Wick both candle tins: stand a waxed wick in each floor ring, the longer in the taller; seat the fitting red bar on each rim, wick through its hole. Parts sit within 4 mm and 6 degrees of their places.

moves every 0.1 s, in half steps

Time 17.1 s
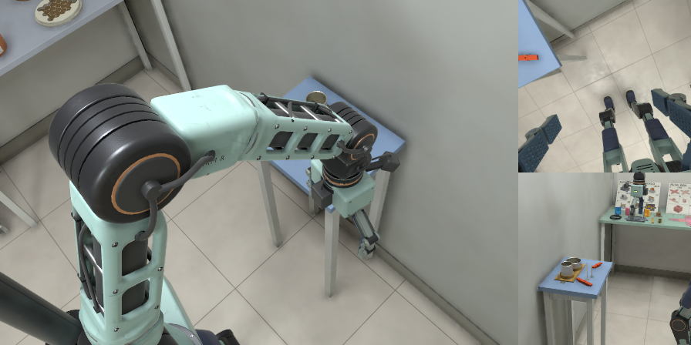C557 R515704348501600501552500414138e462579304

hold
B500501500
B501504500
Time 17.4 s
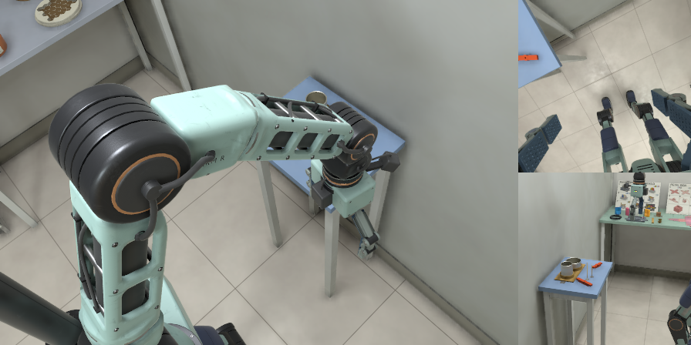C557 R515704348501600501552500414138e462579304

B501508500
B502512500
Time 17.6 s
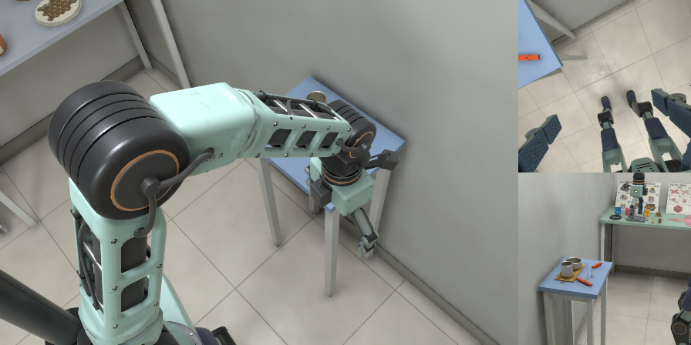C557 R515704349500600501552500415138e461579306

B502516500
B503519500
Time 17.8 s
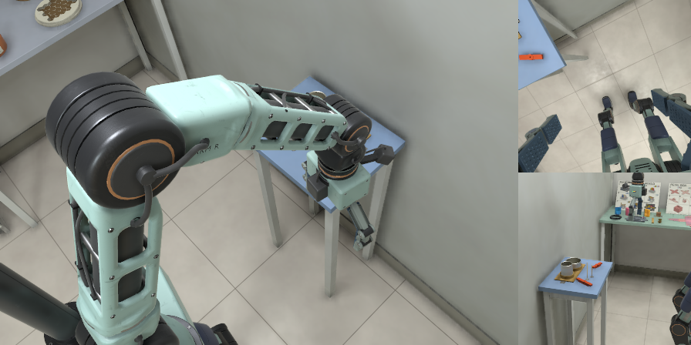C557 R513704352500600501552500415138e460579309

B504523500
B504526500
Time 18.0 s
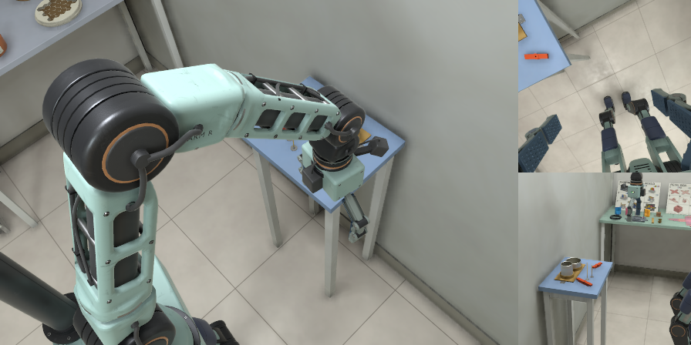C557 R512704357500600501552500415138e458579313

B504528500
B505531500
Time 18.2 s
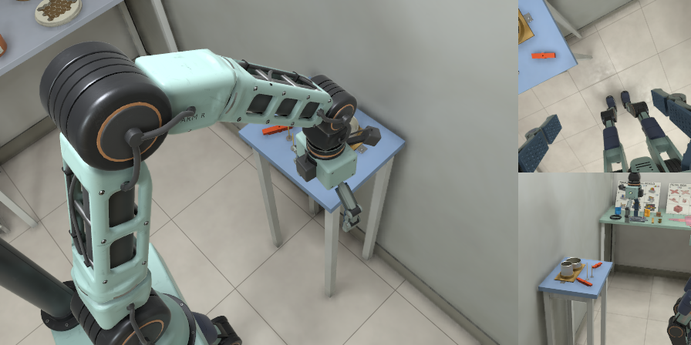C557 R509704362500600501552500415138e456579319

B506534500
B506535500
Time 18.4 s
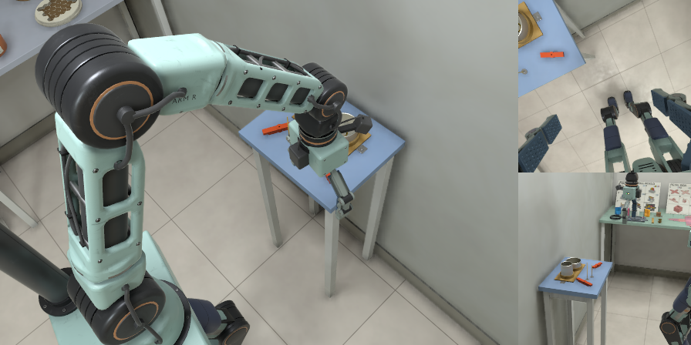C557 R507704367501600501552500415138e453579326

B506536500
B506538500
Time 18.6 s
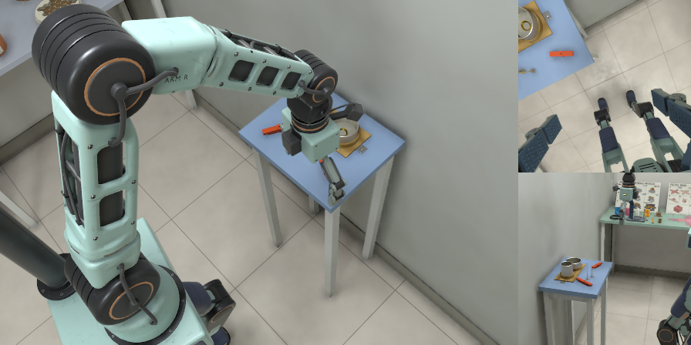C557 R504704375500600501552500415138e450579333

B506539500
B506539500
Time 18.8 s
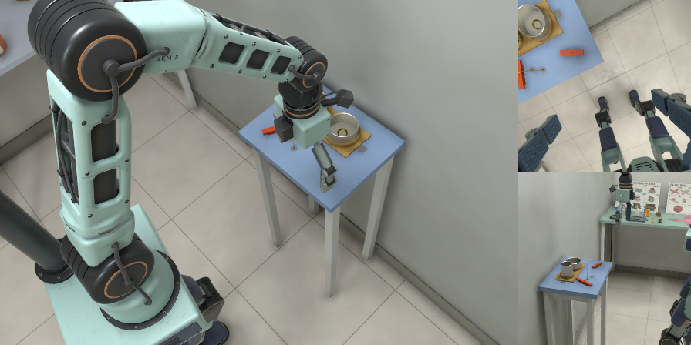C557 R500704385500600501552500415138e447579341

B506537500
B506537500
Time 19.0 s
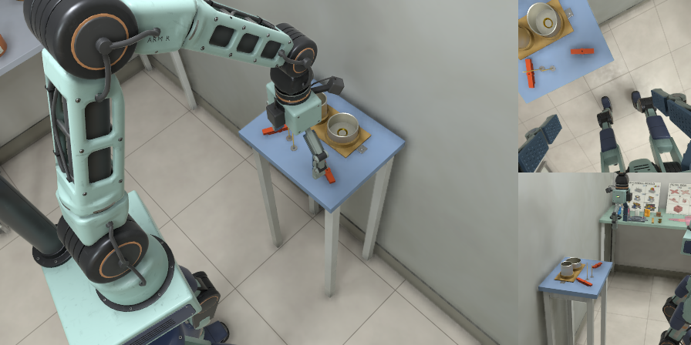C557 R497704392501600501552500415138e443579349

B505537500
B505535500
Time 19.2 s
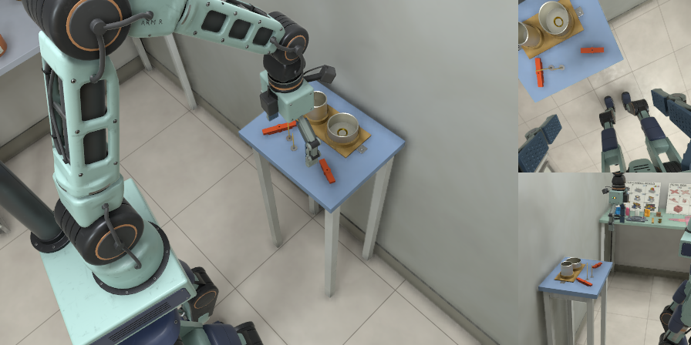C557 R494704400501600500552500415138e440579357

B505534500
B505531500
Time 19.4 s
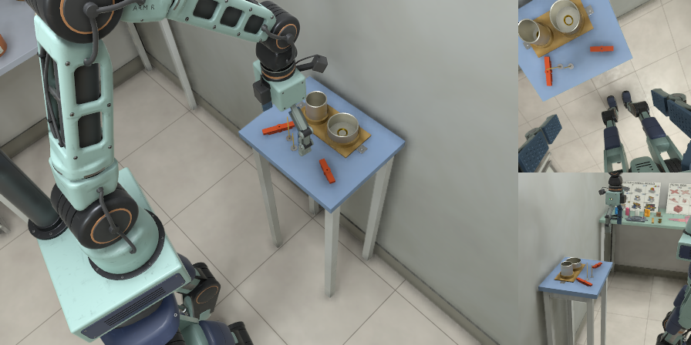C557 R491704407501600500552500415138e437579363

B505529500
B504525500
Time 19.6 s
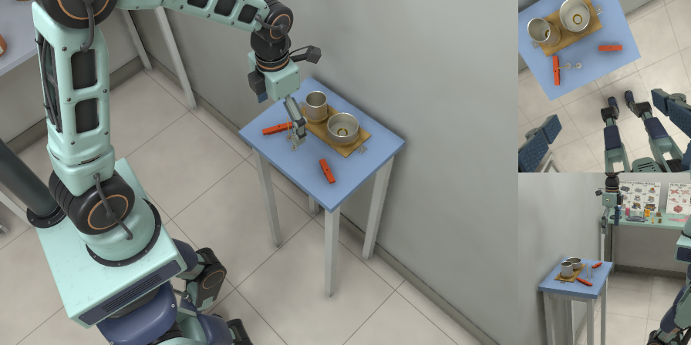C557 R488704413501600500552500415138e435579370

B503522500
B503519500
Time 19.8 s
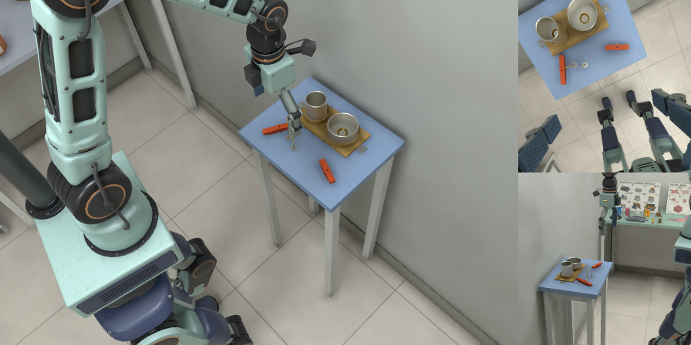C557 R487704418501600500552500415138e433579374

B503515500
B502511500
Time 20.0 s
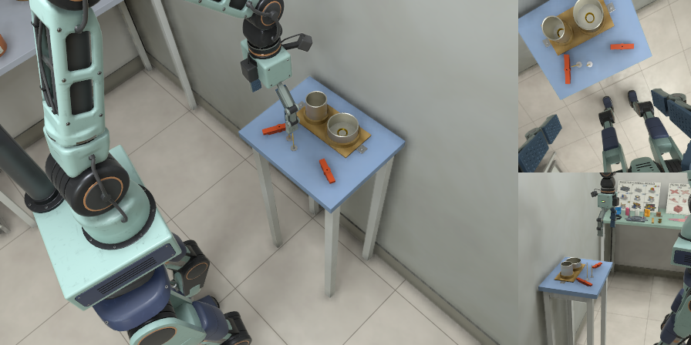C557 R485704421501600500552500415138e432579378

B501507500
B500504500
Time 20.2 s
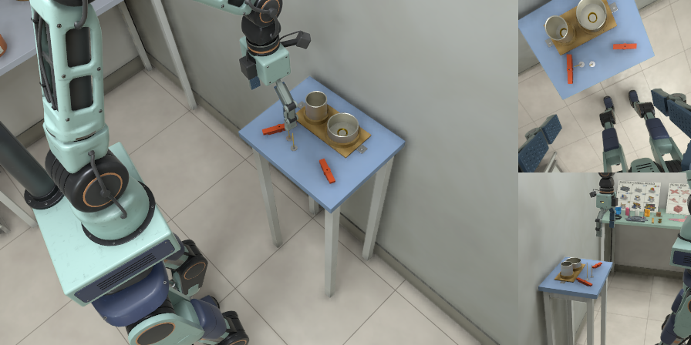C557 R485704423501600500552500415138e431579379

hold
hold
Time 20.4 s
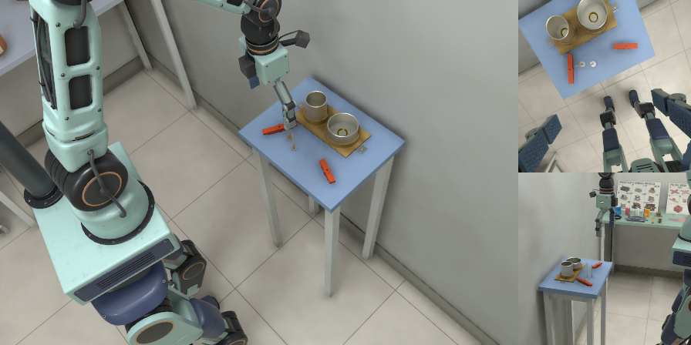C557 R484704423501600500552500415138e431579379

R504506507500496500460
R507512517500490500460
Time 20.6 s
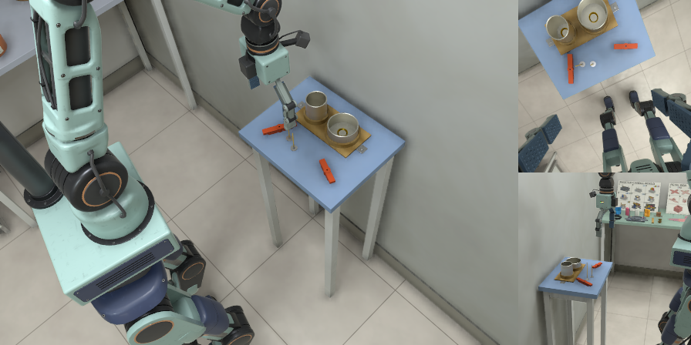C557 R485705423501600501553500415136e431580380

R511522530500482500460
R512530538500474500460
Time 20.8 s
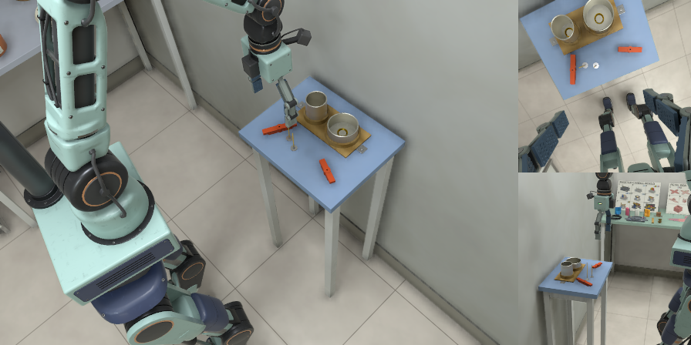C557 R486706425501600500556500417120e434581382

R512532540500468500460
R513530539500466500460
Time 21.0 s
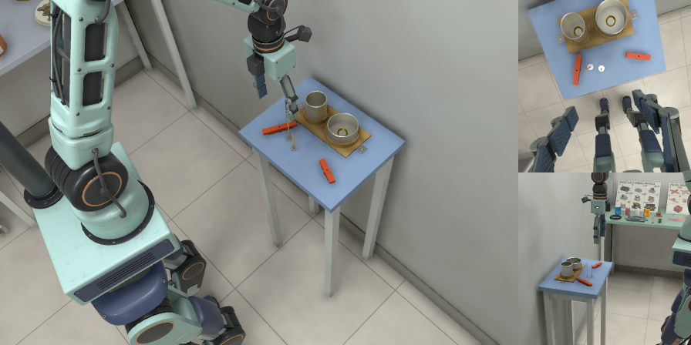C557 R487711431500600500567500426085e437584386

R513528533500466500460
R512530532500466500460
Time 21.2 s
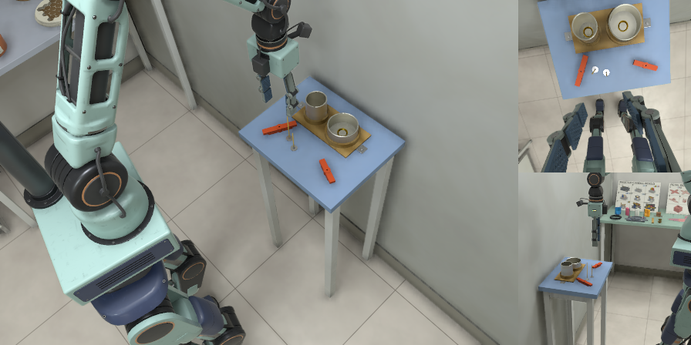C557 R489714435500600500577500436056e441586389

R512530532503466500468
R511532533503466500500
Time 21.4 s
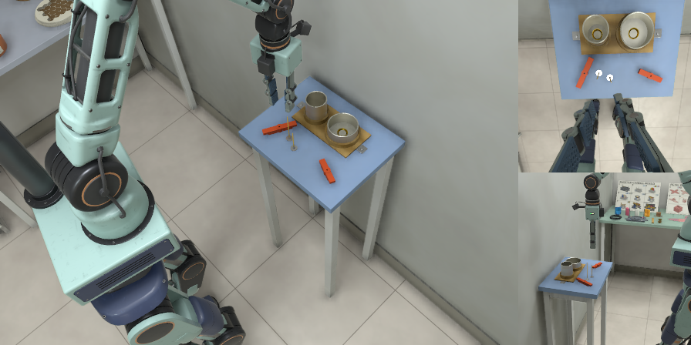C557 R490717438500600500584500446027e444589391

R511538530500468500500
R509542529500470500500
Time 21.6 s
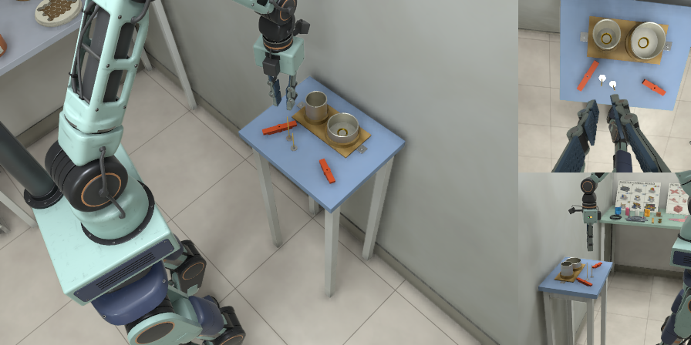C557 R491720441500600500589500455024e448592394

R507534520502478499500
R504524510502488499500
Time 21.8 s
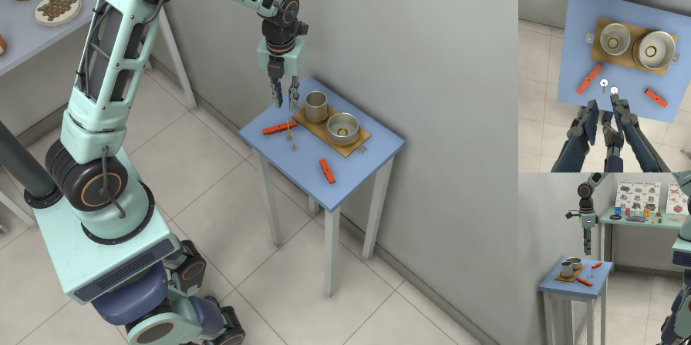C557 R492725444500600500594500466024e450595396

R500512503
R500504500500498500500
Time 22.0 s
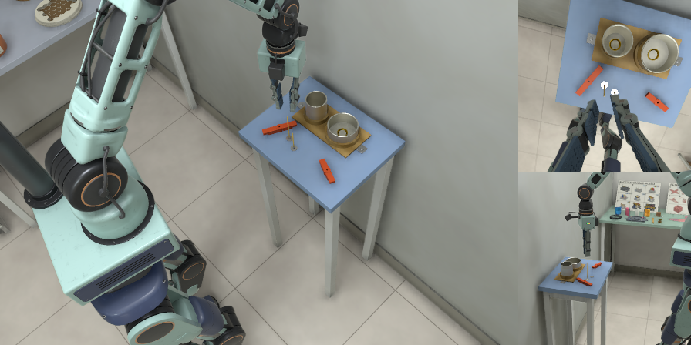C557 R492727445500600500595500468024e451596397

hold
hold
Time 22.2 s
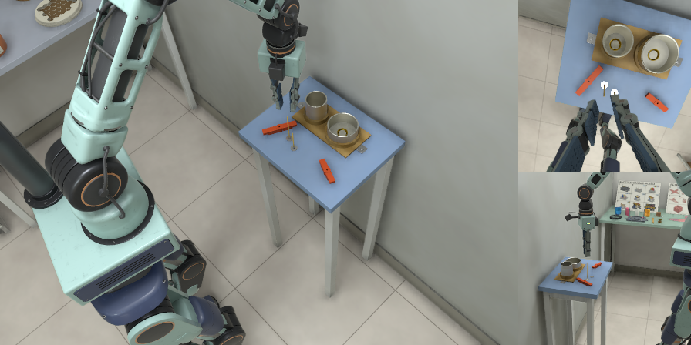C557 R492727445500600500595500468024e451596397

R500508500
R498520501
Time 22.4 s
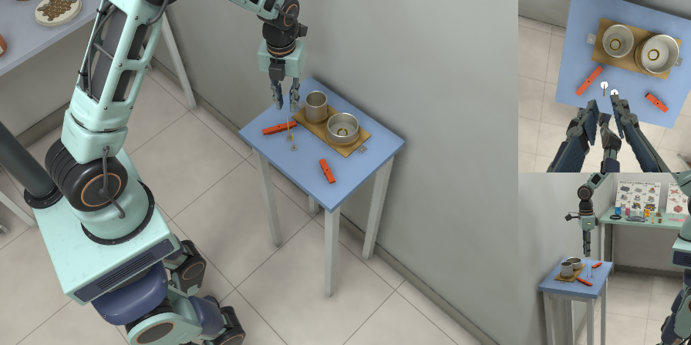C557 R492727445500600500595500468024e451596397

R498534501
R499542498
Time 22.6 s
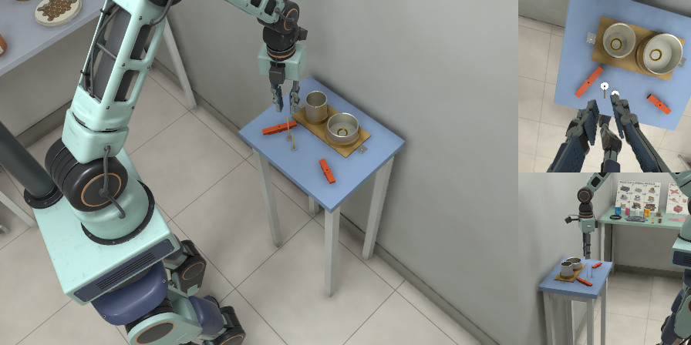C557 R492731445500600500595500468024e453598399

R499546498
R500542500
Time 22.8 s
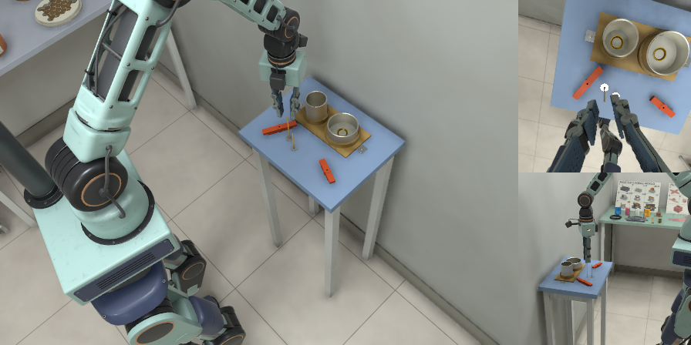C557 R492735445500600500595500468024e455600400

R500532500
R500522500500502500476
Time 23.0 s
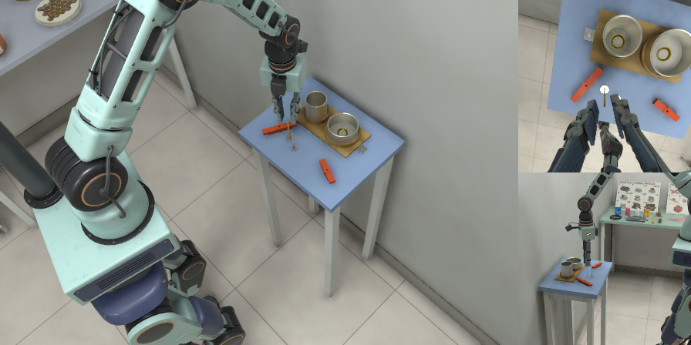C557 R492740445500600500595500468024e456602402

R500510500
R500504500
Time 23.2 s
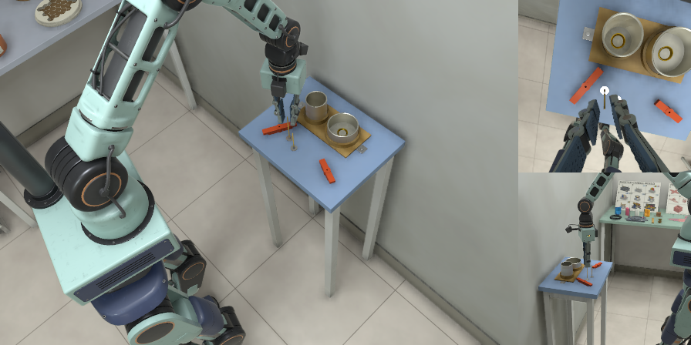C557 R492741445500600500595500467016e456603403

hold
hold
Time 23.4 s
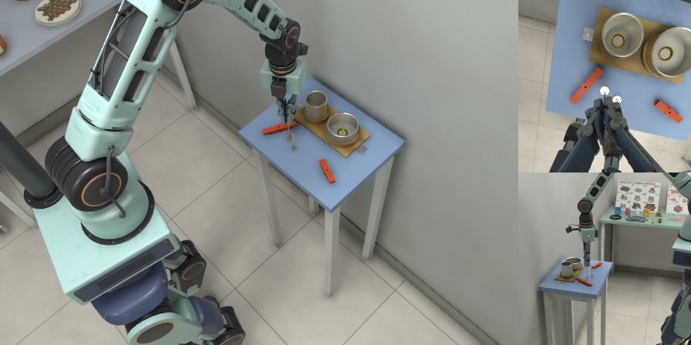C557 R492741445500600500595500467002e456603403

hold
hold
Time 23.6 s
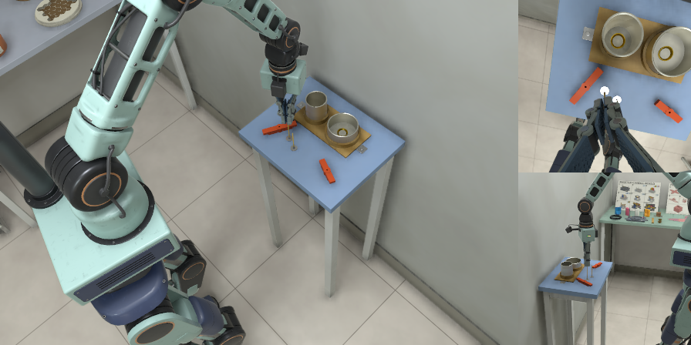C557 R492741445500600500595500467001e456603403

R500490500
R500476500
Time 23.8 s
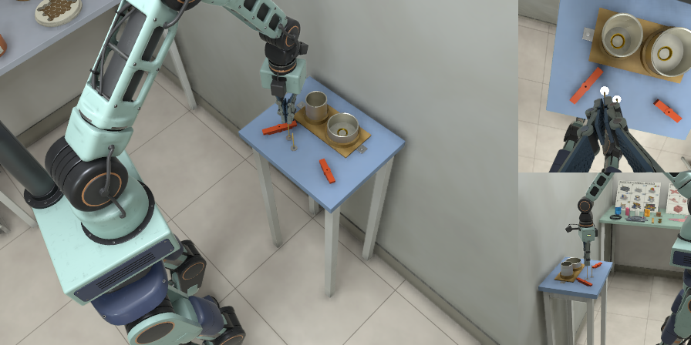C557 R492740445500600500595500467001e456603402

R503452503
R507434508
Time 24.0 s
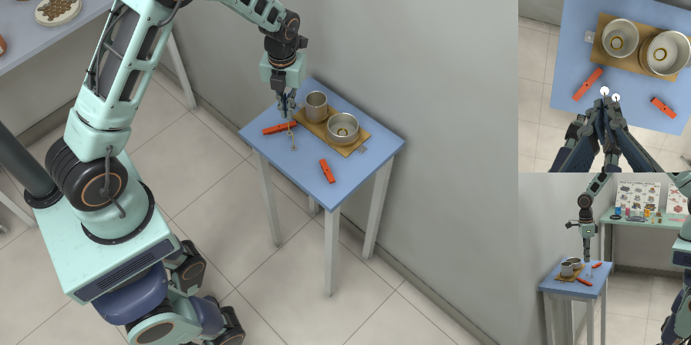C557 R492734445500600500595500467001e454600400

R523422520
R539418532500500500500
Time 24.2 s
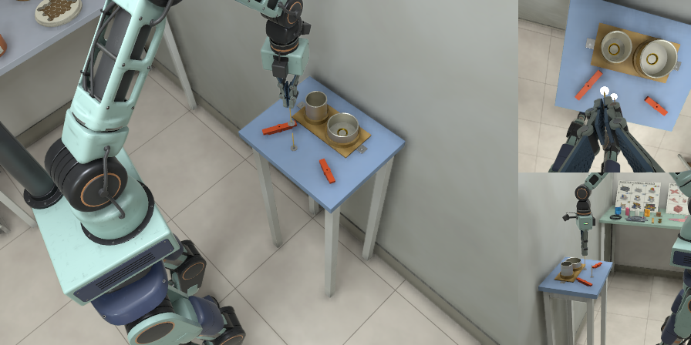C557 R495725448500600500595500467001e452597398

R555432547
R566450559
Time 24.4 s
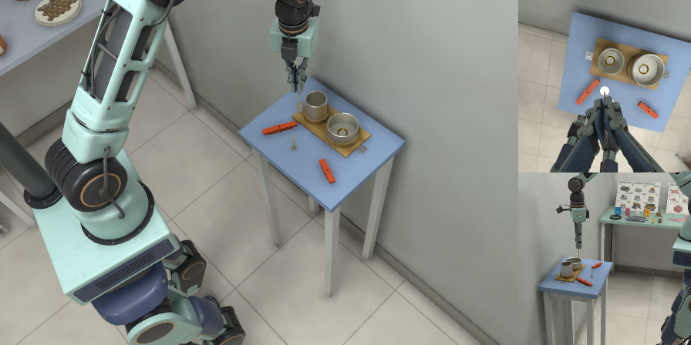C557 R501718453500600500595500467001e453597398

R566478559
R555502550
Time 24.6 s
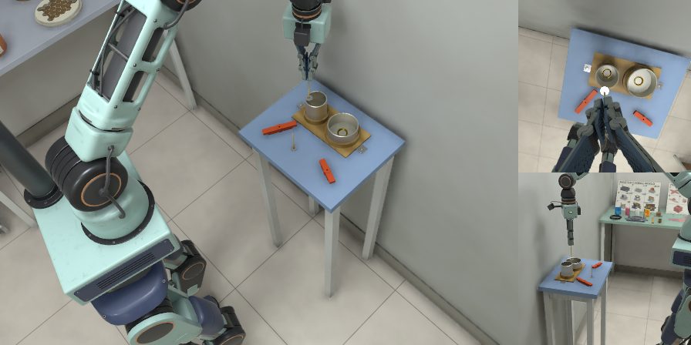C557 R508716459499600500595500467001e456602401

R536514532
R518518514
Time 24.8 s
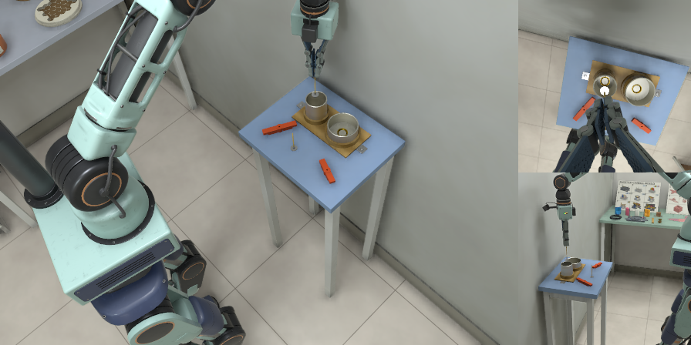C557 R512718462499600500595500467001e459607404

R505512503
hold
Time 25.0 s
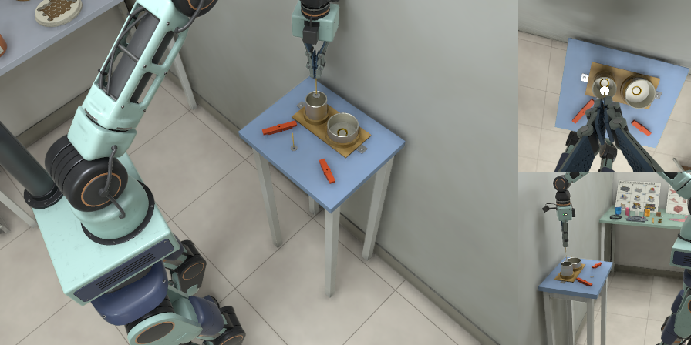C557 R512719462500600500595500467001e460608405

hold
hold
R500510500
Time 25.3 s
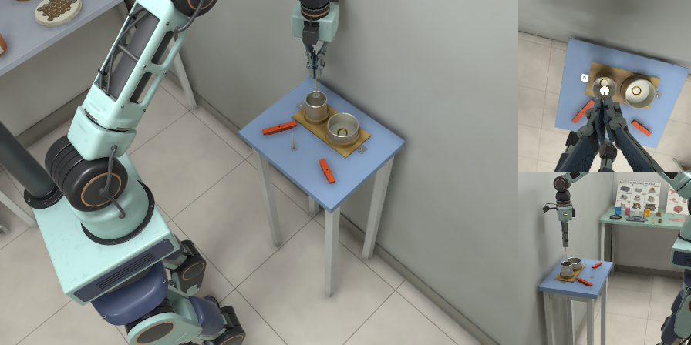C557 R512719462500600500595500467001e460608405

R500522500
R500540500
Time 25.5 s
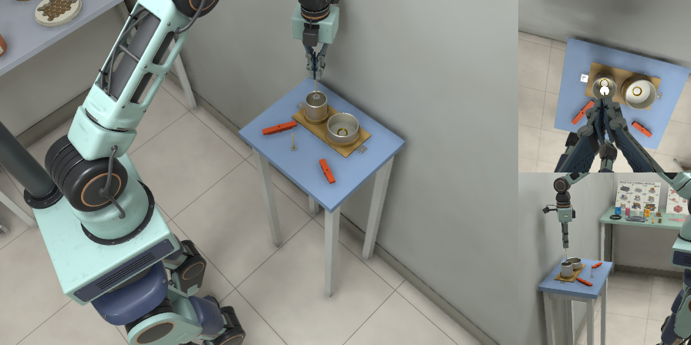C557 R512721462500600500595500467001e460609405

R500554500
R498562501
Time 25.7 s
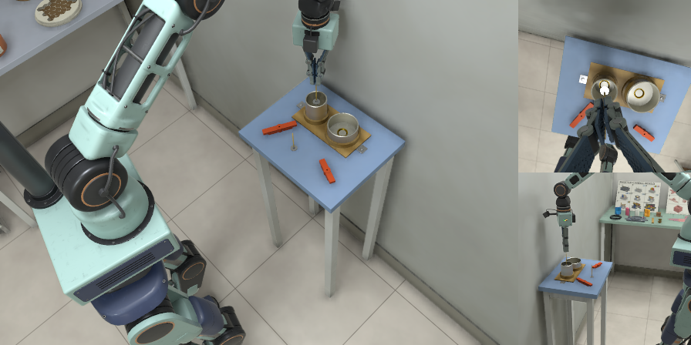C557 R512727462500600500595500467001e462611407

R500558500
R499546498
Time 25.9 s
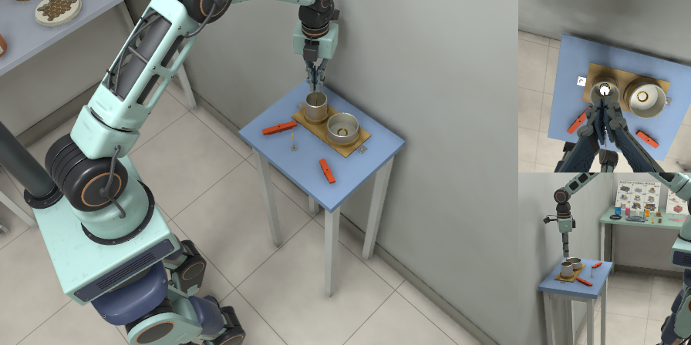C557 R512734462500600500595500467001e463615408

R500530500
R500520500
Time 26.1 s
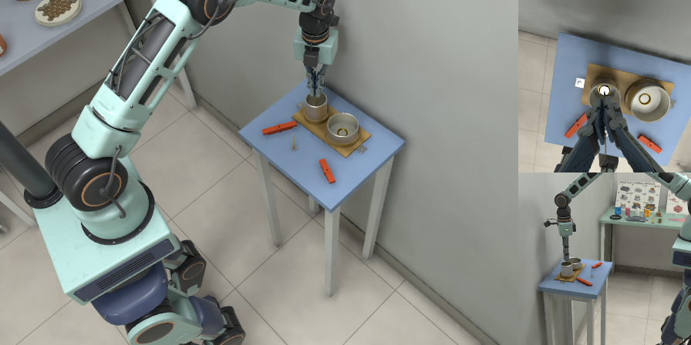C557 R512737462500600500595500467001e464616409

R500514500
hold
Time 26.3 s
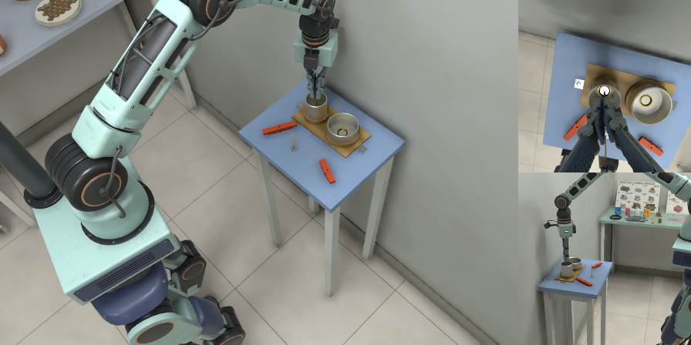C557 R512739462500600500595500467002e464617409

hold
R500502500500498500518
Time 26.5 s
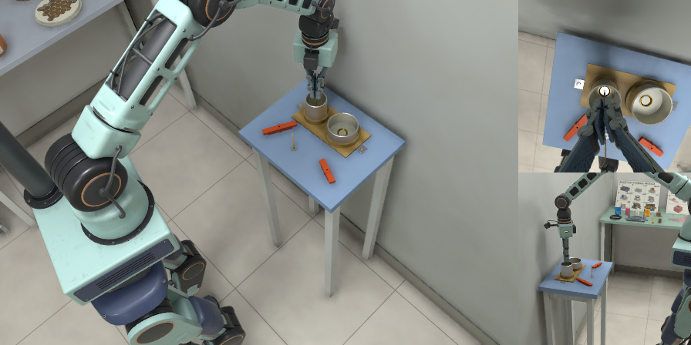C557 R512739462500600500595500467001e464617409

hold
R500502500500500500500
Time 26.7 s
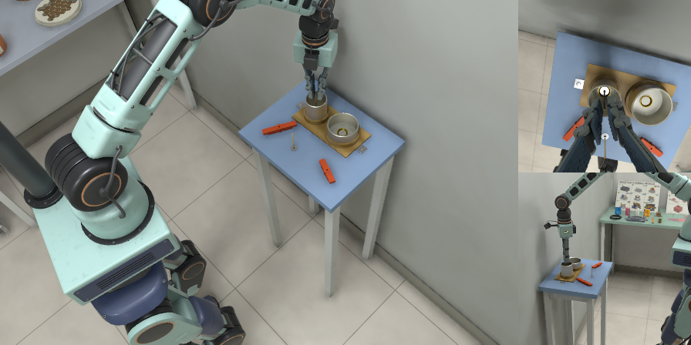C557 R512739462500600500595500468016e464617409

hold
R500498500
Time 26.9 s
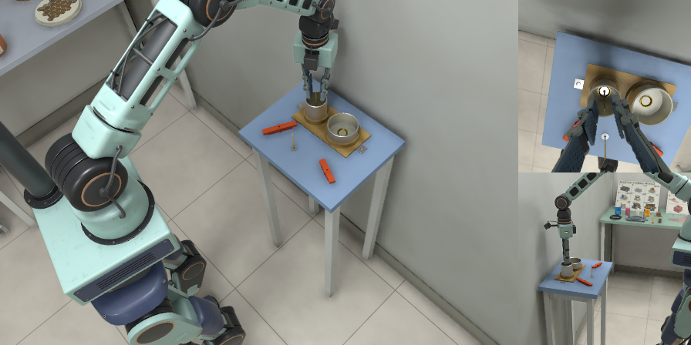C557 R512739462500600500595500468024e465617409

R500492500
R500482500
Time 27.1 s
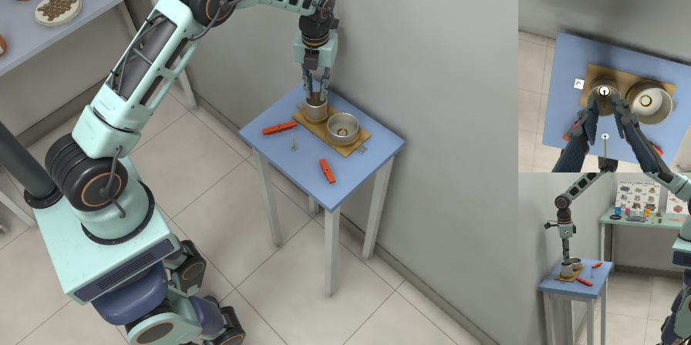C557 R512738462500600500595500468024e464617409

R499470498
R496462495
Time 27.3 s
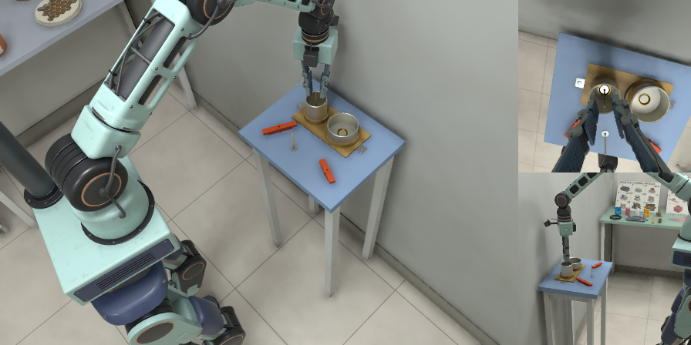C557 R512735462500600500595500468024e464615408

R487464482
R474472461
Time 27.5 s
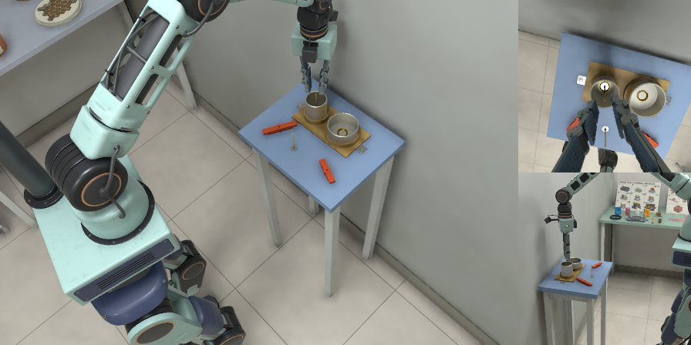C557 R510731461500600500595500468024e462612406

R463486442
R454502429
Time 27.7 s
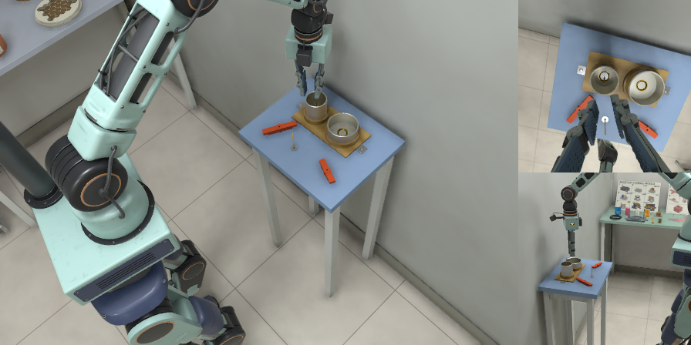C557 R507730455501600500595500468024e460606403

R450518424
R452528427
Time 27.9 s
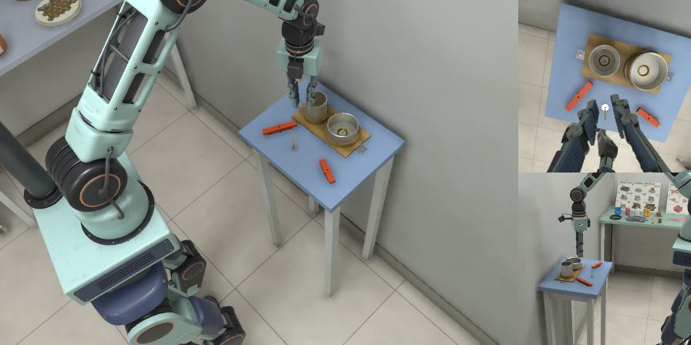C557 R501731446501600501595500468024e457601399

R461534441
R472536456
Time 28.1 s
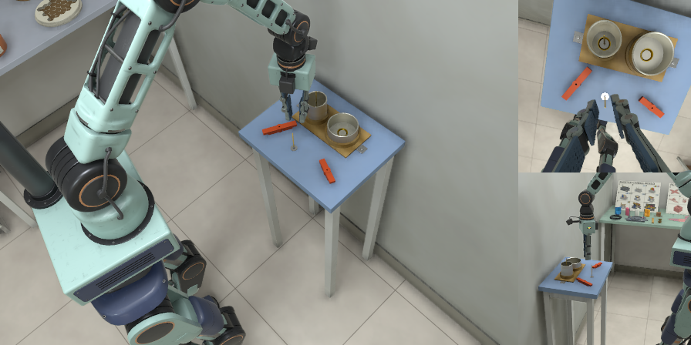C557 R497735440501600501595499468024e456599397

R483530475
R491522489
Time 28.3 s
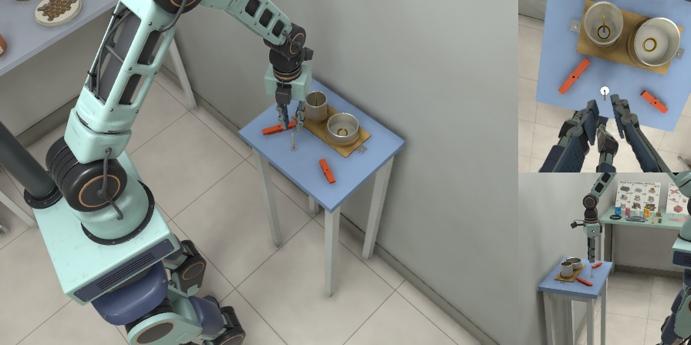C557 R495738437501600500595500468024e457600397

hold
R500502500
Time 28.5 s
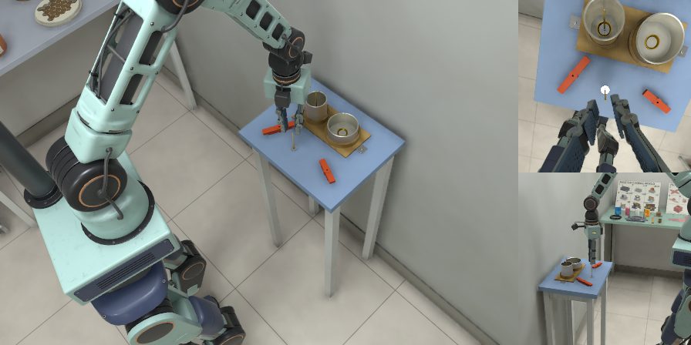C557 R494740436500600500595500468024e457600397

hold
hold
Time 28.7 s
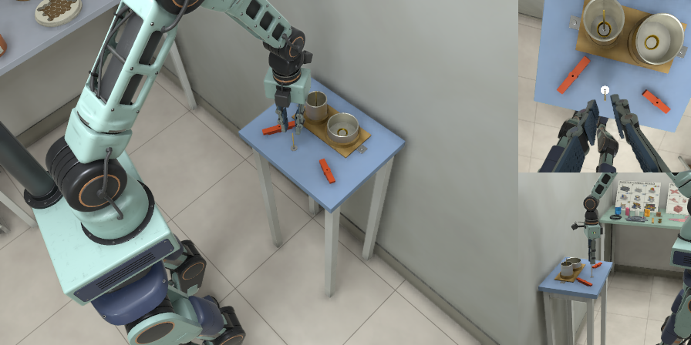C557 R494740436500600500595500468024e457600397

R500510500
R500518500
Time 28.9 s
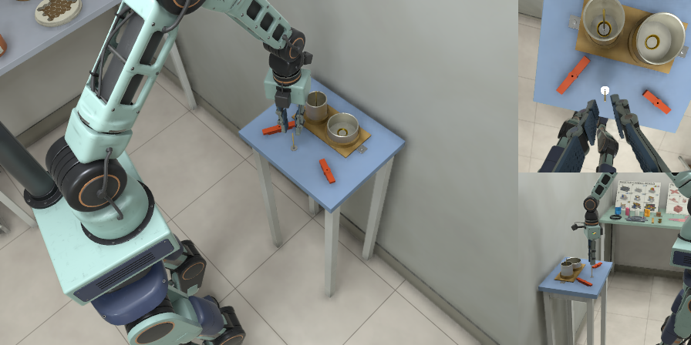C557 R494740436500600500595500468024e458601397

R500528500
R500534500
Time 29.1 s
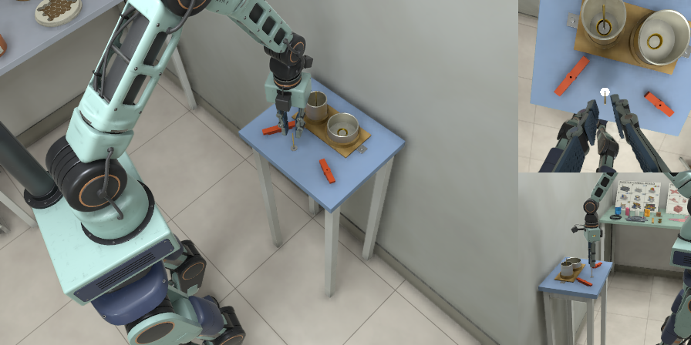C557 R494744436500600500595500468024e459602399

R500530500
R502520499500500500476
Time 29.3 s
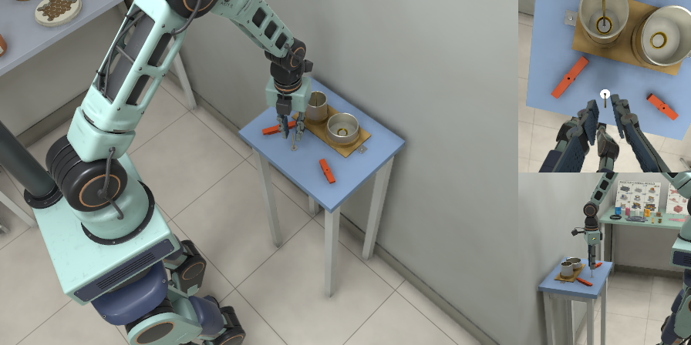C557 R494747436500600500595500468024e460605400

R502510499
hold
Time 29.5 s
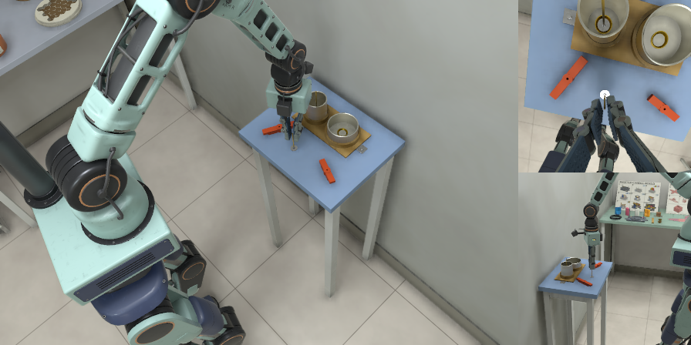C557 R495748436500600500595500468004e461605400

hold
hold
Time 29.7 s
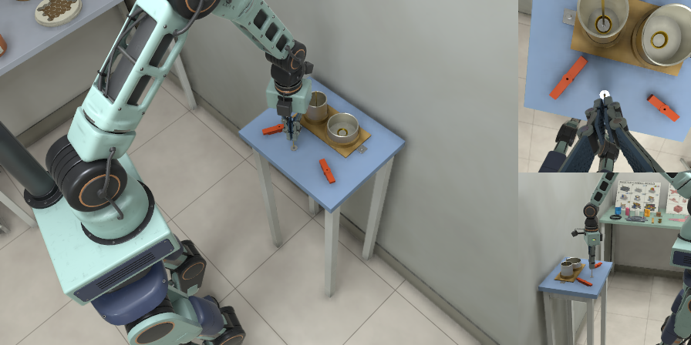C557 R495748436500600500595500468002e461606400

R500490500
R500476500
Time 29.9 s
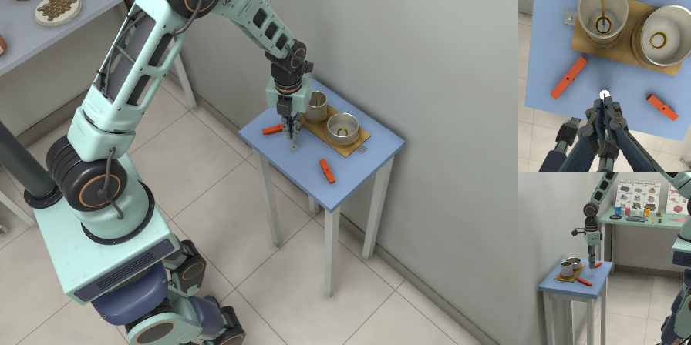C557 R495747436500600500595500468002e461605400

R510458502500502500500
R524444506500506500500
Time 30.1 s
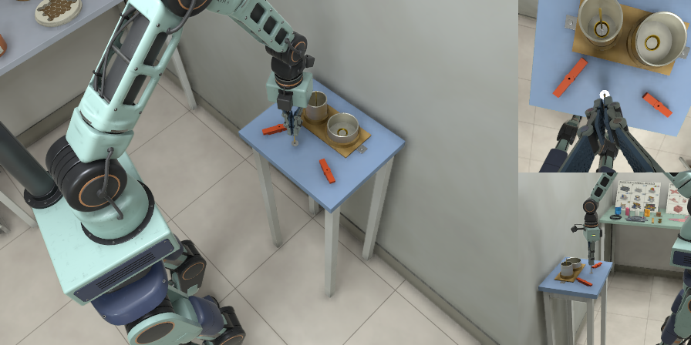C557 R496742436500600500594500467002e459603398

R552442513500510500500
R579446521500516500500
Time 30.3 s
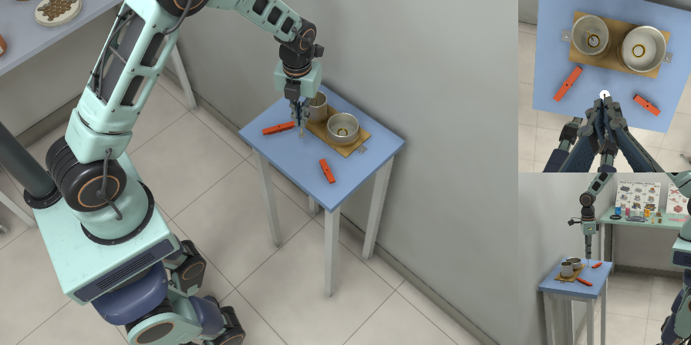C557 R503735438501600500593500463002e459601397

R594462522498518501500
R601474523500518500500
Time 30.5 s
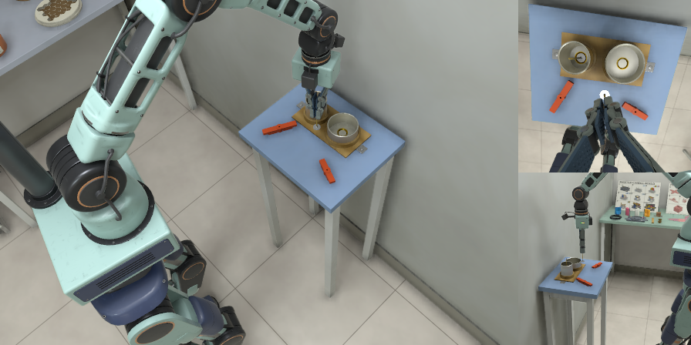C557 R513731440500600499590500456002e462604397

R591490521502516499500
R577502518502512499500
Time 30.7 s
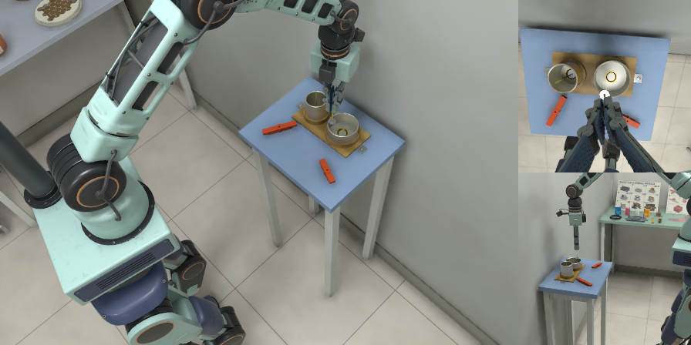C557 R523730443499600500587500451002e466609398

R550512512502508499500
R525516507
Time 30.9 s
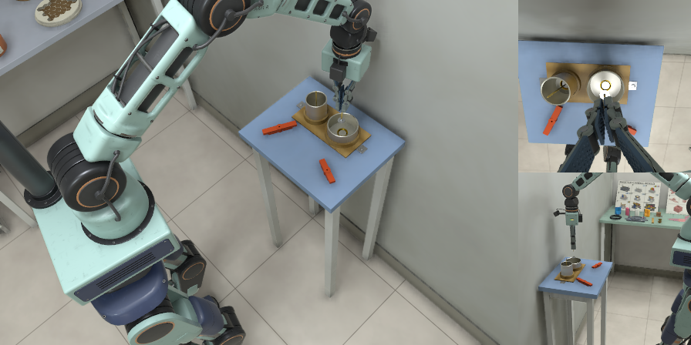C557 R528732444499600500586501449002e469613399

R507510502500502497500
hold
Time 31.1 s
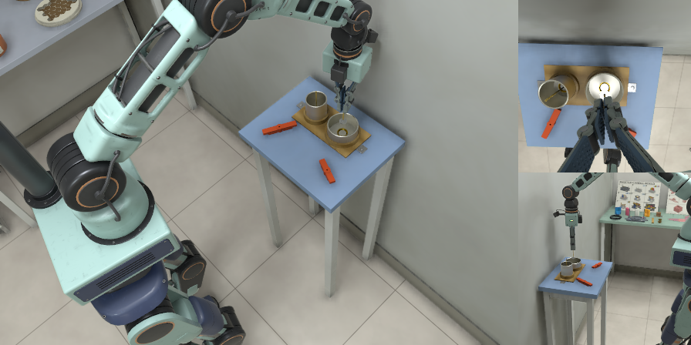C557 R528733444500600500586500448002e470614399

hold
R501510502
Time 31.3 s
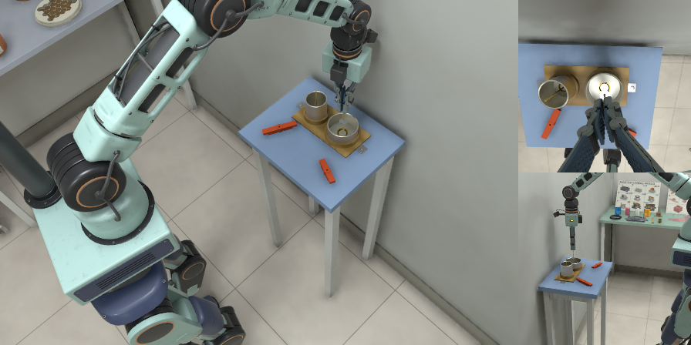C557 R528733444500600500586500448002e470614399

R501522502
R498540501
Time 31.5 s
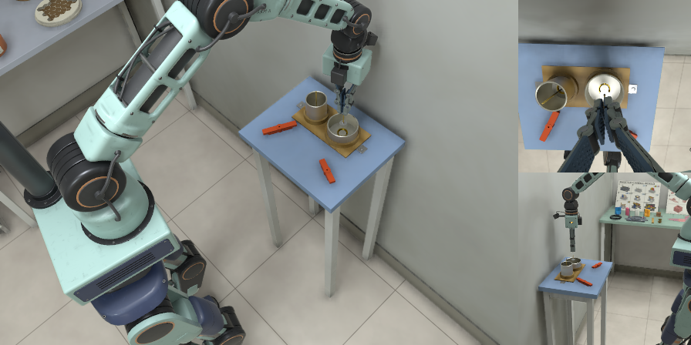C557 R528736444500600500586500448002e470616400

R498550501
R500546500
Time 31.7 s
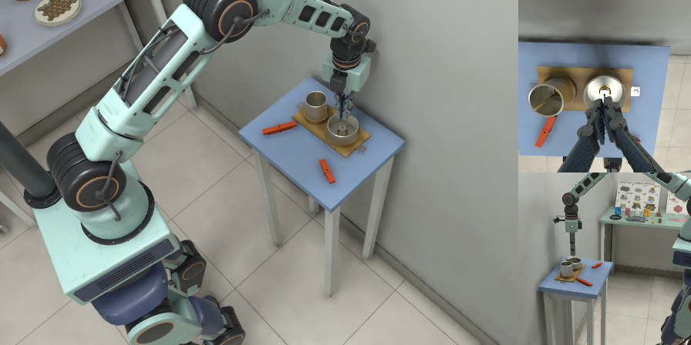C557 R528742444500600500586500448002e472619401

R502532499
R500522500
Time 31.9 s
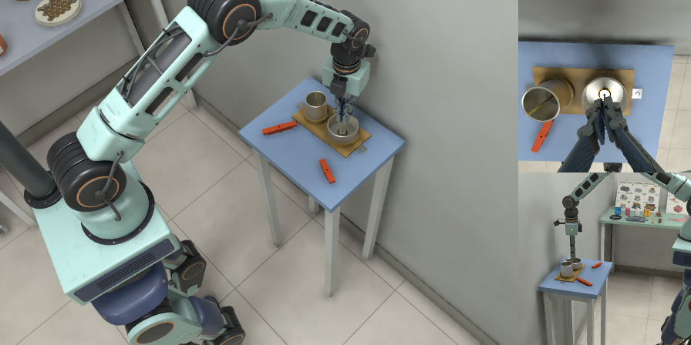C557 R528745444500600500586500448002e473621402

R500514500
R500508500
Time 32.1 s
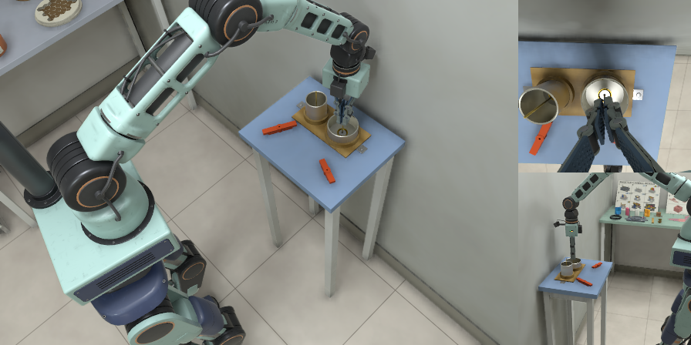C557 R528746444500600500586500448002e473622402

hold
hold
R500504500500500500518
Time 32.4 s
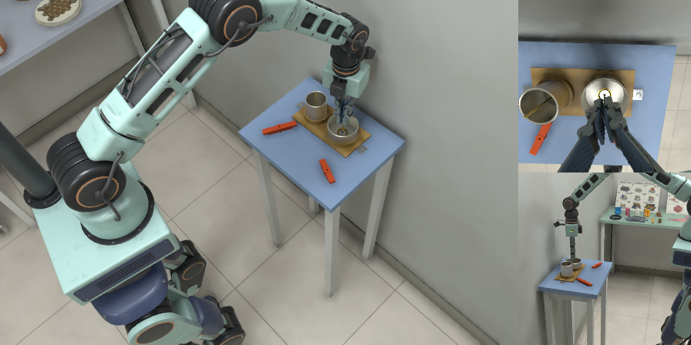C557 R528746444500600500586500448002e473622402

hold
hold
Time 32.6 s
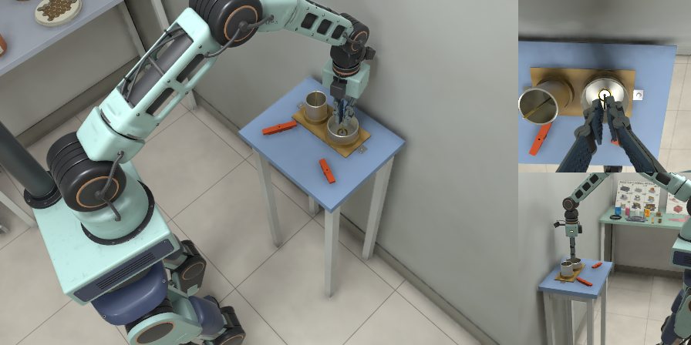C557 R528746444500600500586500448014e473622402

hold
hold
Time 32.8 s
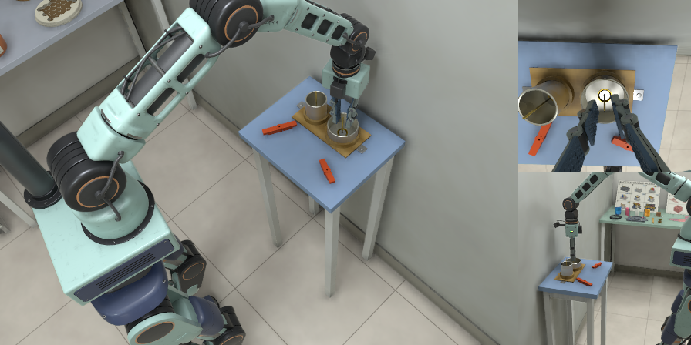C557 R528746444500600500586500448024e473622402

hold
R500494500
R500484500
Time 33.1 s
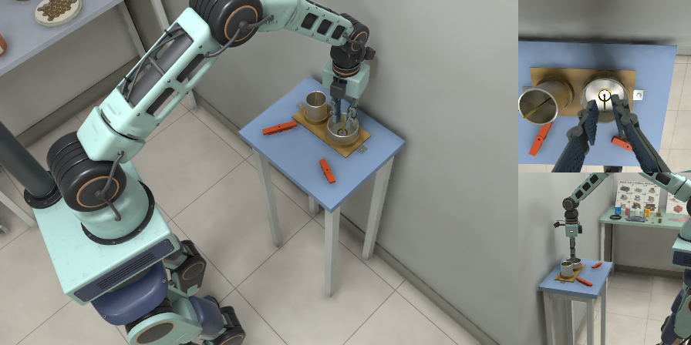C557 R528746444500600500586500448024e473622402

R497470500500502500510
R494456500500504500500
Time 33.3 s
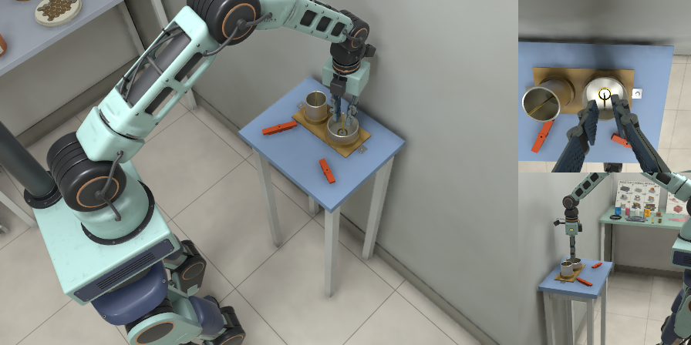C557 R528744444501600500586500448024e472620401

R480450504500510500500
R453456510498520501500
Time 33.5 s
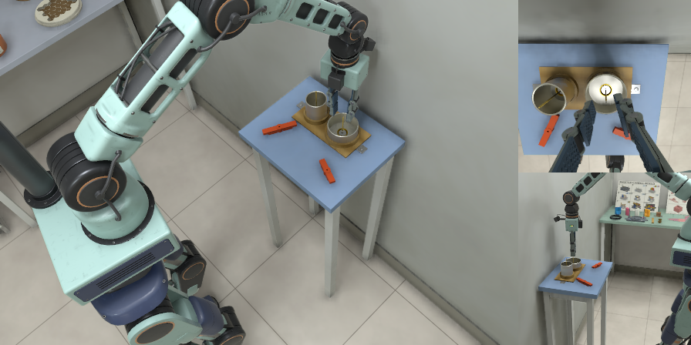C557 R527739444501600500584500446034e470615401

R432472514498528501500
R424490516500534500500
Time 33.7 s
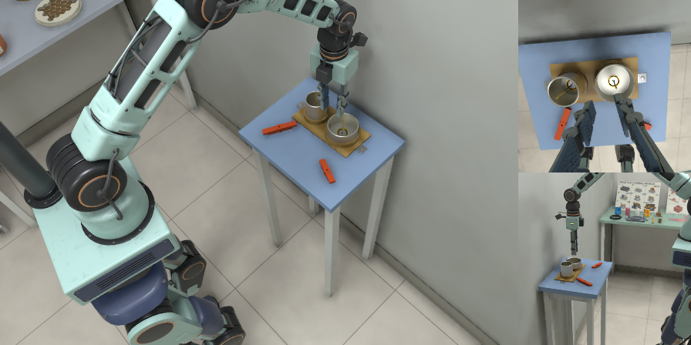C557 R519734446500600500577500437034e465611402

R425504515500536500500
R430512514498534501500
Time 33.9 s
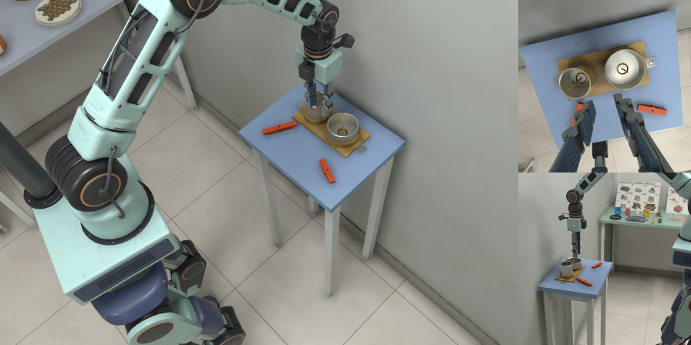C557 R511734448501600500568500427034e460607404

R432520514498534501500
R434526513500534500500
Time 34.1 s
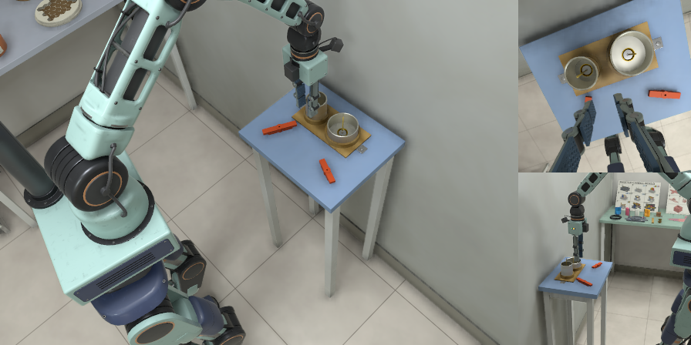C557 R505736449500600500560500420034e456606407

R437530513500534500500
R435540511500536500500
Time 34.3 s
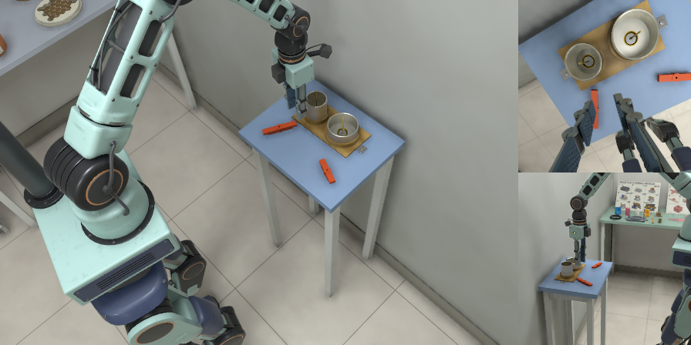C557 R496740451501600500547500412034e452605409

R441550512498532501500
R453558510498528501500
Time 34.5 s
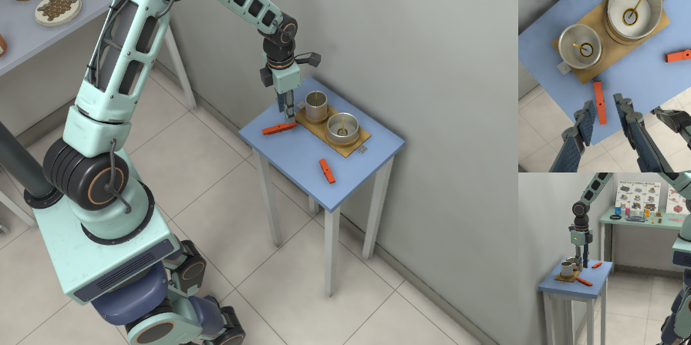C557 R491743451501600500538500407034e450607413

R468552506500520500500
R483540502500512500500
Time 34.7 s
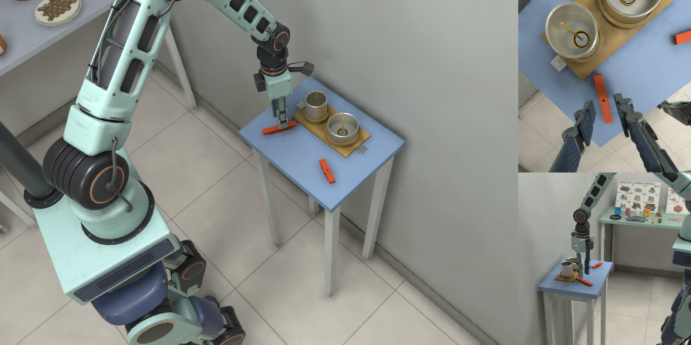C557 R486751453500600500527500404034e449610417

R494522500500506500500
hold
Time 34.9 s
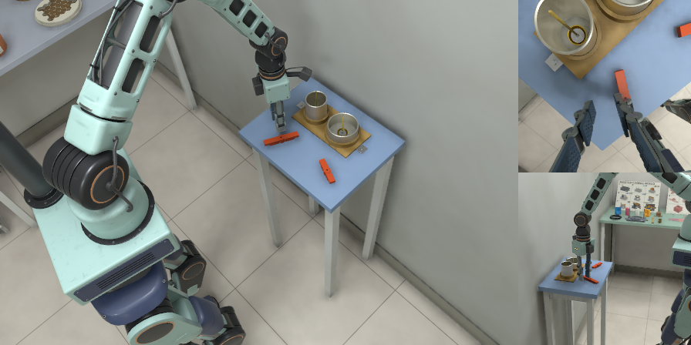C557 R485754453500600499525499403034e449612418

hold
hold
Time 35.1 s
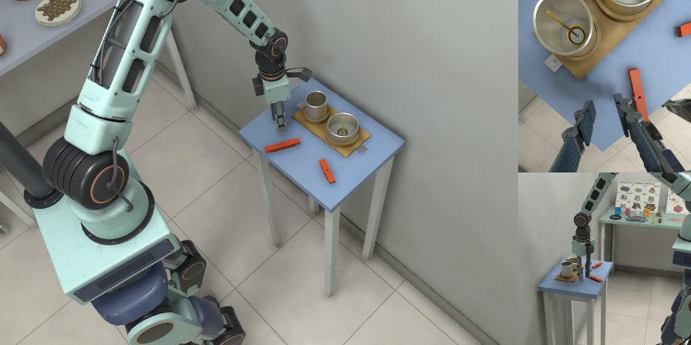C557 R485754453500600500524499403034e449612418

hold
R501496492
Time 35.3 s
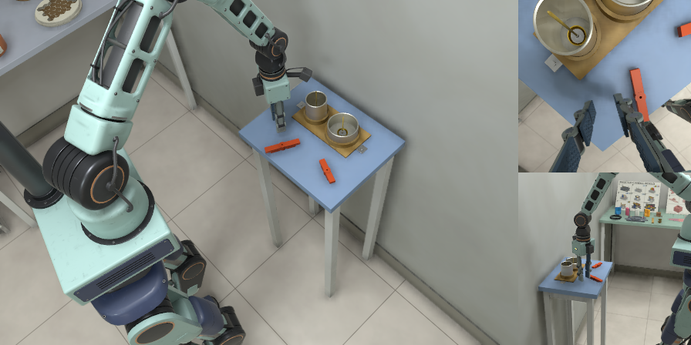C557 R485754453500600500525500403034e449612418

R503492482
R504488462
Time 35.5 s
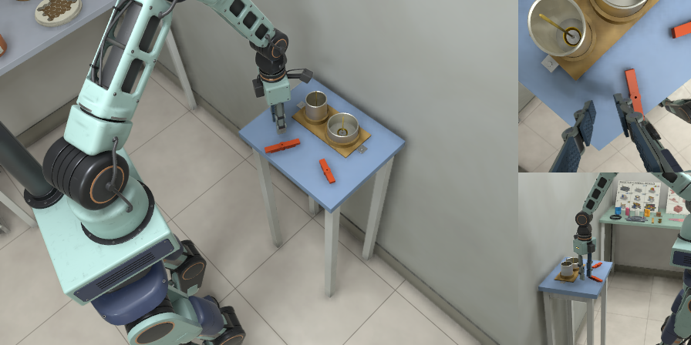C557 R486753450500600500525500403034e450611417

R505486448
R505492442501502502500
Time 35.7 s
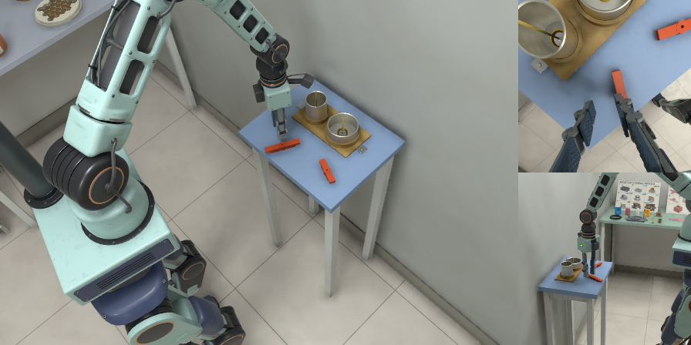C557 R486751444500600500524500403034e450608414

R506502447
R504514465
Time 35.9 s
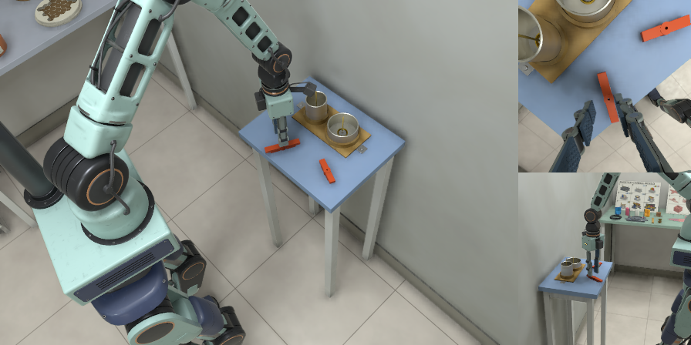C557 R487752438500600500524501403034e453606410

R501516486
R499512496
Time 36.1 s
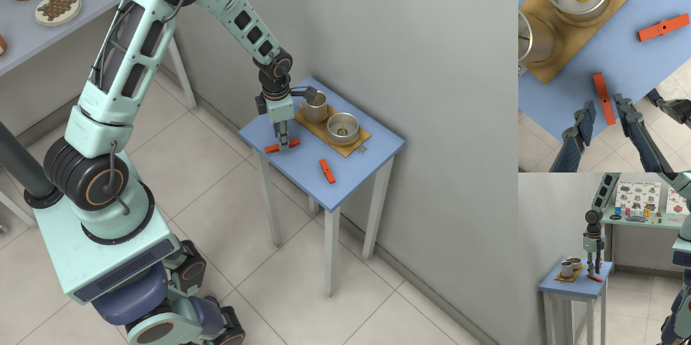C557 R487754437500600500524500403034e454607410

R499504498
hold
hold
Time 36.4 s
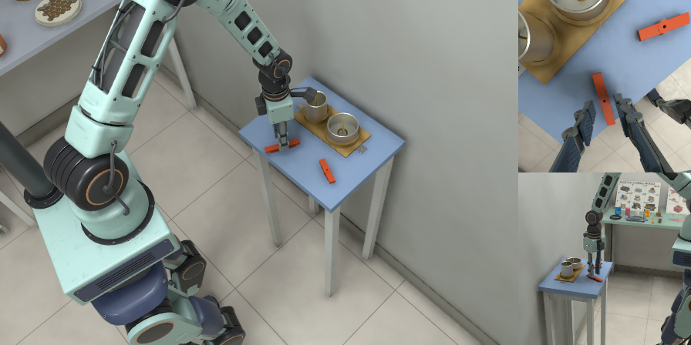C557 R487754437500600500524500403034e454607410

R501508502
R501516502
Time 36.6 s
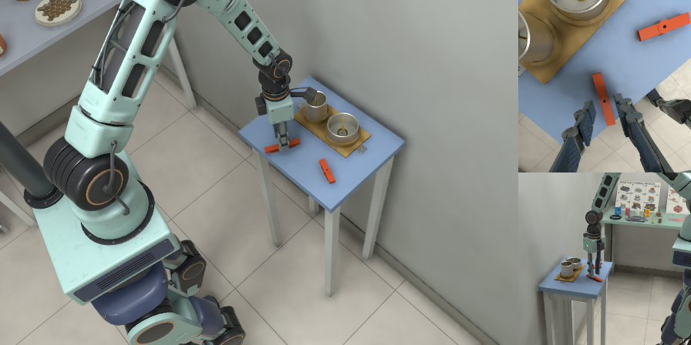C557 R487755437500600500524500403034e454608410

R501520502
R501516502500500500466
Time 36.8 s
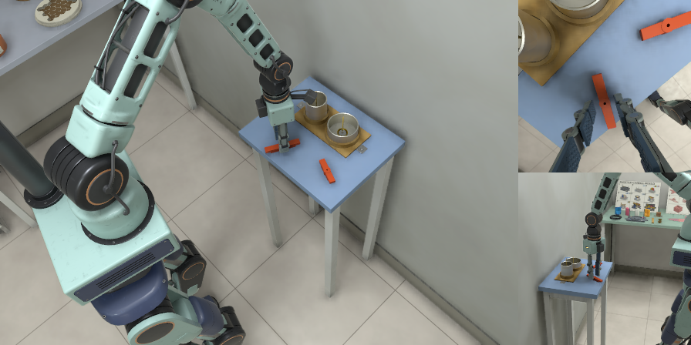C557 R487757437500600500524500403034e455609411

R500512500
hold
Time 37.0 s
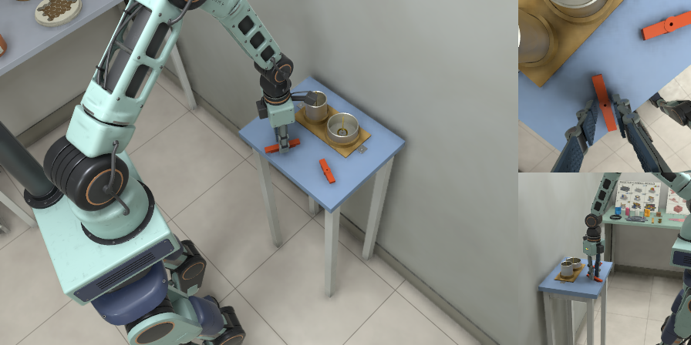C557 R487758437500600500524500403027e456611412

hold
hold
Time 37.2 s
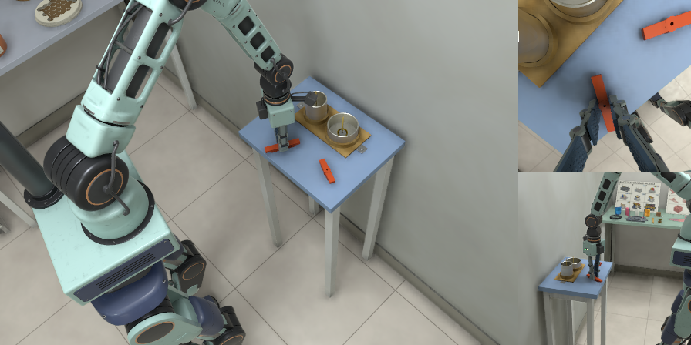C557 R487758437500600500524500403018e456611412

R500490500
R502480499
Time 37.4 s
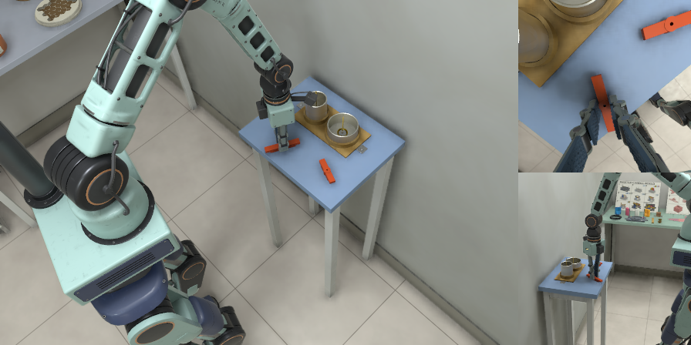C557 R487758437500600500524500403018e455610412

R506470500500502500500
R510464502500508500500
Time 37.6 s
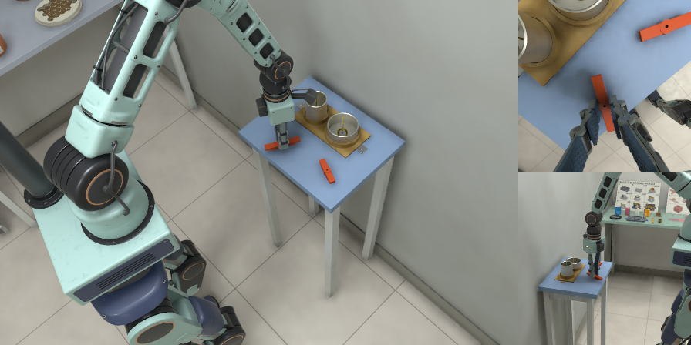C557 R487755437500600500523500403018e454608410

R527462506500518500500
R541464507500526500500
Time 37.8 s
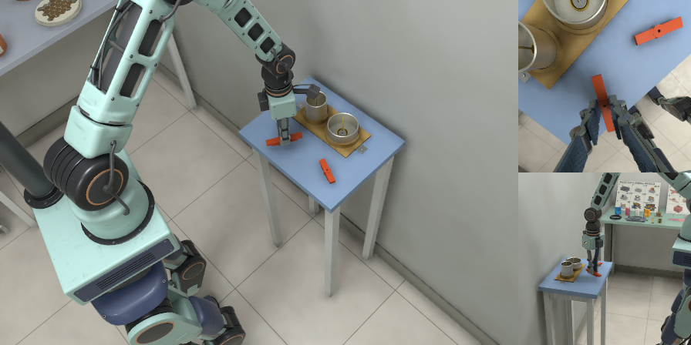C557 R490750438500600500517500401018e453606409

R546468507500532500500
R543472507499534498500
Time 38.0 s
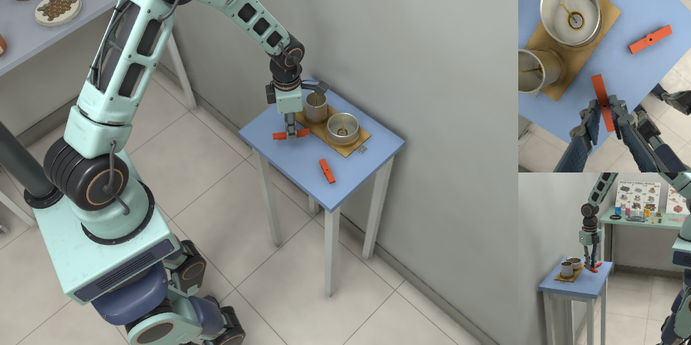C557 R495747439500600500505500400018e453605409

R542476508499534498500
R539480508500534500500
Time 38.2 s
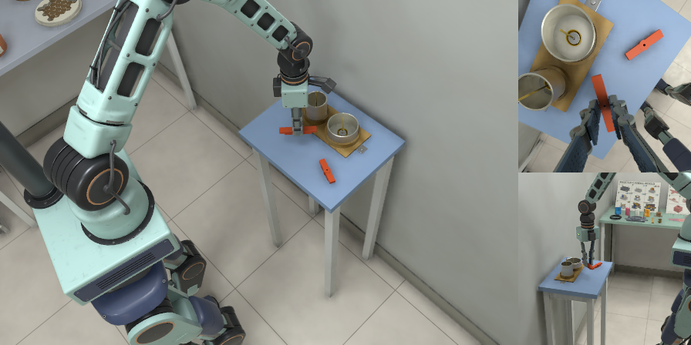C557 R499744439500600500492500400018e453606410

R541480507500534500500
R539480505500534497500
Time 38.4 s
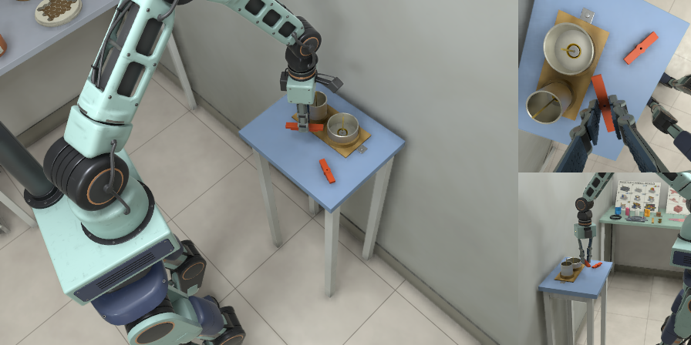C557 R504742440500600500479500402018e453607410

R538484507500534497500
R539484505500536500500
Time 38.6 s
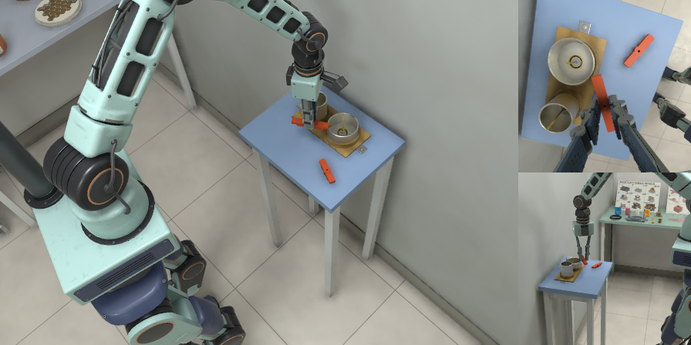C557 R508740441501600500467500406018e453607411

R541484507500534500500
R541484507500534500500
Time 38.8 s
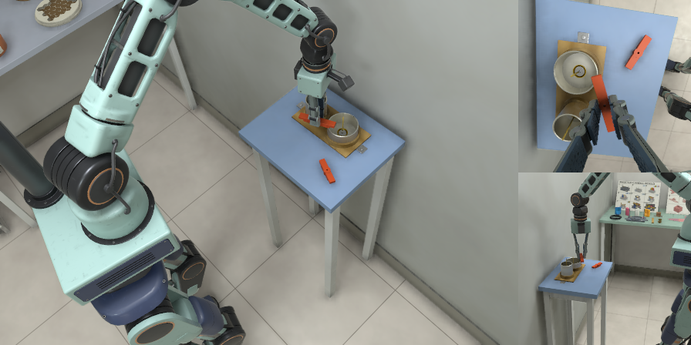C557 R512738442500600500455500411018e454609412

R543484507500534500500
R546486507500532500500
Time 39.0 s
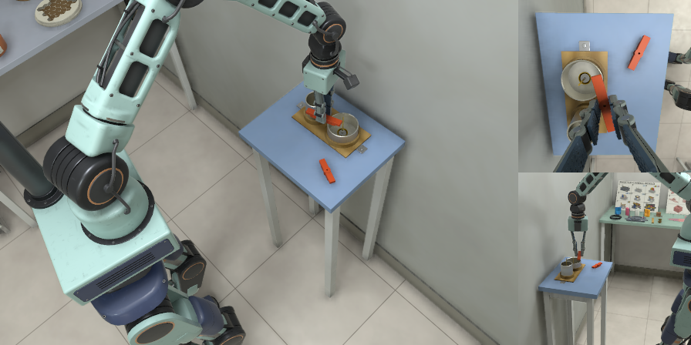C557 R517736442500600500444500417018e456611413

R553486509500534497500
R553492509500530497500
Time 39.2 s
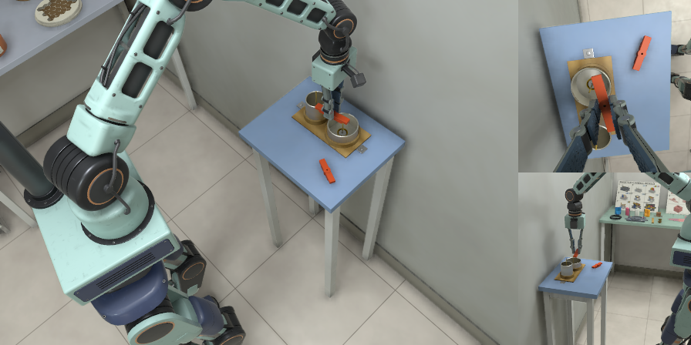C557 R522735443500600500434500425018e457614414

R541502507500522500500
R524510503500512500500
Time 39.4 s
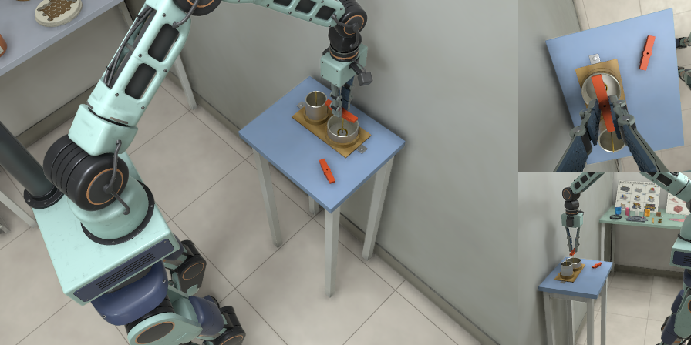C557 R527735444500600500427500432018e460617414

R508508501
R503502500
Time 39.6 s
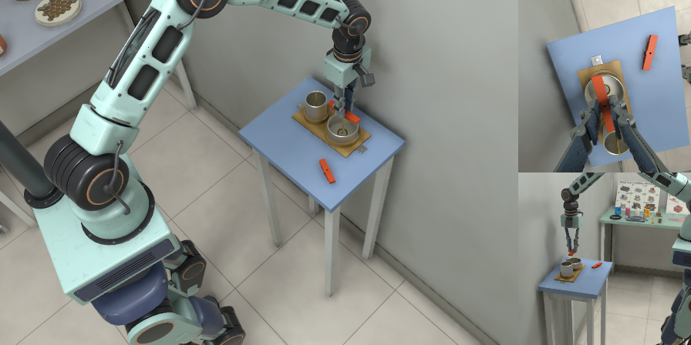C557 R528735444500600500426500433018e460618415

hold
R500502500500502500500
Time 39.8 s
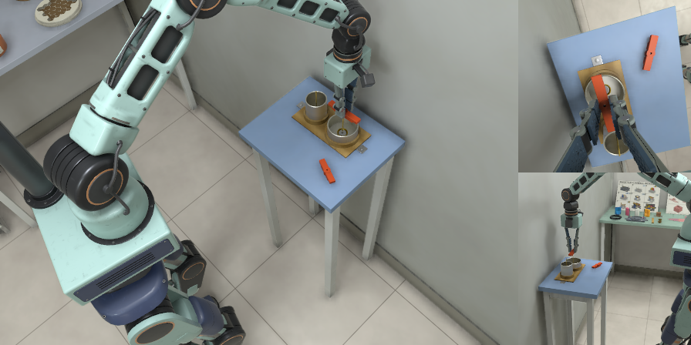C557 R528736444500600500426500433018e460618415

hold
R500500500500500500500
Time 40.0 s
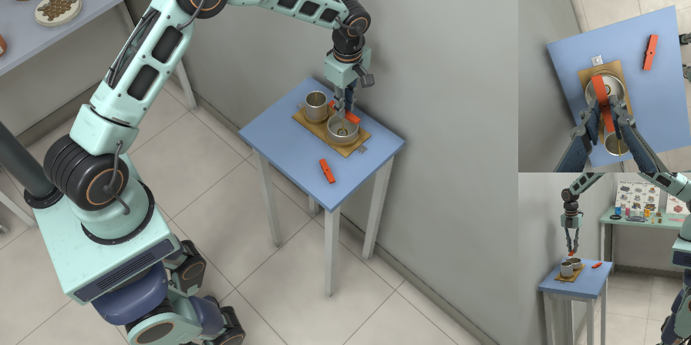C557 R528736444500600500425500433018e460619415

R500500500
R499506498
R499516498
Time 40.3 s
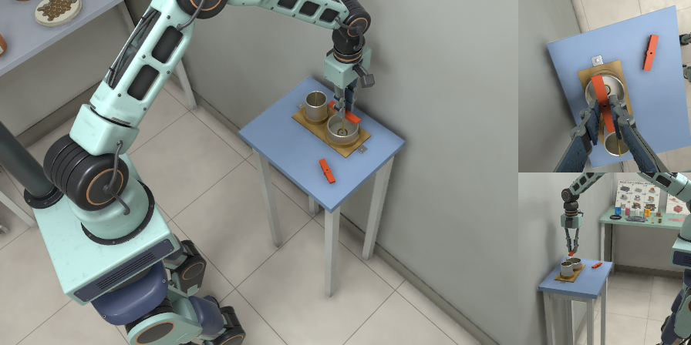C557 R528736444500600500426500433018e461619415

R499524498500498500500
R500526500
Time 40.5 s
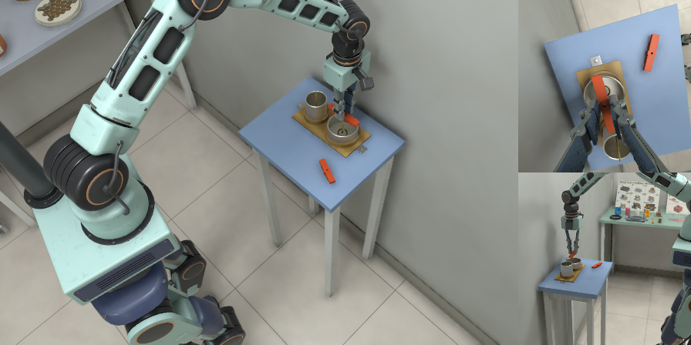C557 R528739444500600500426500433018e461620415

R500526500
R500528500
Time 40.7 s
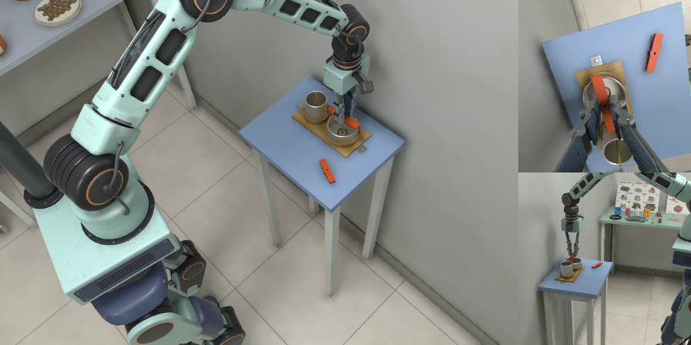C557 R528741444500600500426500433018e462622415

R500528500
R501524502
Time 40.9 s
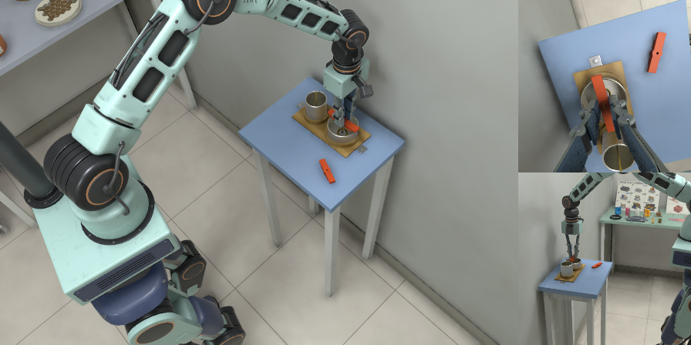C557 R528745444500600500426500433018e463623416

R500520500
R500514500
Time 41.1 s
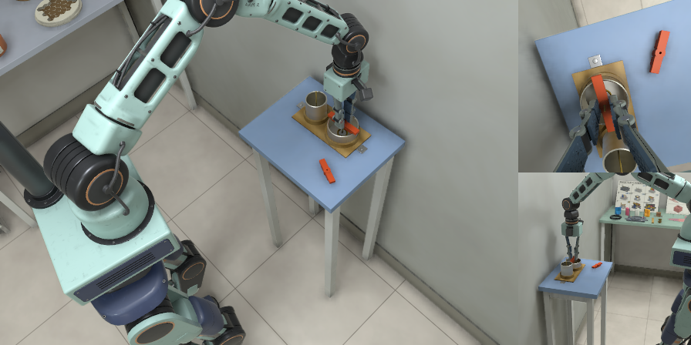C557 R528747444500600500426500433018e463625416

R500506500
hold
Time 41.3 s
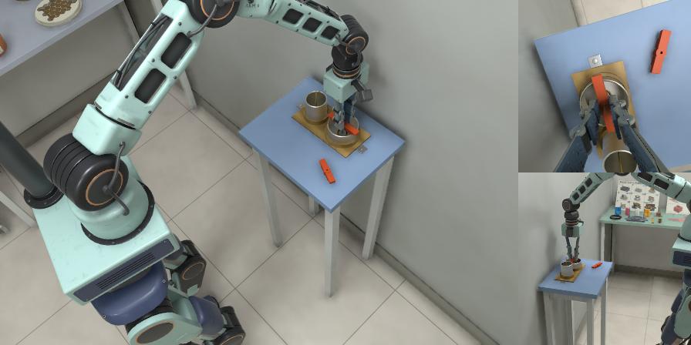C557 R528748444500600500426500433018e464625416

hold
R500504500500500500512
hold
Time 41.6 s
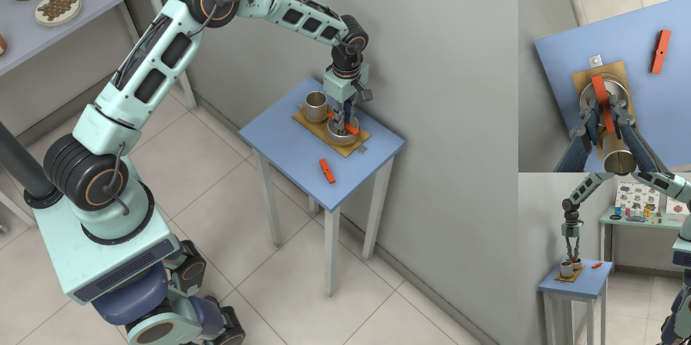C557 R528748444500600500426500433019e464625416

hold
hold
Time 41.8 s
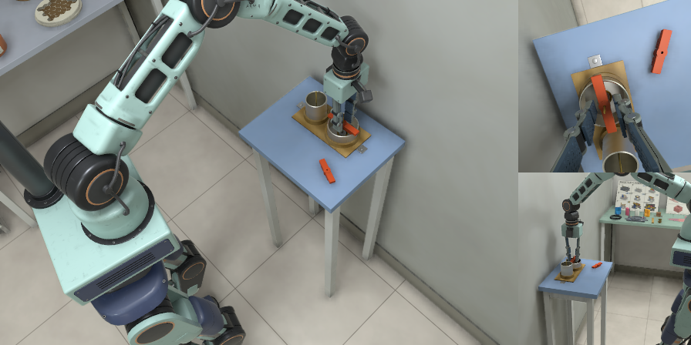C557 R528748444500600500426500433030e464625416

R500492500
R500484500
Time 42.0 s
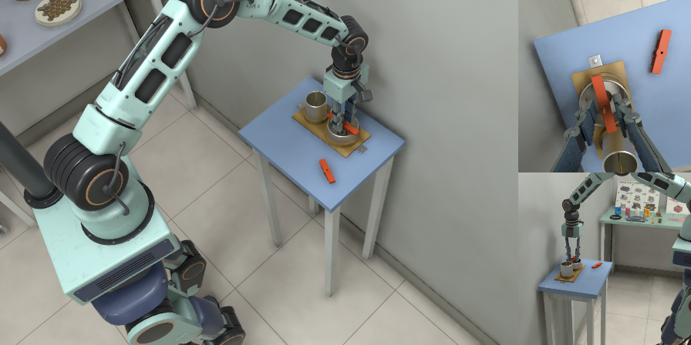C557 R528748444500600500426500433030e464625416

R500468500500500500504
R499450498500502500500
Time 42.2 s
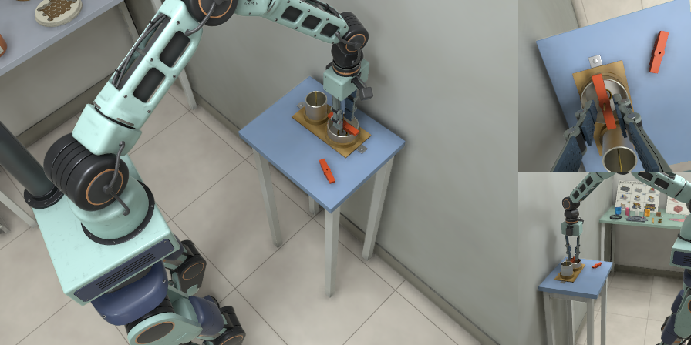C557 R528744444501600500426501433030e463623416

R494448487498506501500
R488458471500512500500
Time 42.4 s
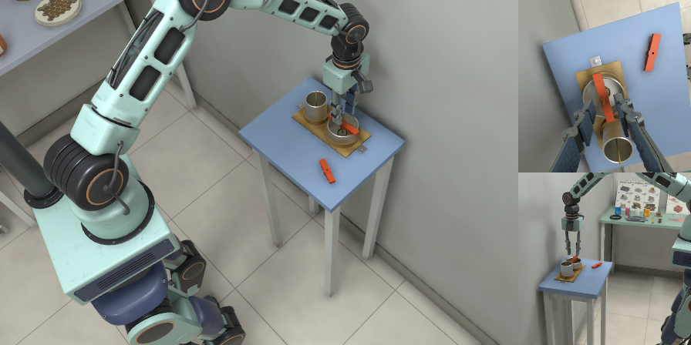C557 R528739443500600500425500434034e461619415

R478482448500518500500
R469510429500526500500
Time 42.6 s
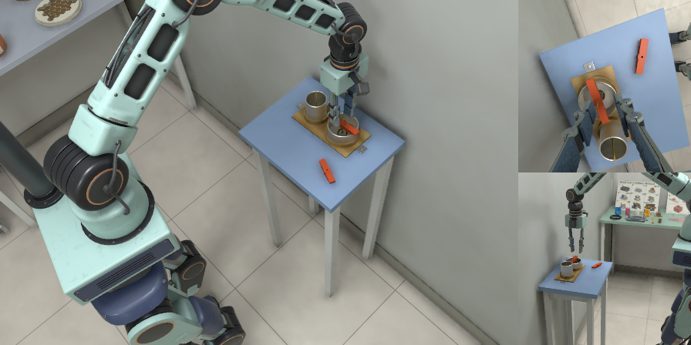C557 R526736438501600500421501439034e459614413

R463534418498532501500
R464550417498536501500
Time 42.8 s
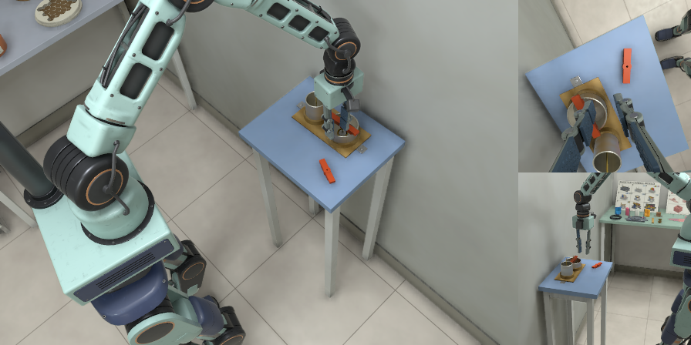C557 R522740429501600500414501449034e458612411

R469556426500532500500e509504495
R473558439500526500500e516512497
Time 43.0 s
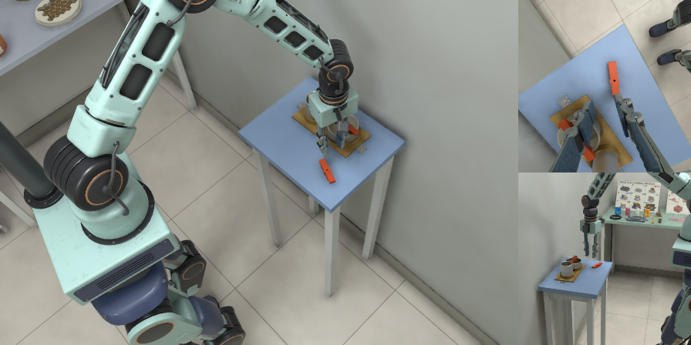C557 R518746420501600500408501460034e459612410

R480550459498518501500
R489536478498510501500
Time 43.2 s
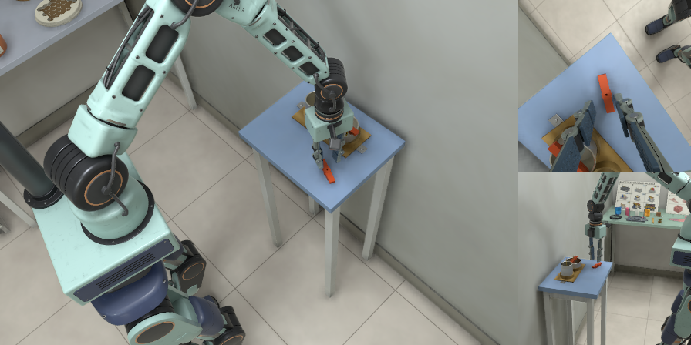C557 R516752416500600500405500467034e461613409

R496520490500506500500
R499508498500502500500
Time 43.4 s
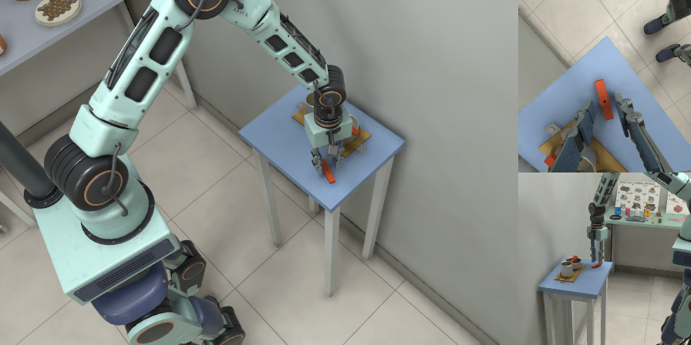C557 R515754414500600500405500469034e462614409

R500502500
hold
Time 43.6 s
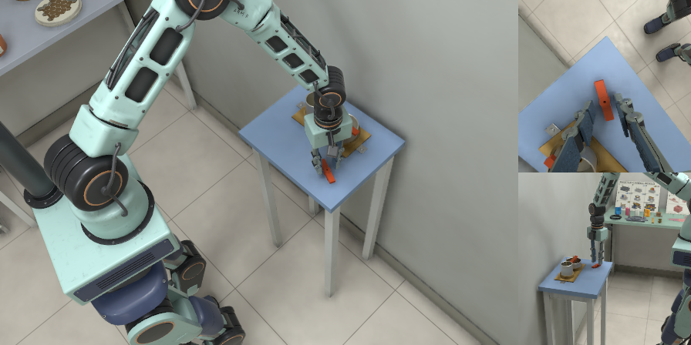C557 R515754414500600500405500470034e462615409

hold
R502508499
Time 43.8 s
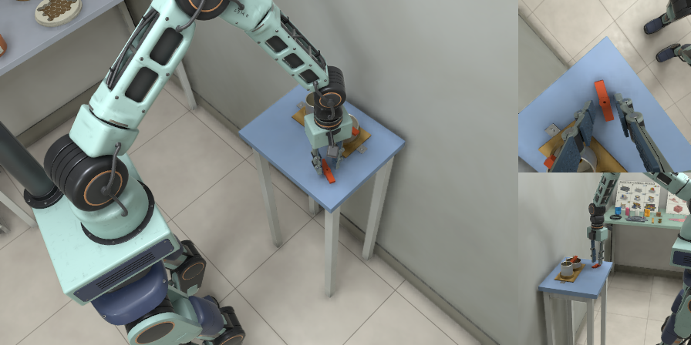C557 R516754414500600500405500470034e463615409

R503516500
R503520500
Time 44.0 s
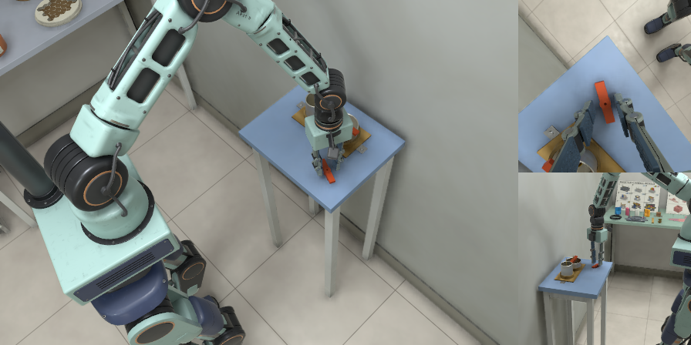C557 R516756414500600500405500470034e463616409

R500516500500500500466
R500510500
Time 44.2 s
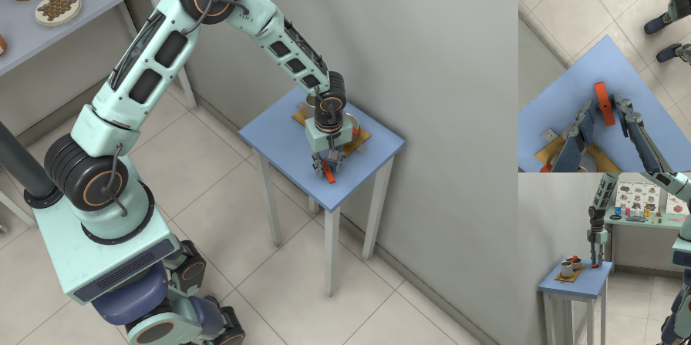C557 R516758414500600500405500470028e464617410

hold
R500502500
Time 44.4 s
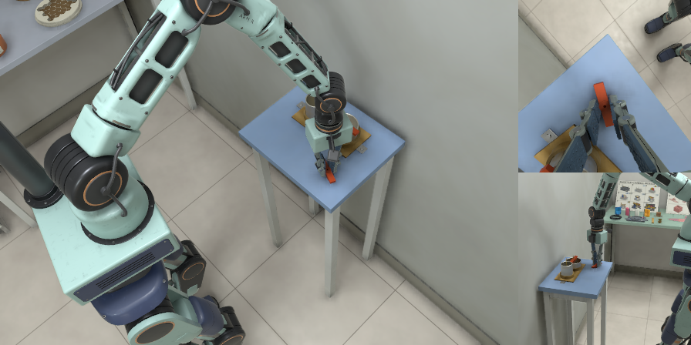C557 R516758414500600500405500470018e465618410

hold
hold
R500492500
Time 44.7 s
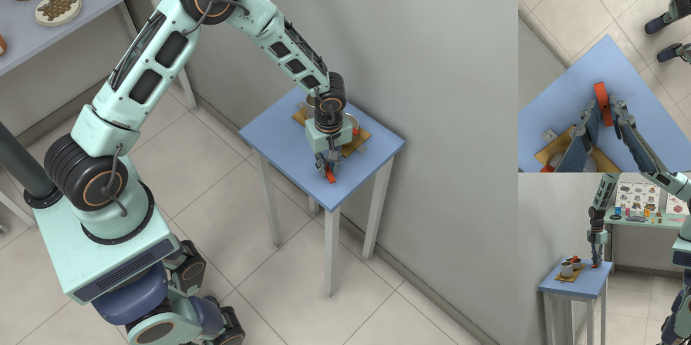C557 R516758414500600500405500470018e465618410

R500478500500498500500
R501458504500496500500
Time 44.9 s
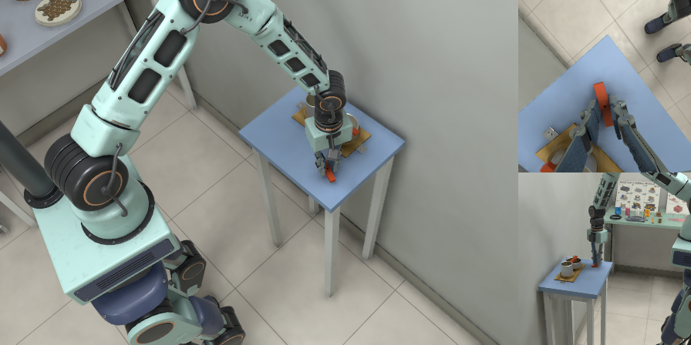C557 R516756414500600500405500469018e464616409

R499442514500494500500
R497432540500490500500
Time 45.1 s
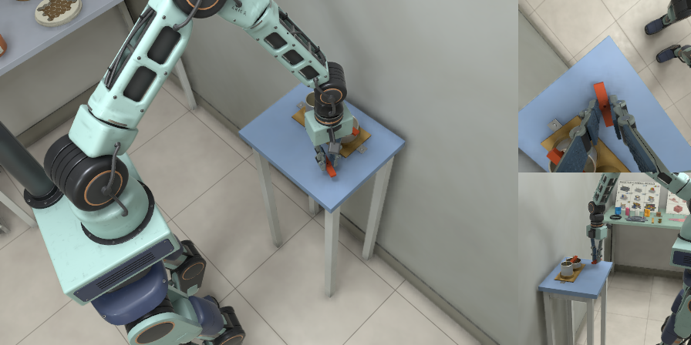C557 R516750416500600500406501467018e461612409

R495430561498484501500
R495438576498480501500
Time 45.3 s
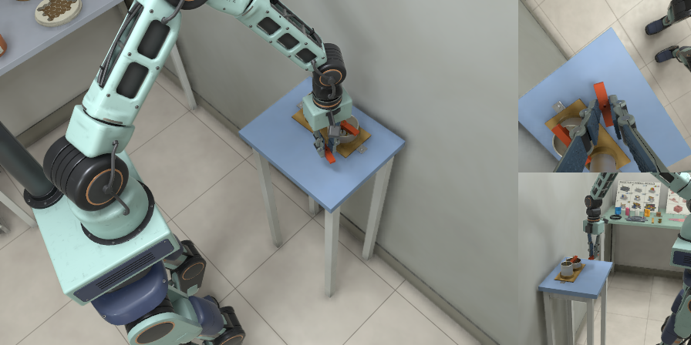C557 R515742422500600500408500461018e456609410

R496448583500476500500
R496452589500474500500
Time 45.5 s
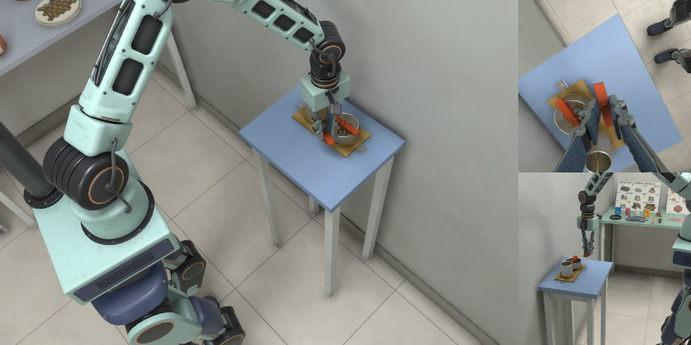C557 R515736431500600500412500453018e452608412

R494458590500474500500
R493464594501476502500
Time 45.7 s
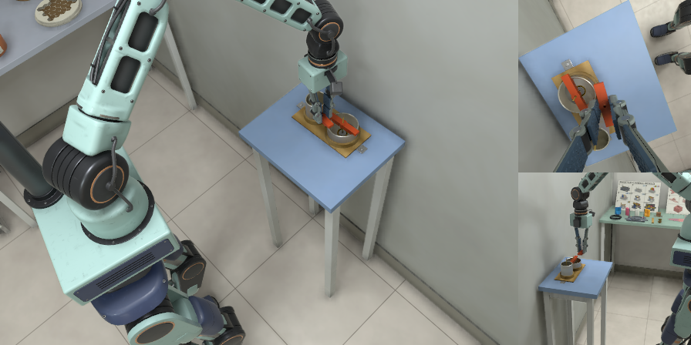C557 R514731441500600499417500445018e450608415

R493472592501480502500
R495484582502484499500
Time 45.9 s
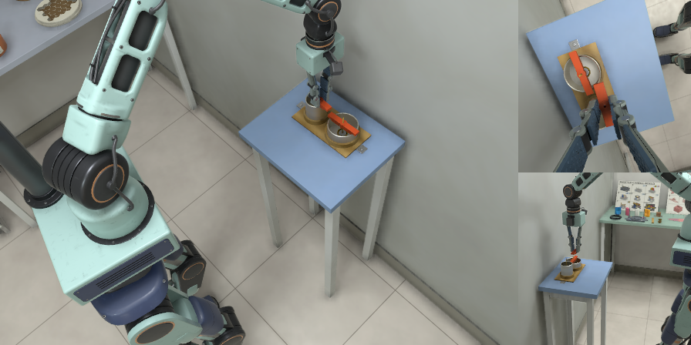C557 R513728451500600499421499438018e449610417

R495492571502486499500
R497504548
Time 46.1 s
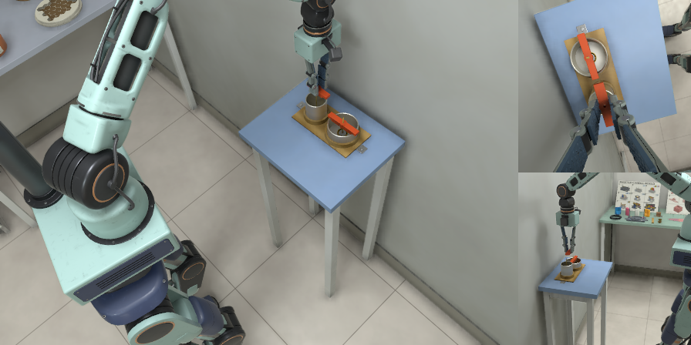C557 R512727459500600499425500434018e448613420

R498510525500496500500
R499510508
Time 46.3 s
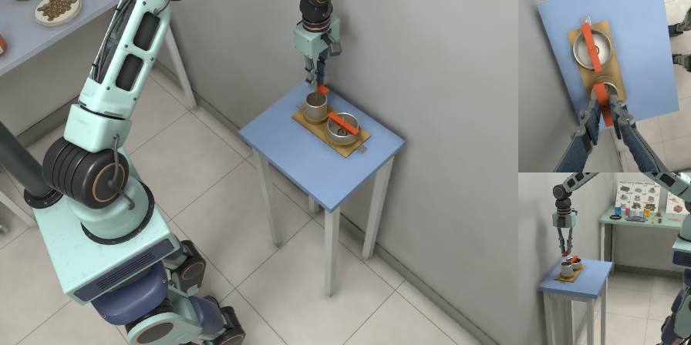C557 R512728462500600499425500433018e448615421

hold
hold
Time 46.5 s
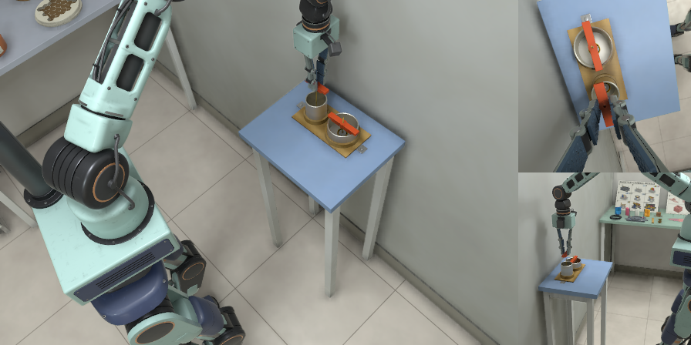C557 R512729463500600499426500433018e448615421

hold
R499508498
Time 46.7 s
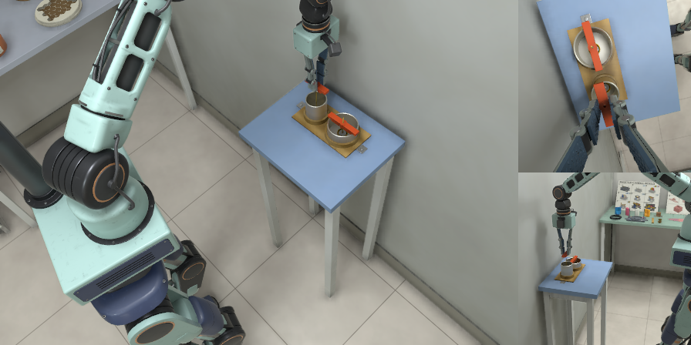C557 R512729462500600500426500433018e448615421

R499516498500502500500
R497522500
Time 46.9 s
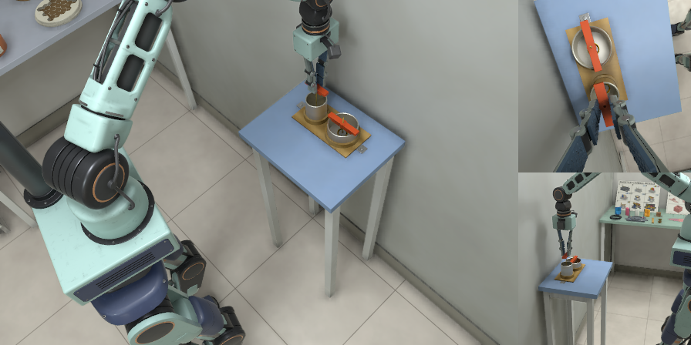C557 R512731462500600499425500433018e449615422

R498526501
R500528500
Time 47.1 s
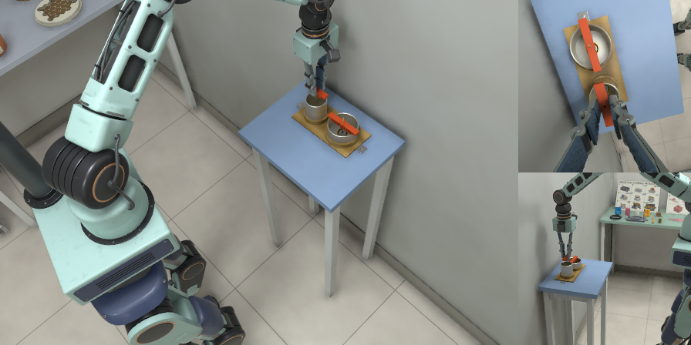C557 R512734462500600499425500434018e449617422

R500528500
R500528500
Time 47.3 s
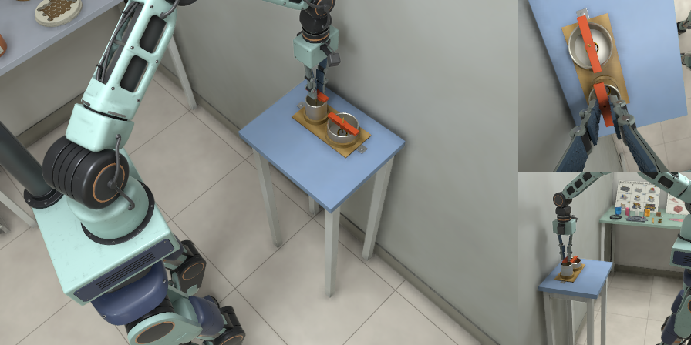C557 R512737462500600499425500434018e450618423

R499526498
R500520500
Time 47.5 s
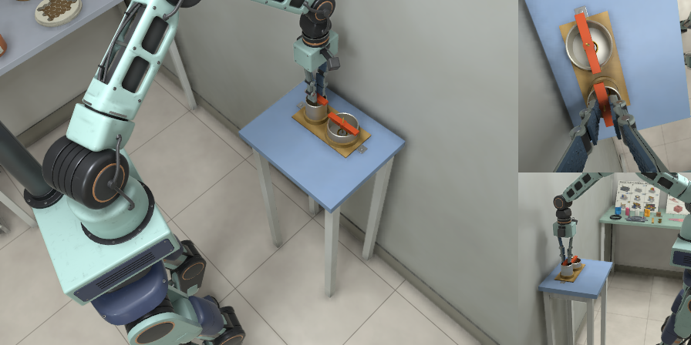C557 R512739462500600499425500434018e450620424

R500514500502500499500
hold
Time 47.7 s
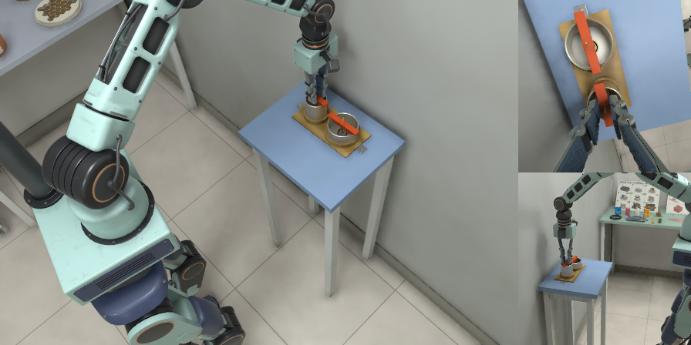C557 R512741462501600500425500434018e451621424

R500502500
hold
hold
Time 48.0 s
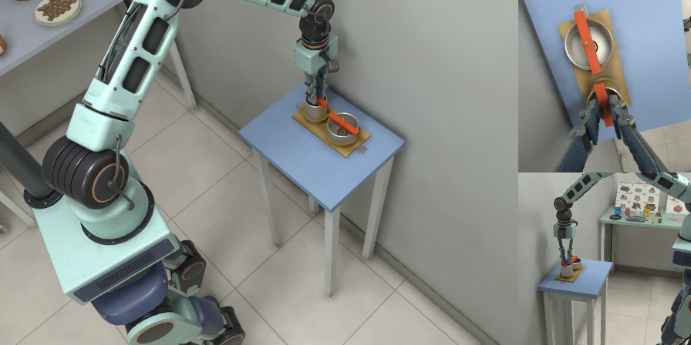C557 R512741462501600500425500434018e451621424

R500502500500500500512
hold
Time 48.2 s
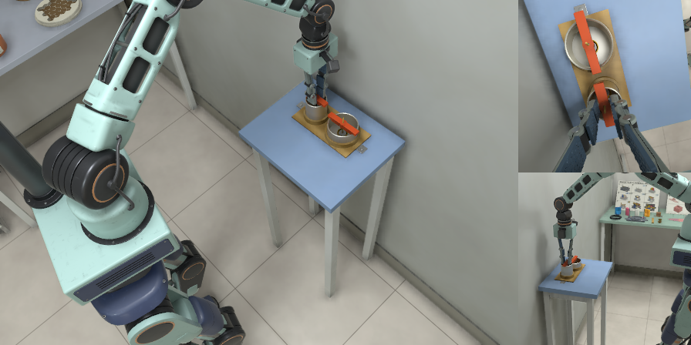C557 R512741462501600500425500434026e451621424

hold
hold
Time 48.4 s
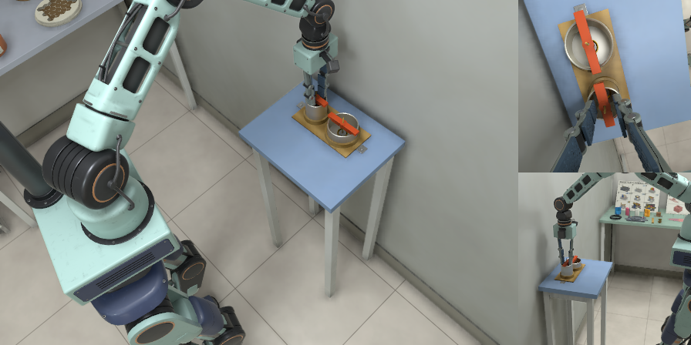C557 R512741462501600500425500434030e451621424

R500494500
R500486500
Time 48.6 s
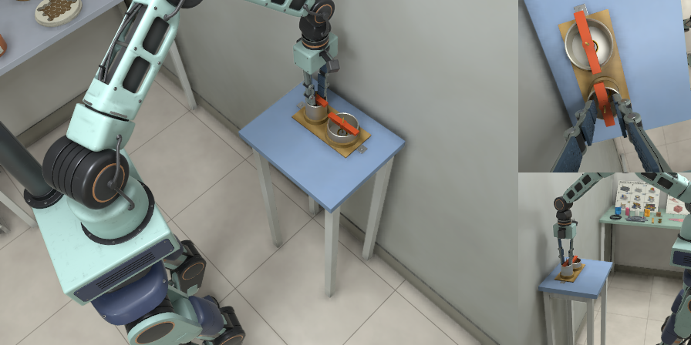C557 R512740462501600500425500434030e451620424

R500474500500500500540
R500462500500500500540
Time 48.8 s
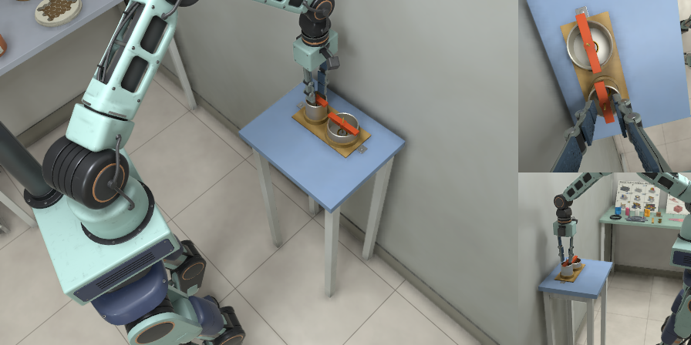C557 R512738462501600500425500434030e450619423

R500446500501500502540
R500430500501500502540
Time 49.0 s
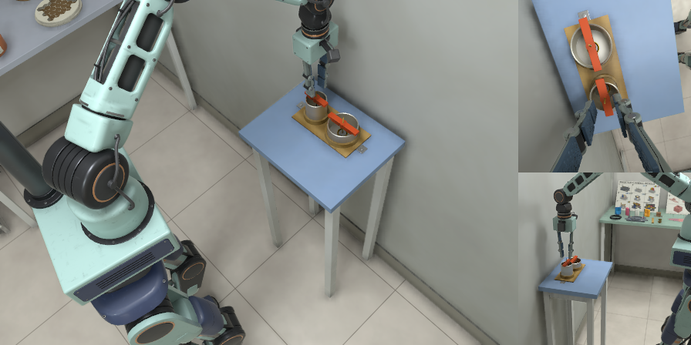C557 R512731462500600501425501434034e449616422

R500426500498500501540
R500432500498500501540
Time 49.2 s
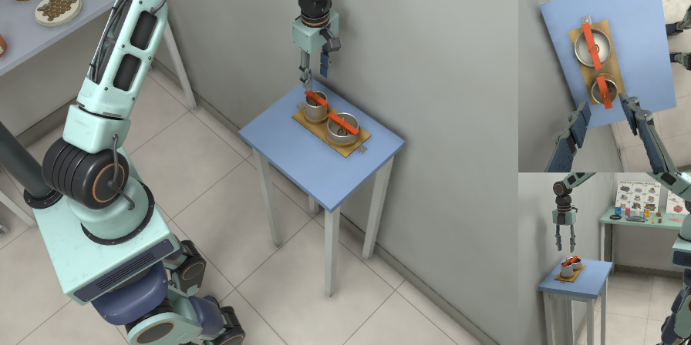C557 R512723462500600500425500434058e447612420

R501448502500500500539
R500464500
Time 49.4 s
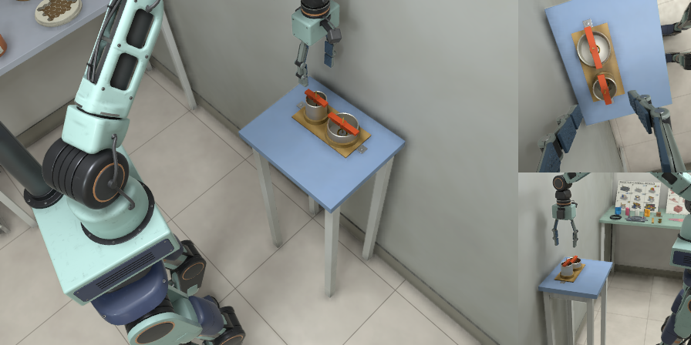C557 R512717462500600501425501434086e446609418

R498482501
hold
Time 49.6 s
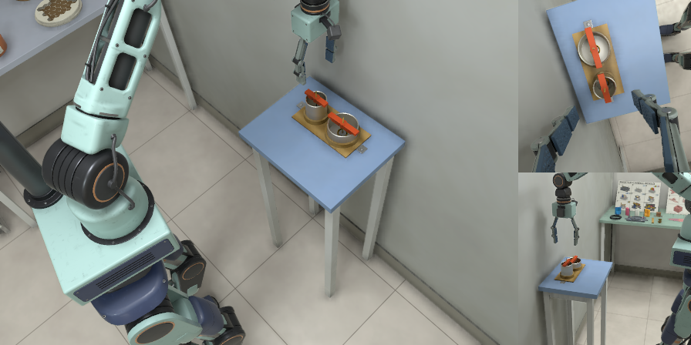C557 R512716462500600501425501434090e446608418

R500500500
hold
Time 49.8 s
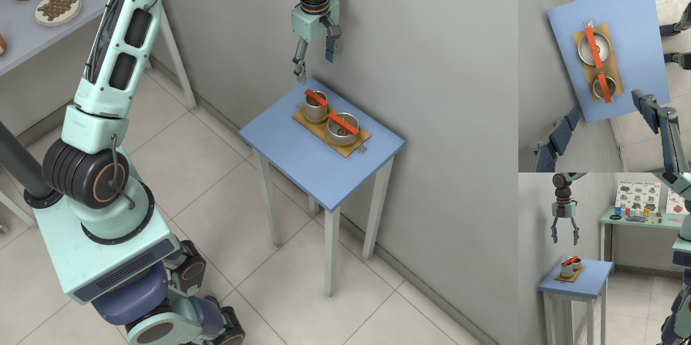C557 R512716462500600501425500434090e446608418

R500500500
hold
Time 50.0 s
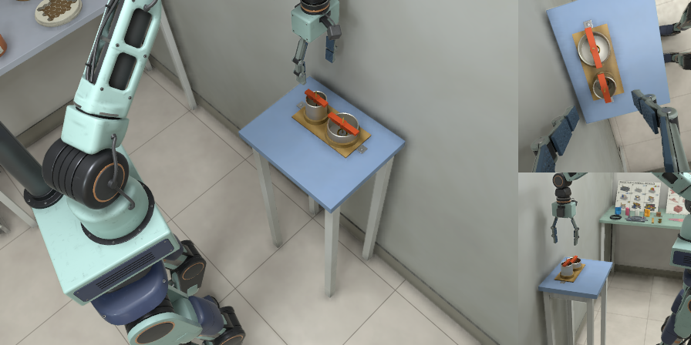C557 R512716462500600501425500434090e446608418

hold
hold
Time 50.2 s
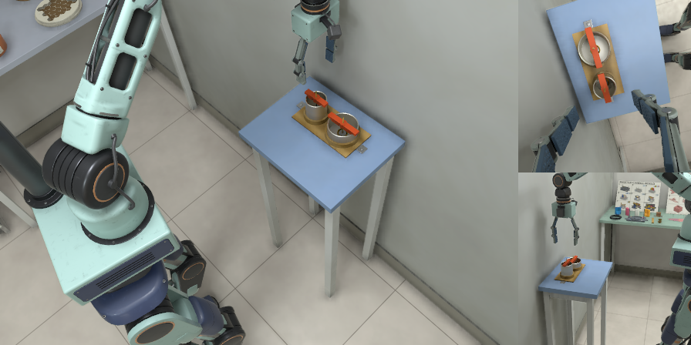C557 R512716462500600500425500434090e446608418

hold
hold
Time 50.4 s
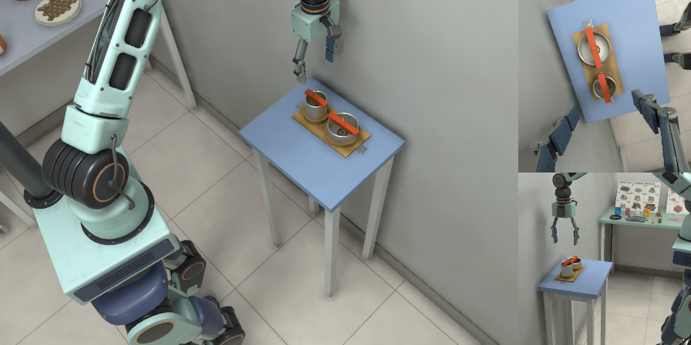C557 R512716462500600501425500434090e446608418

done
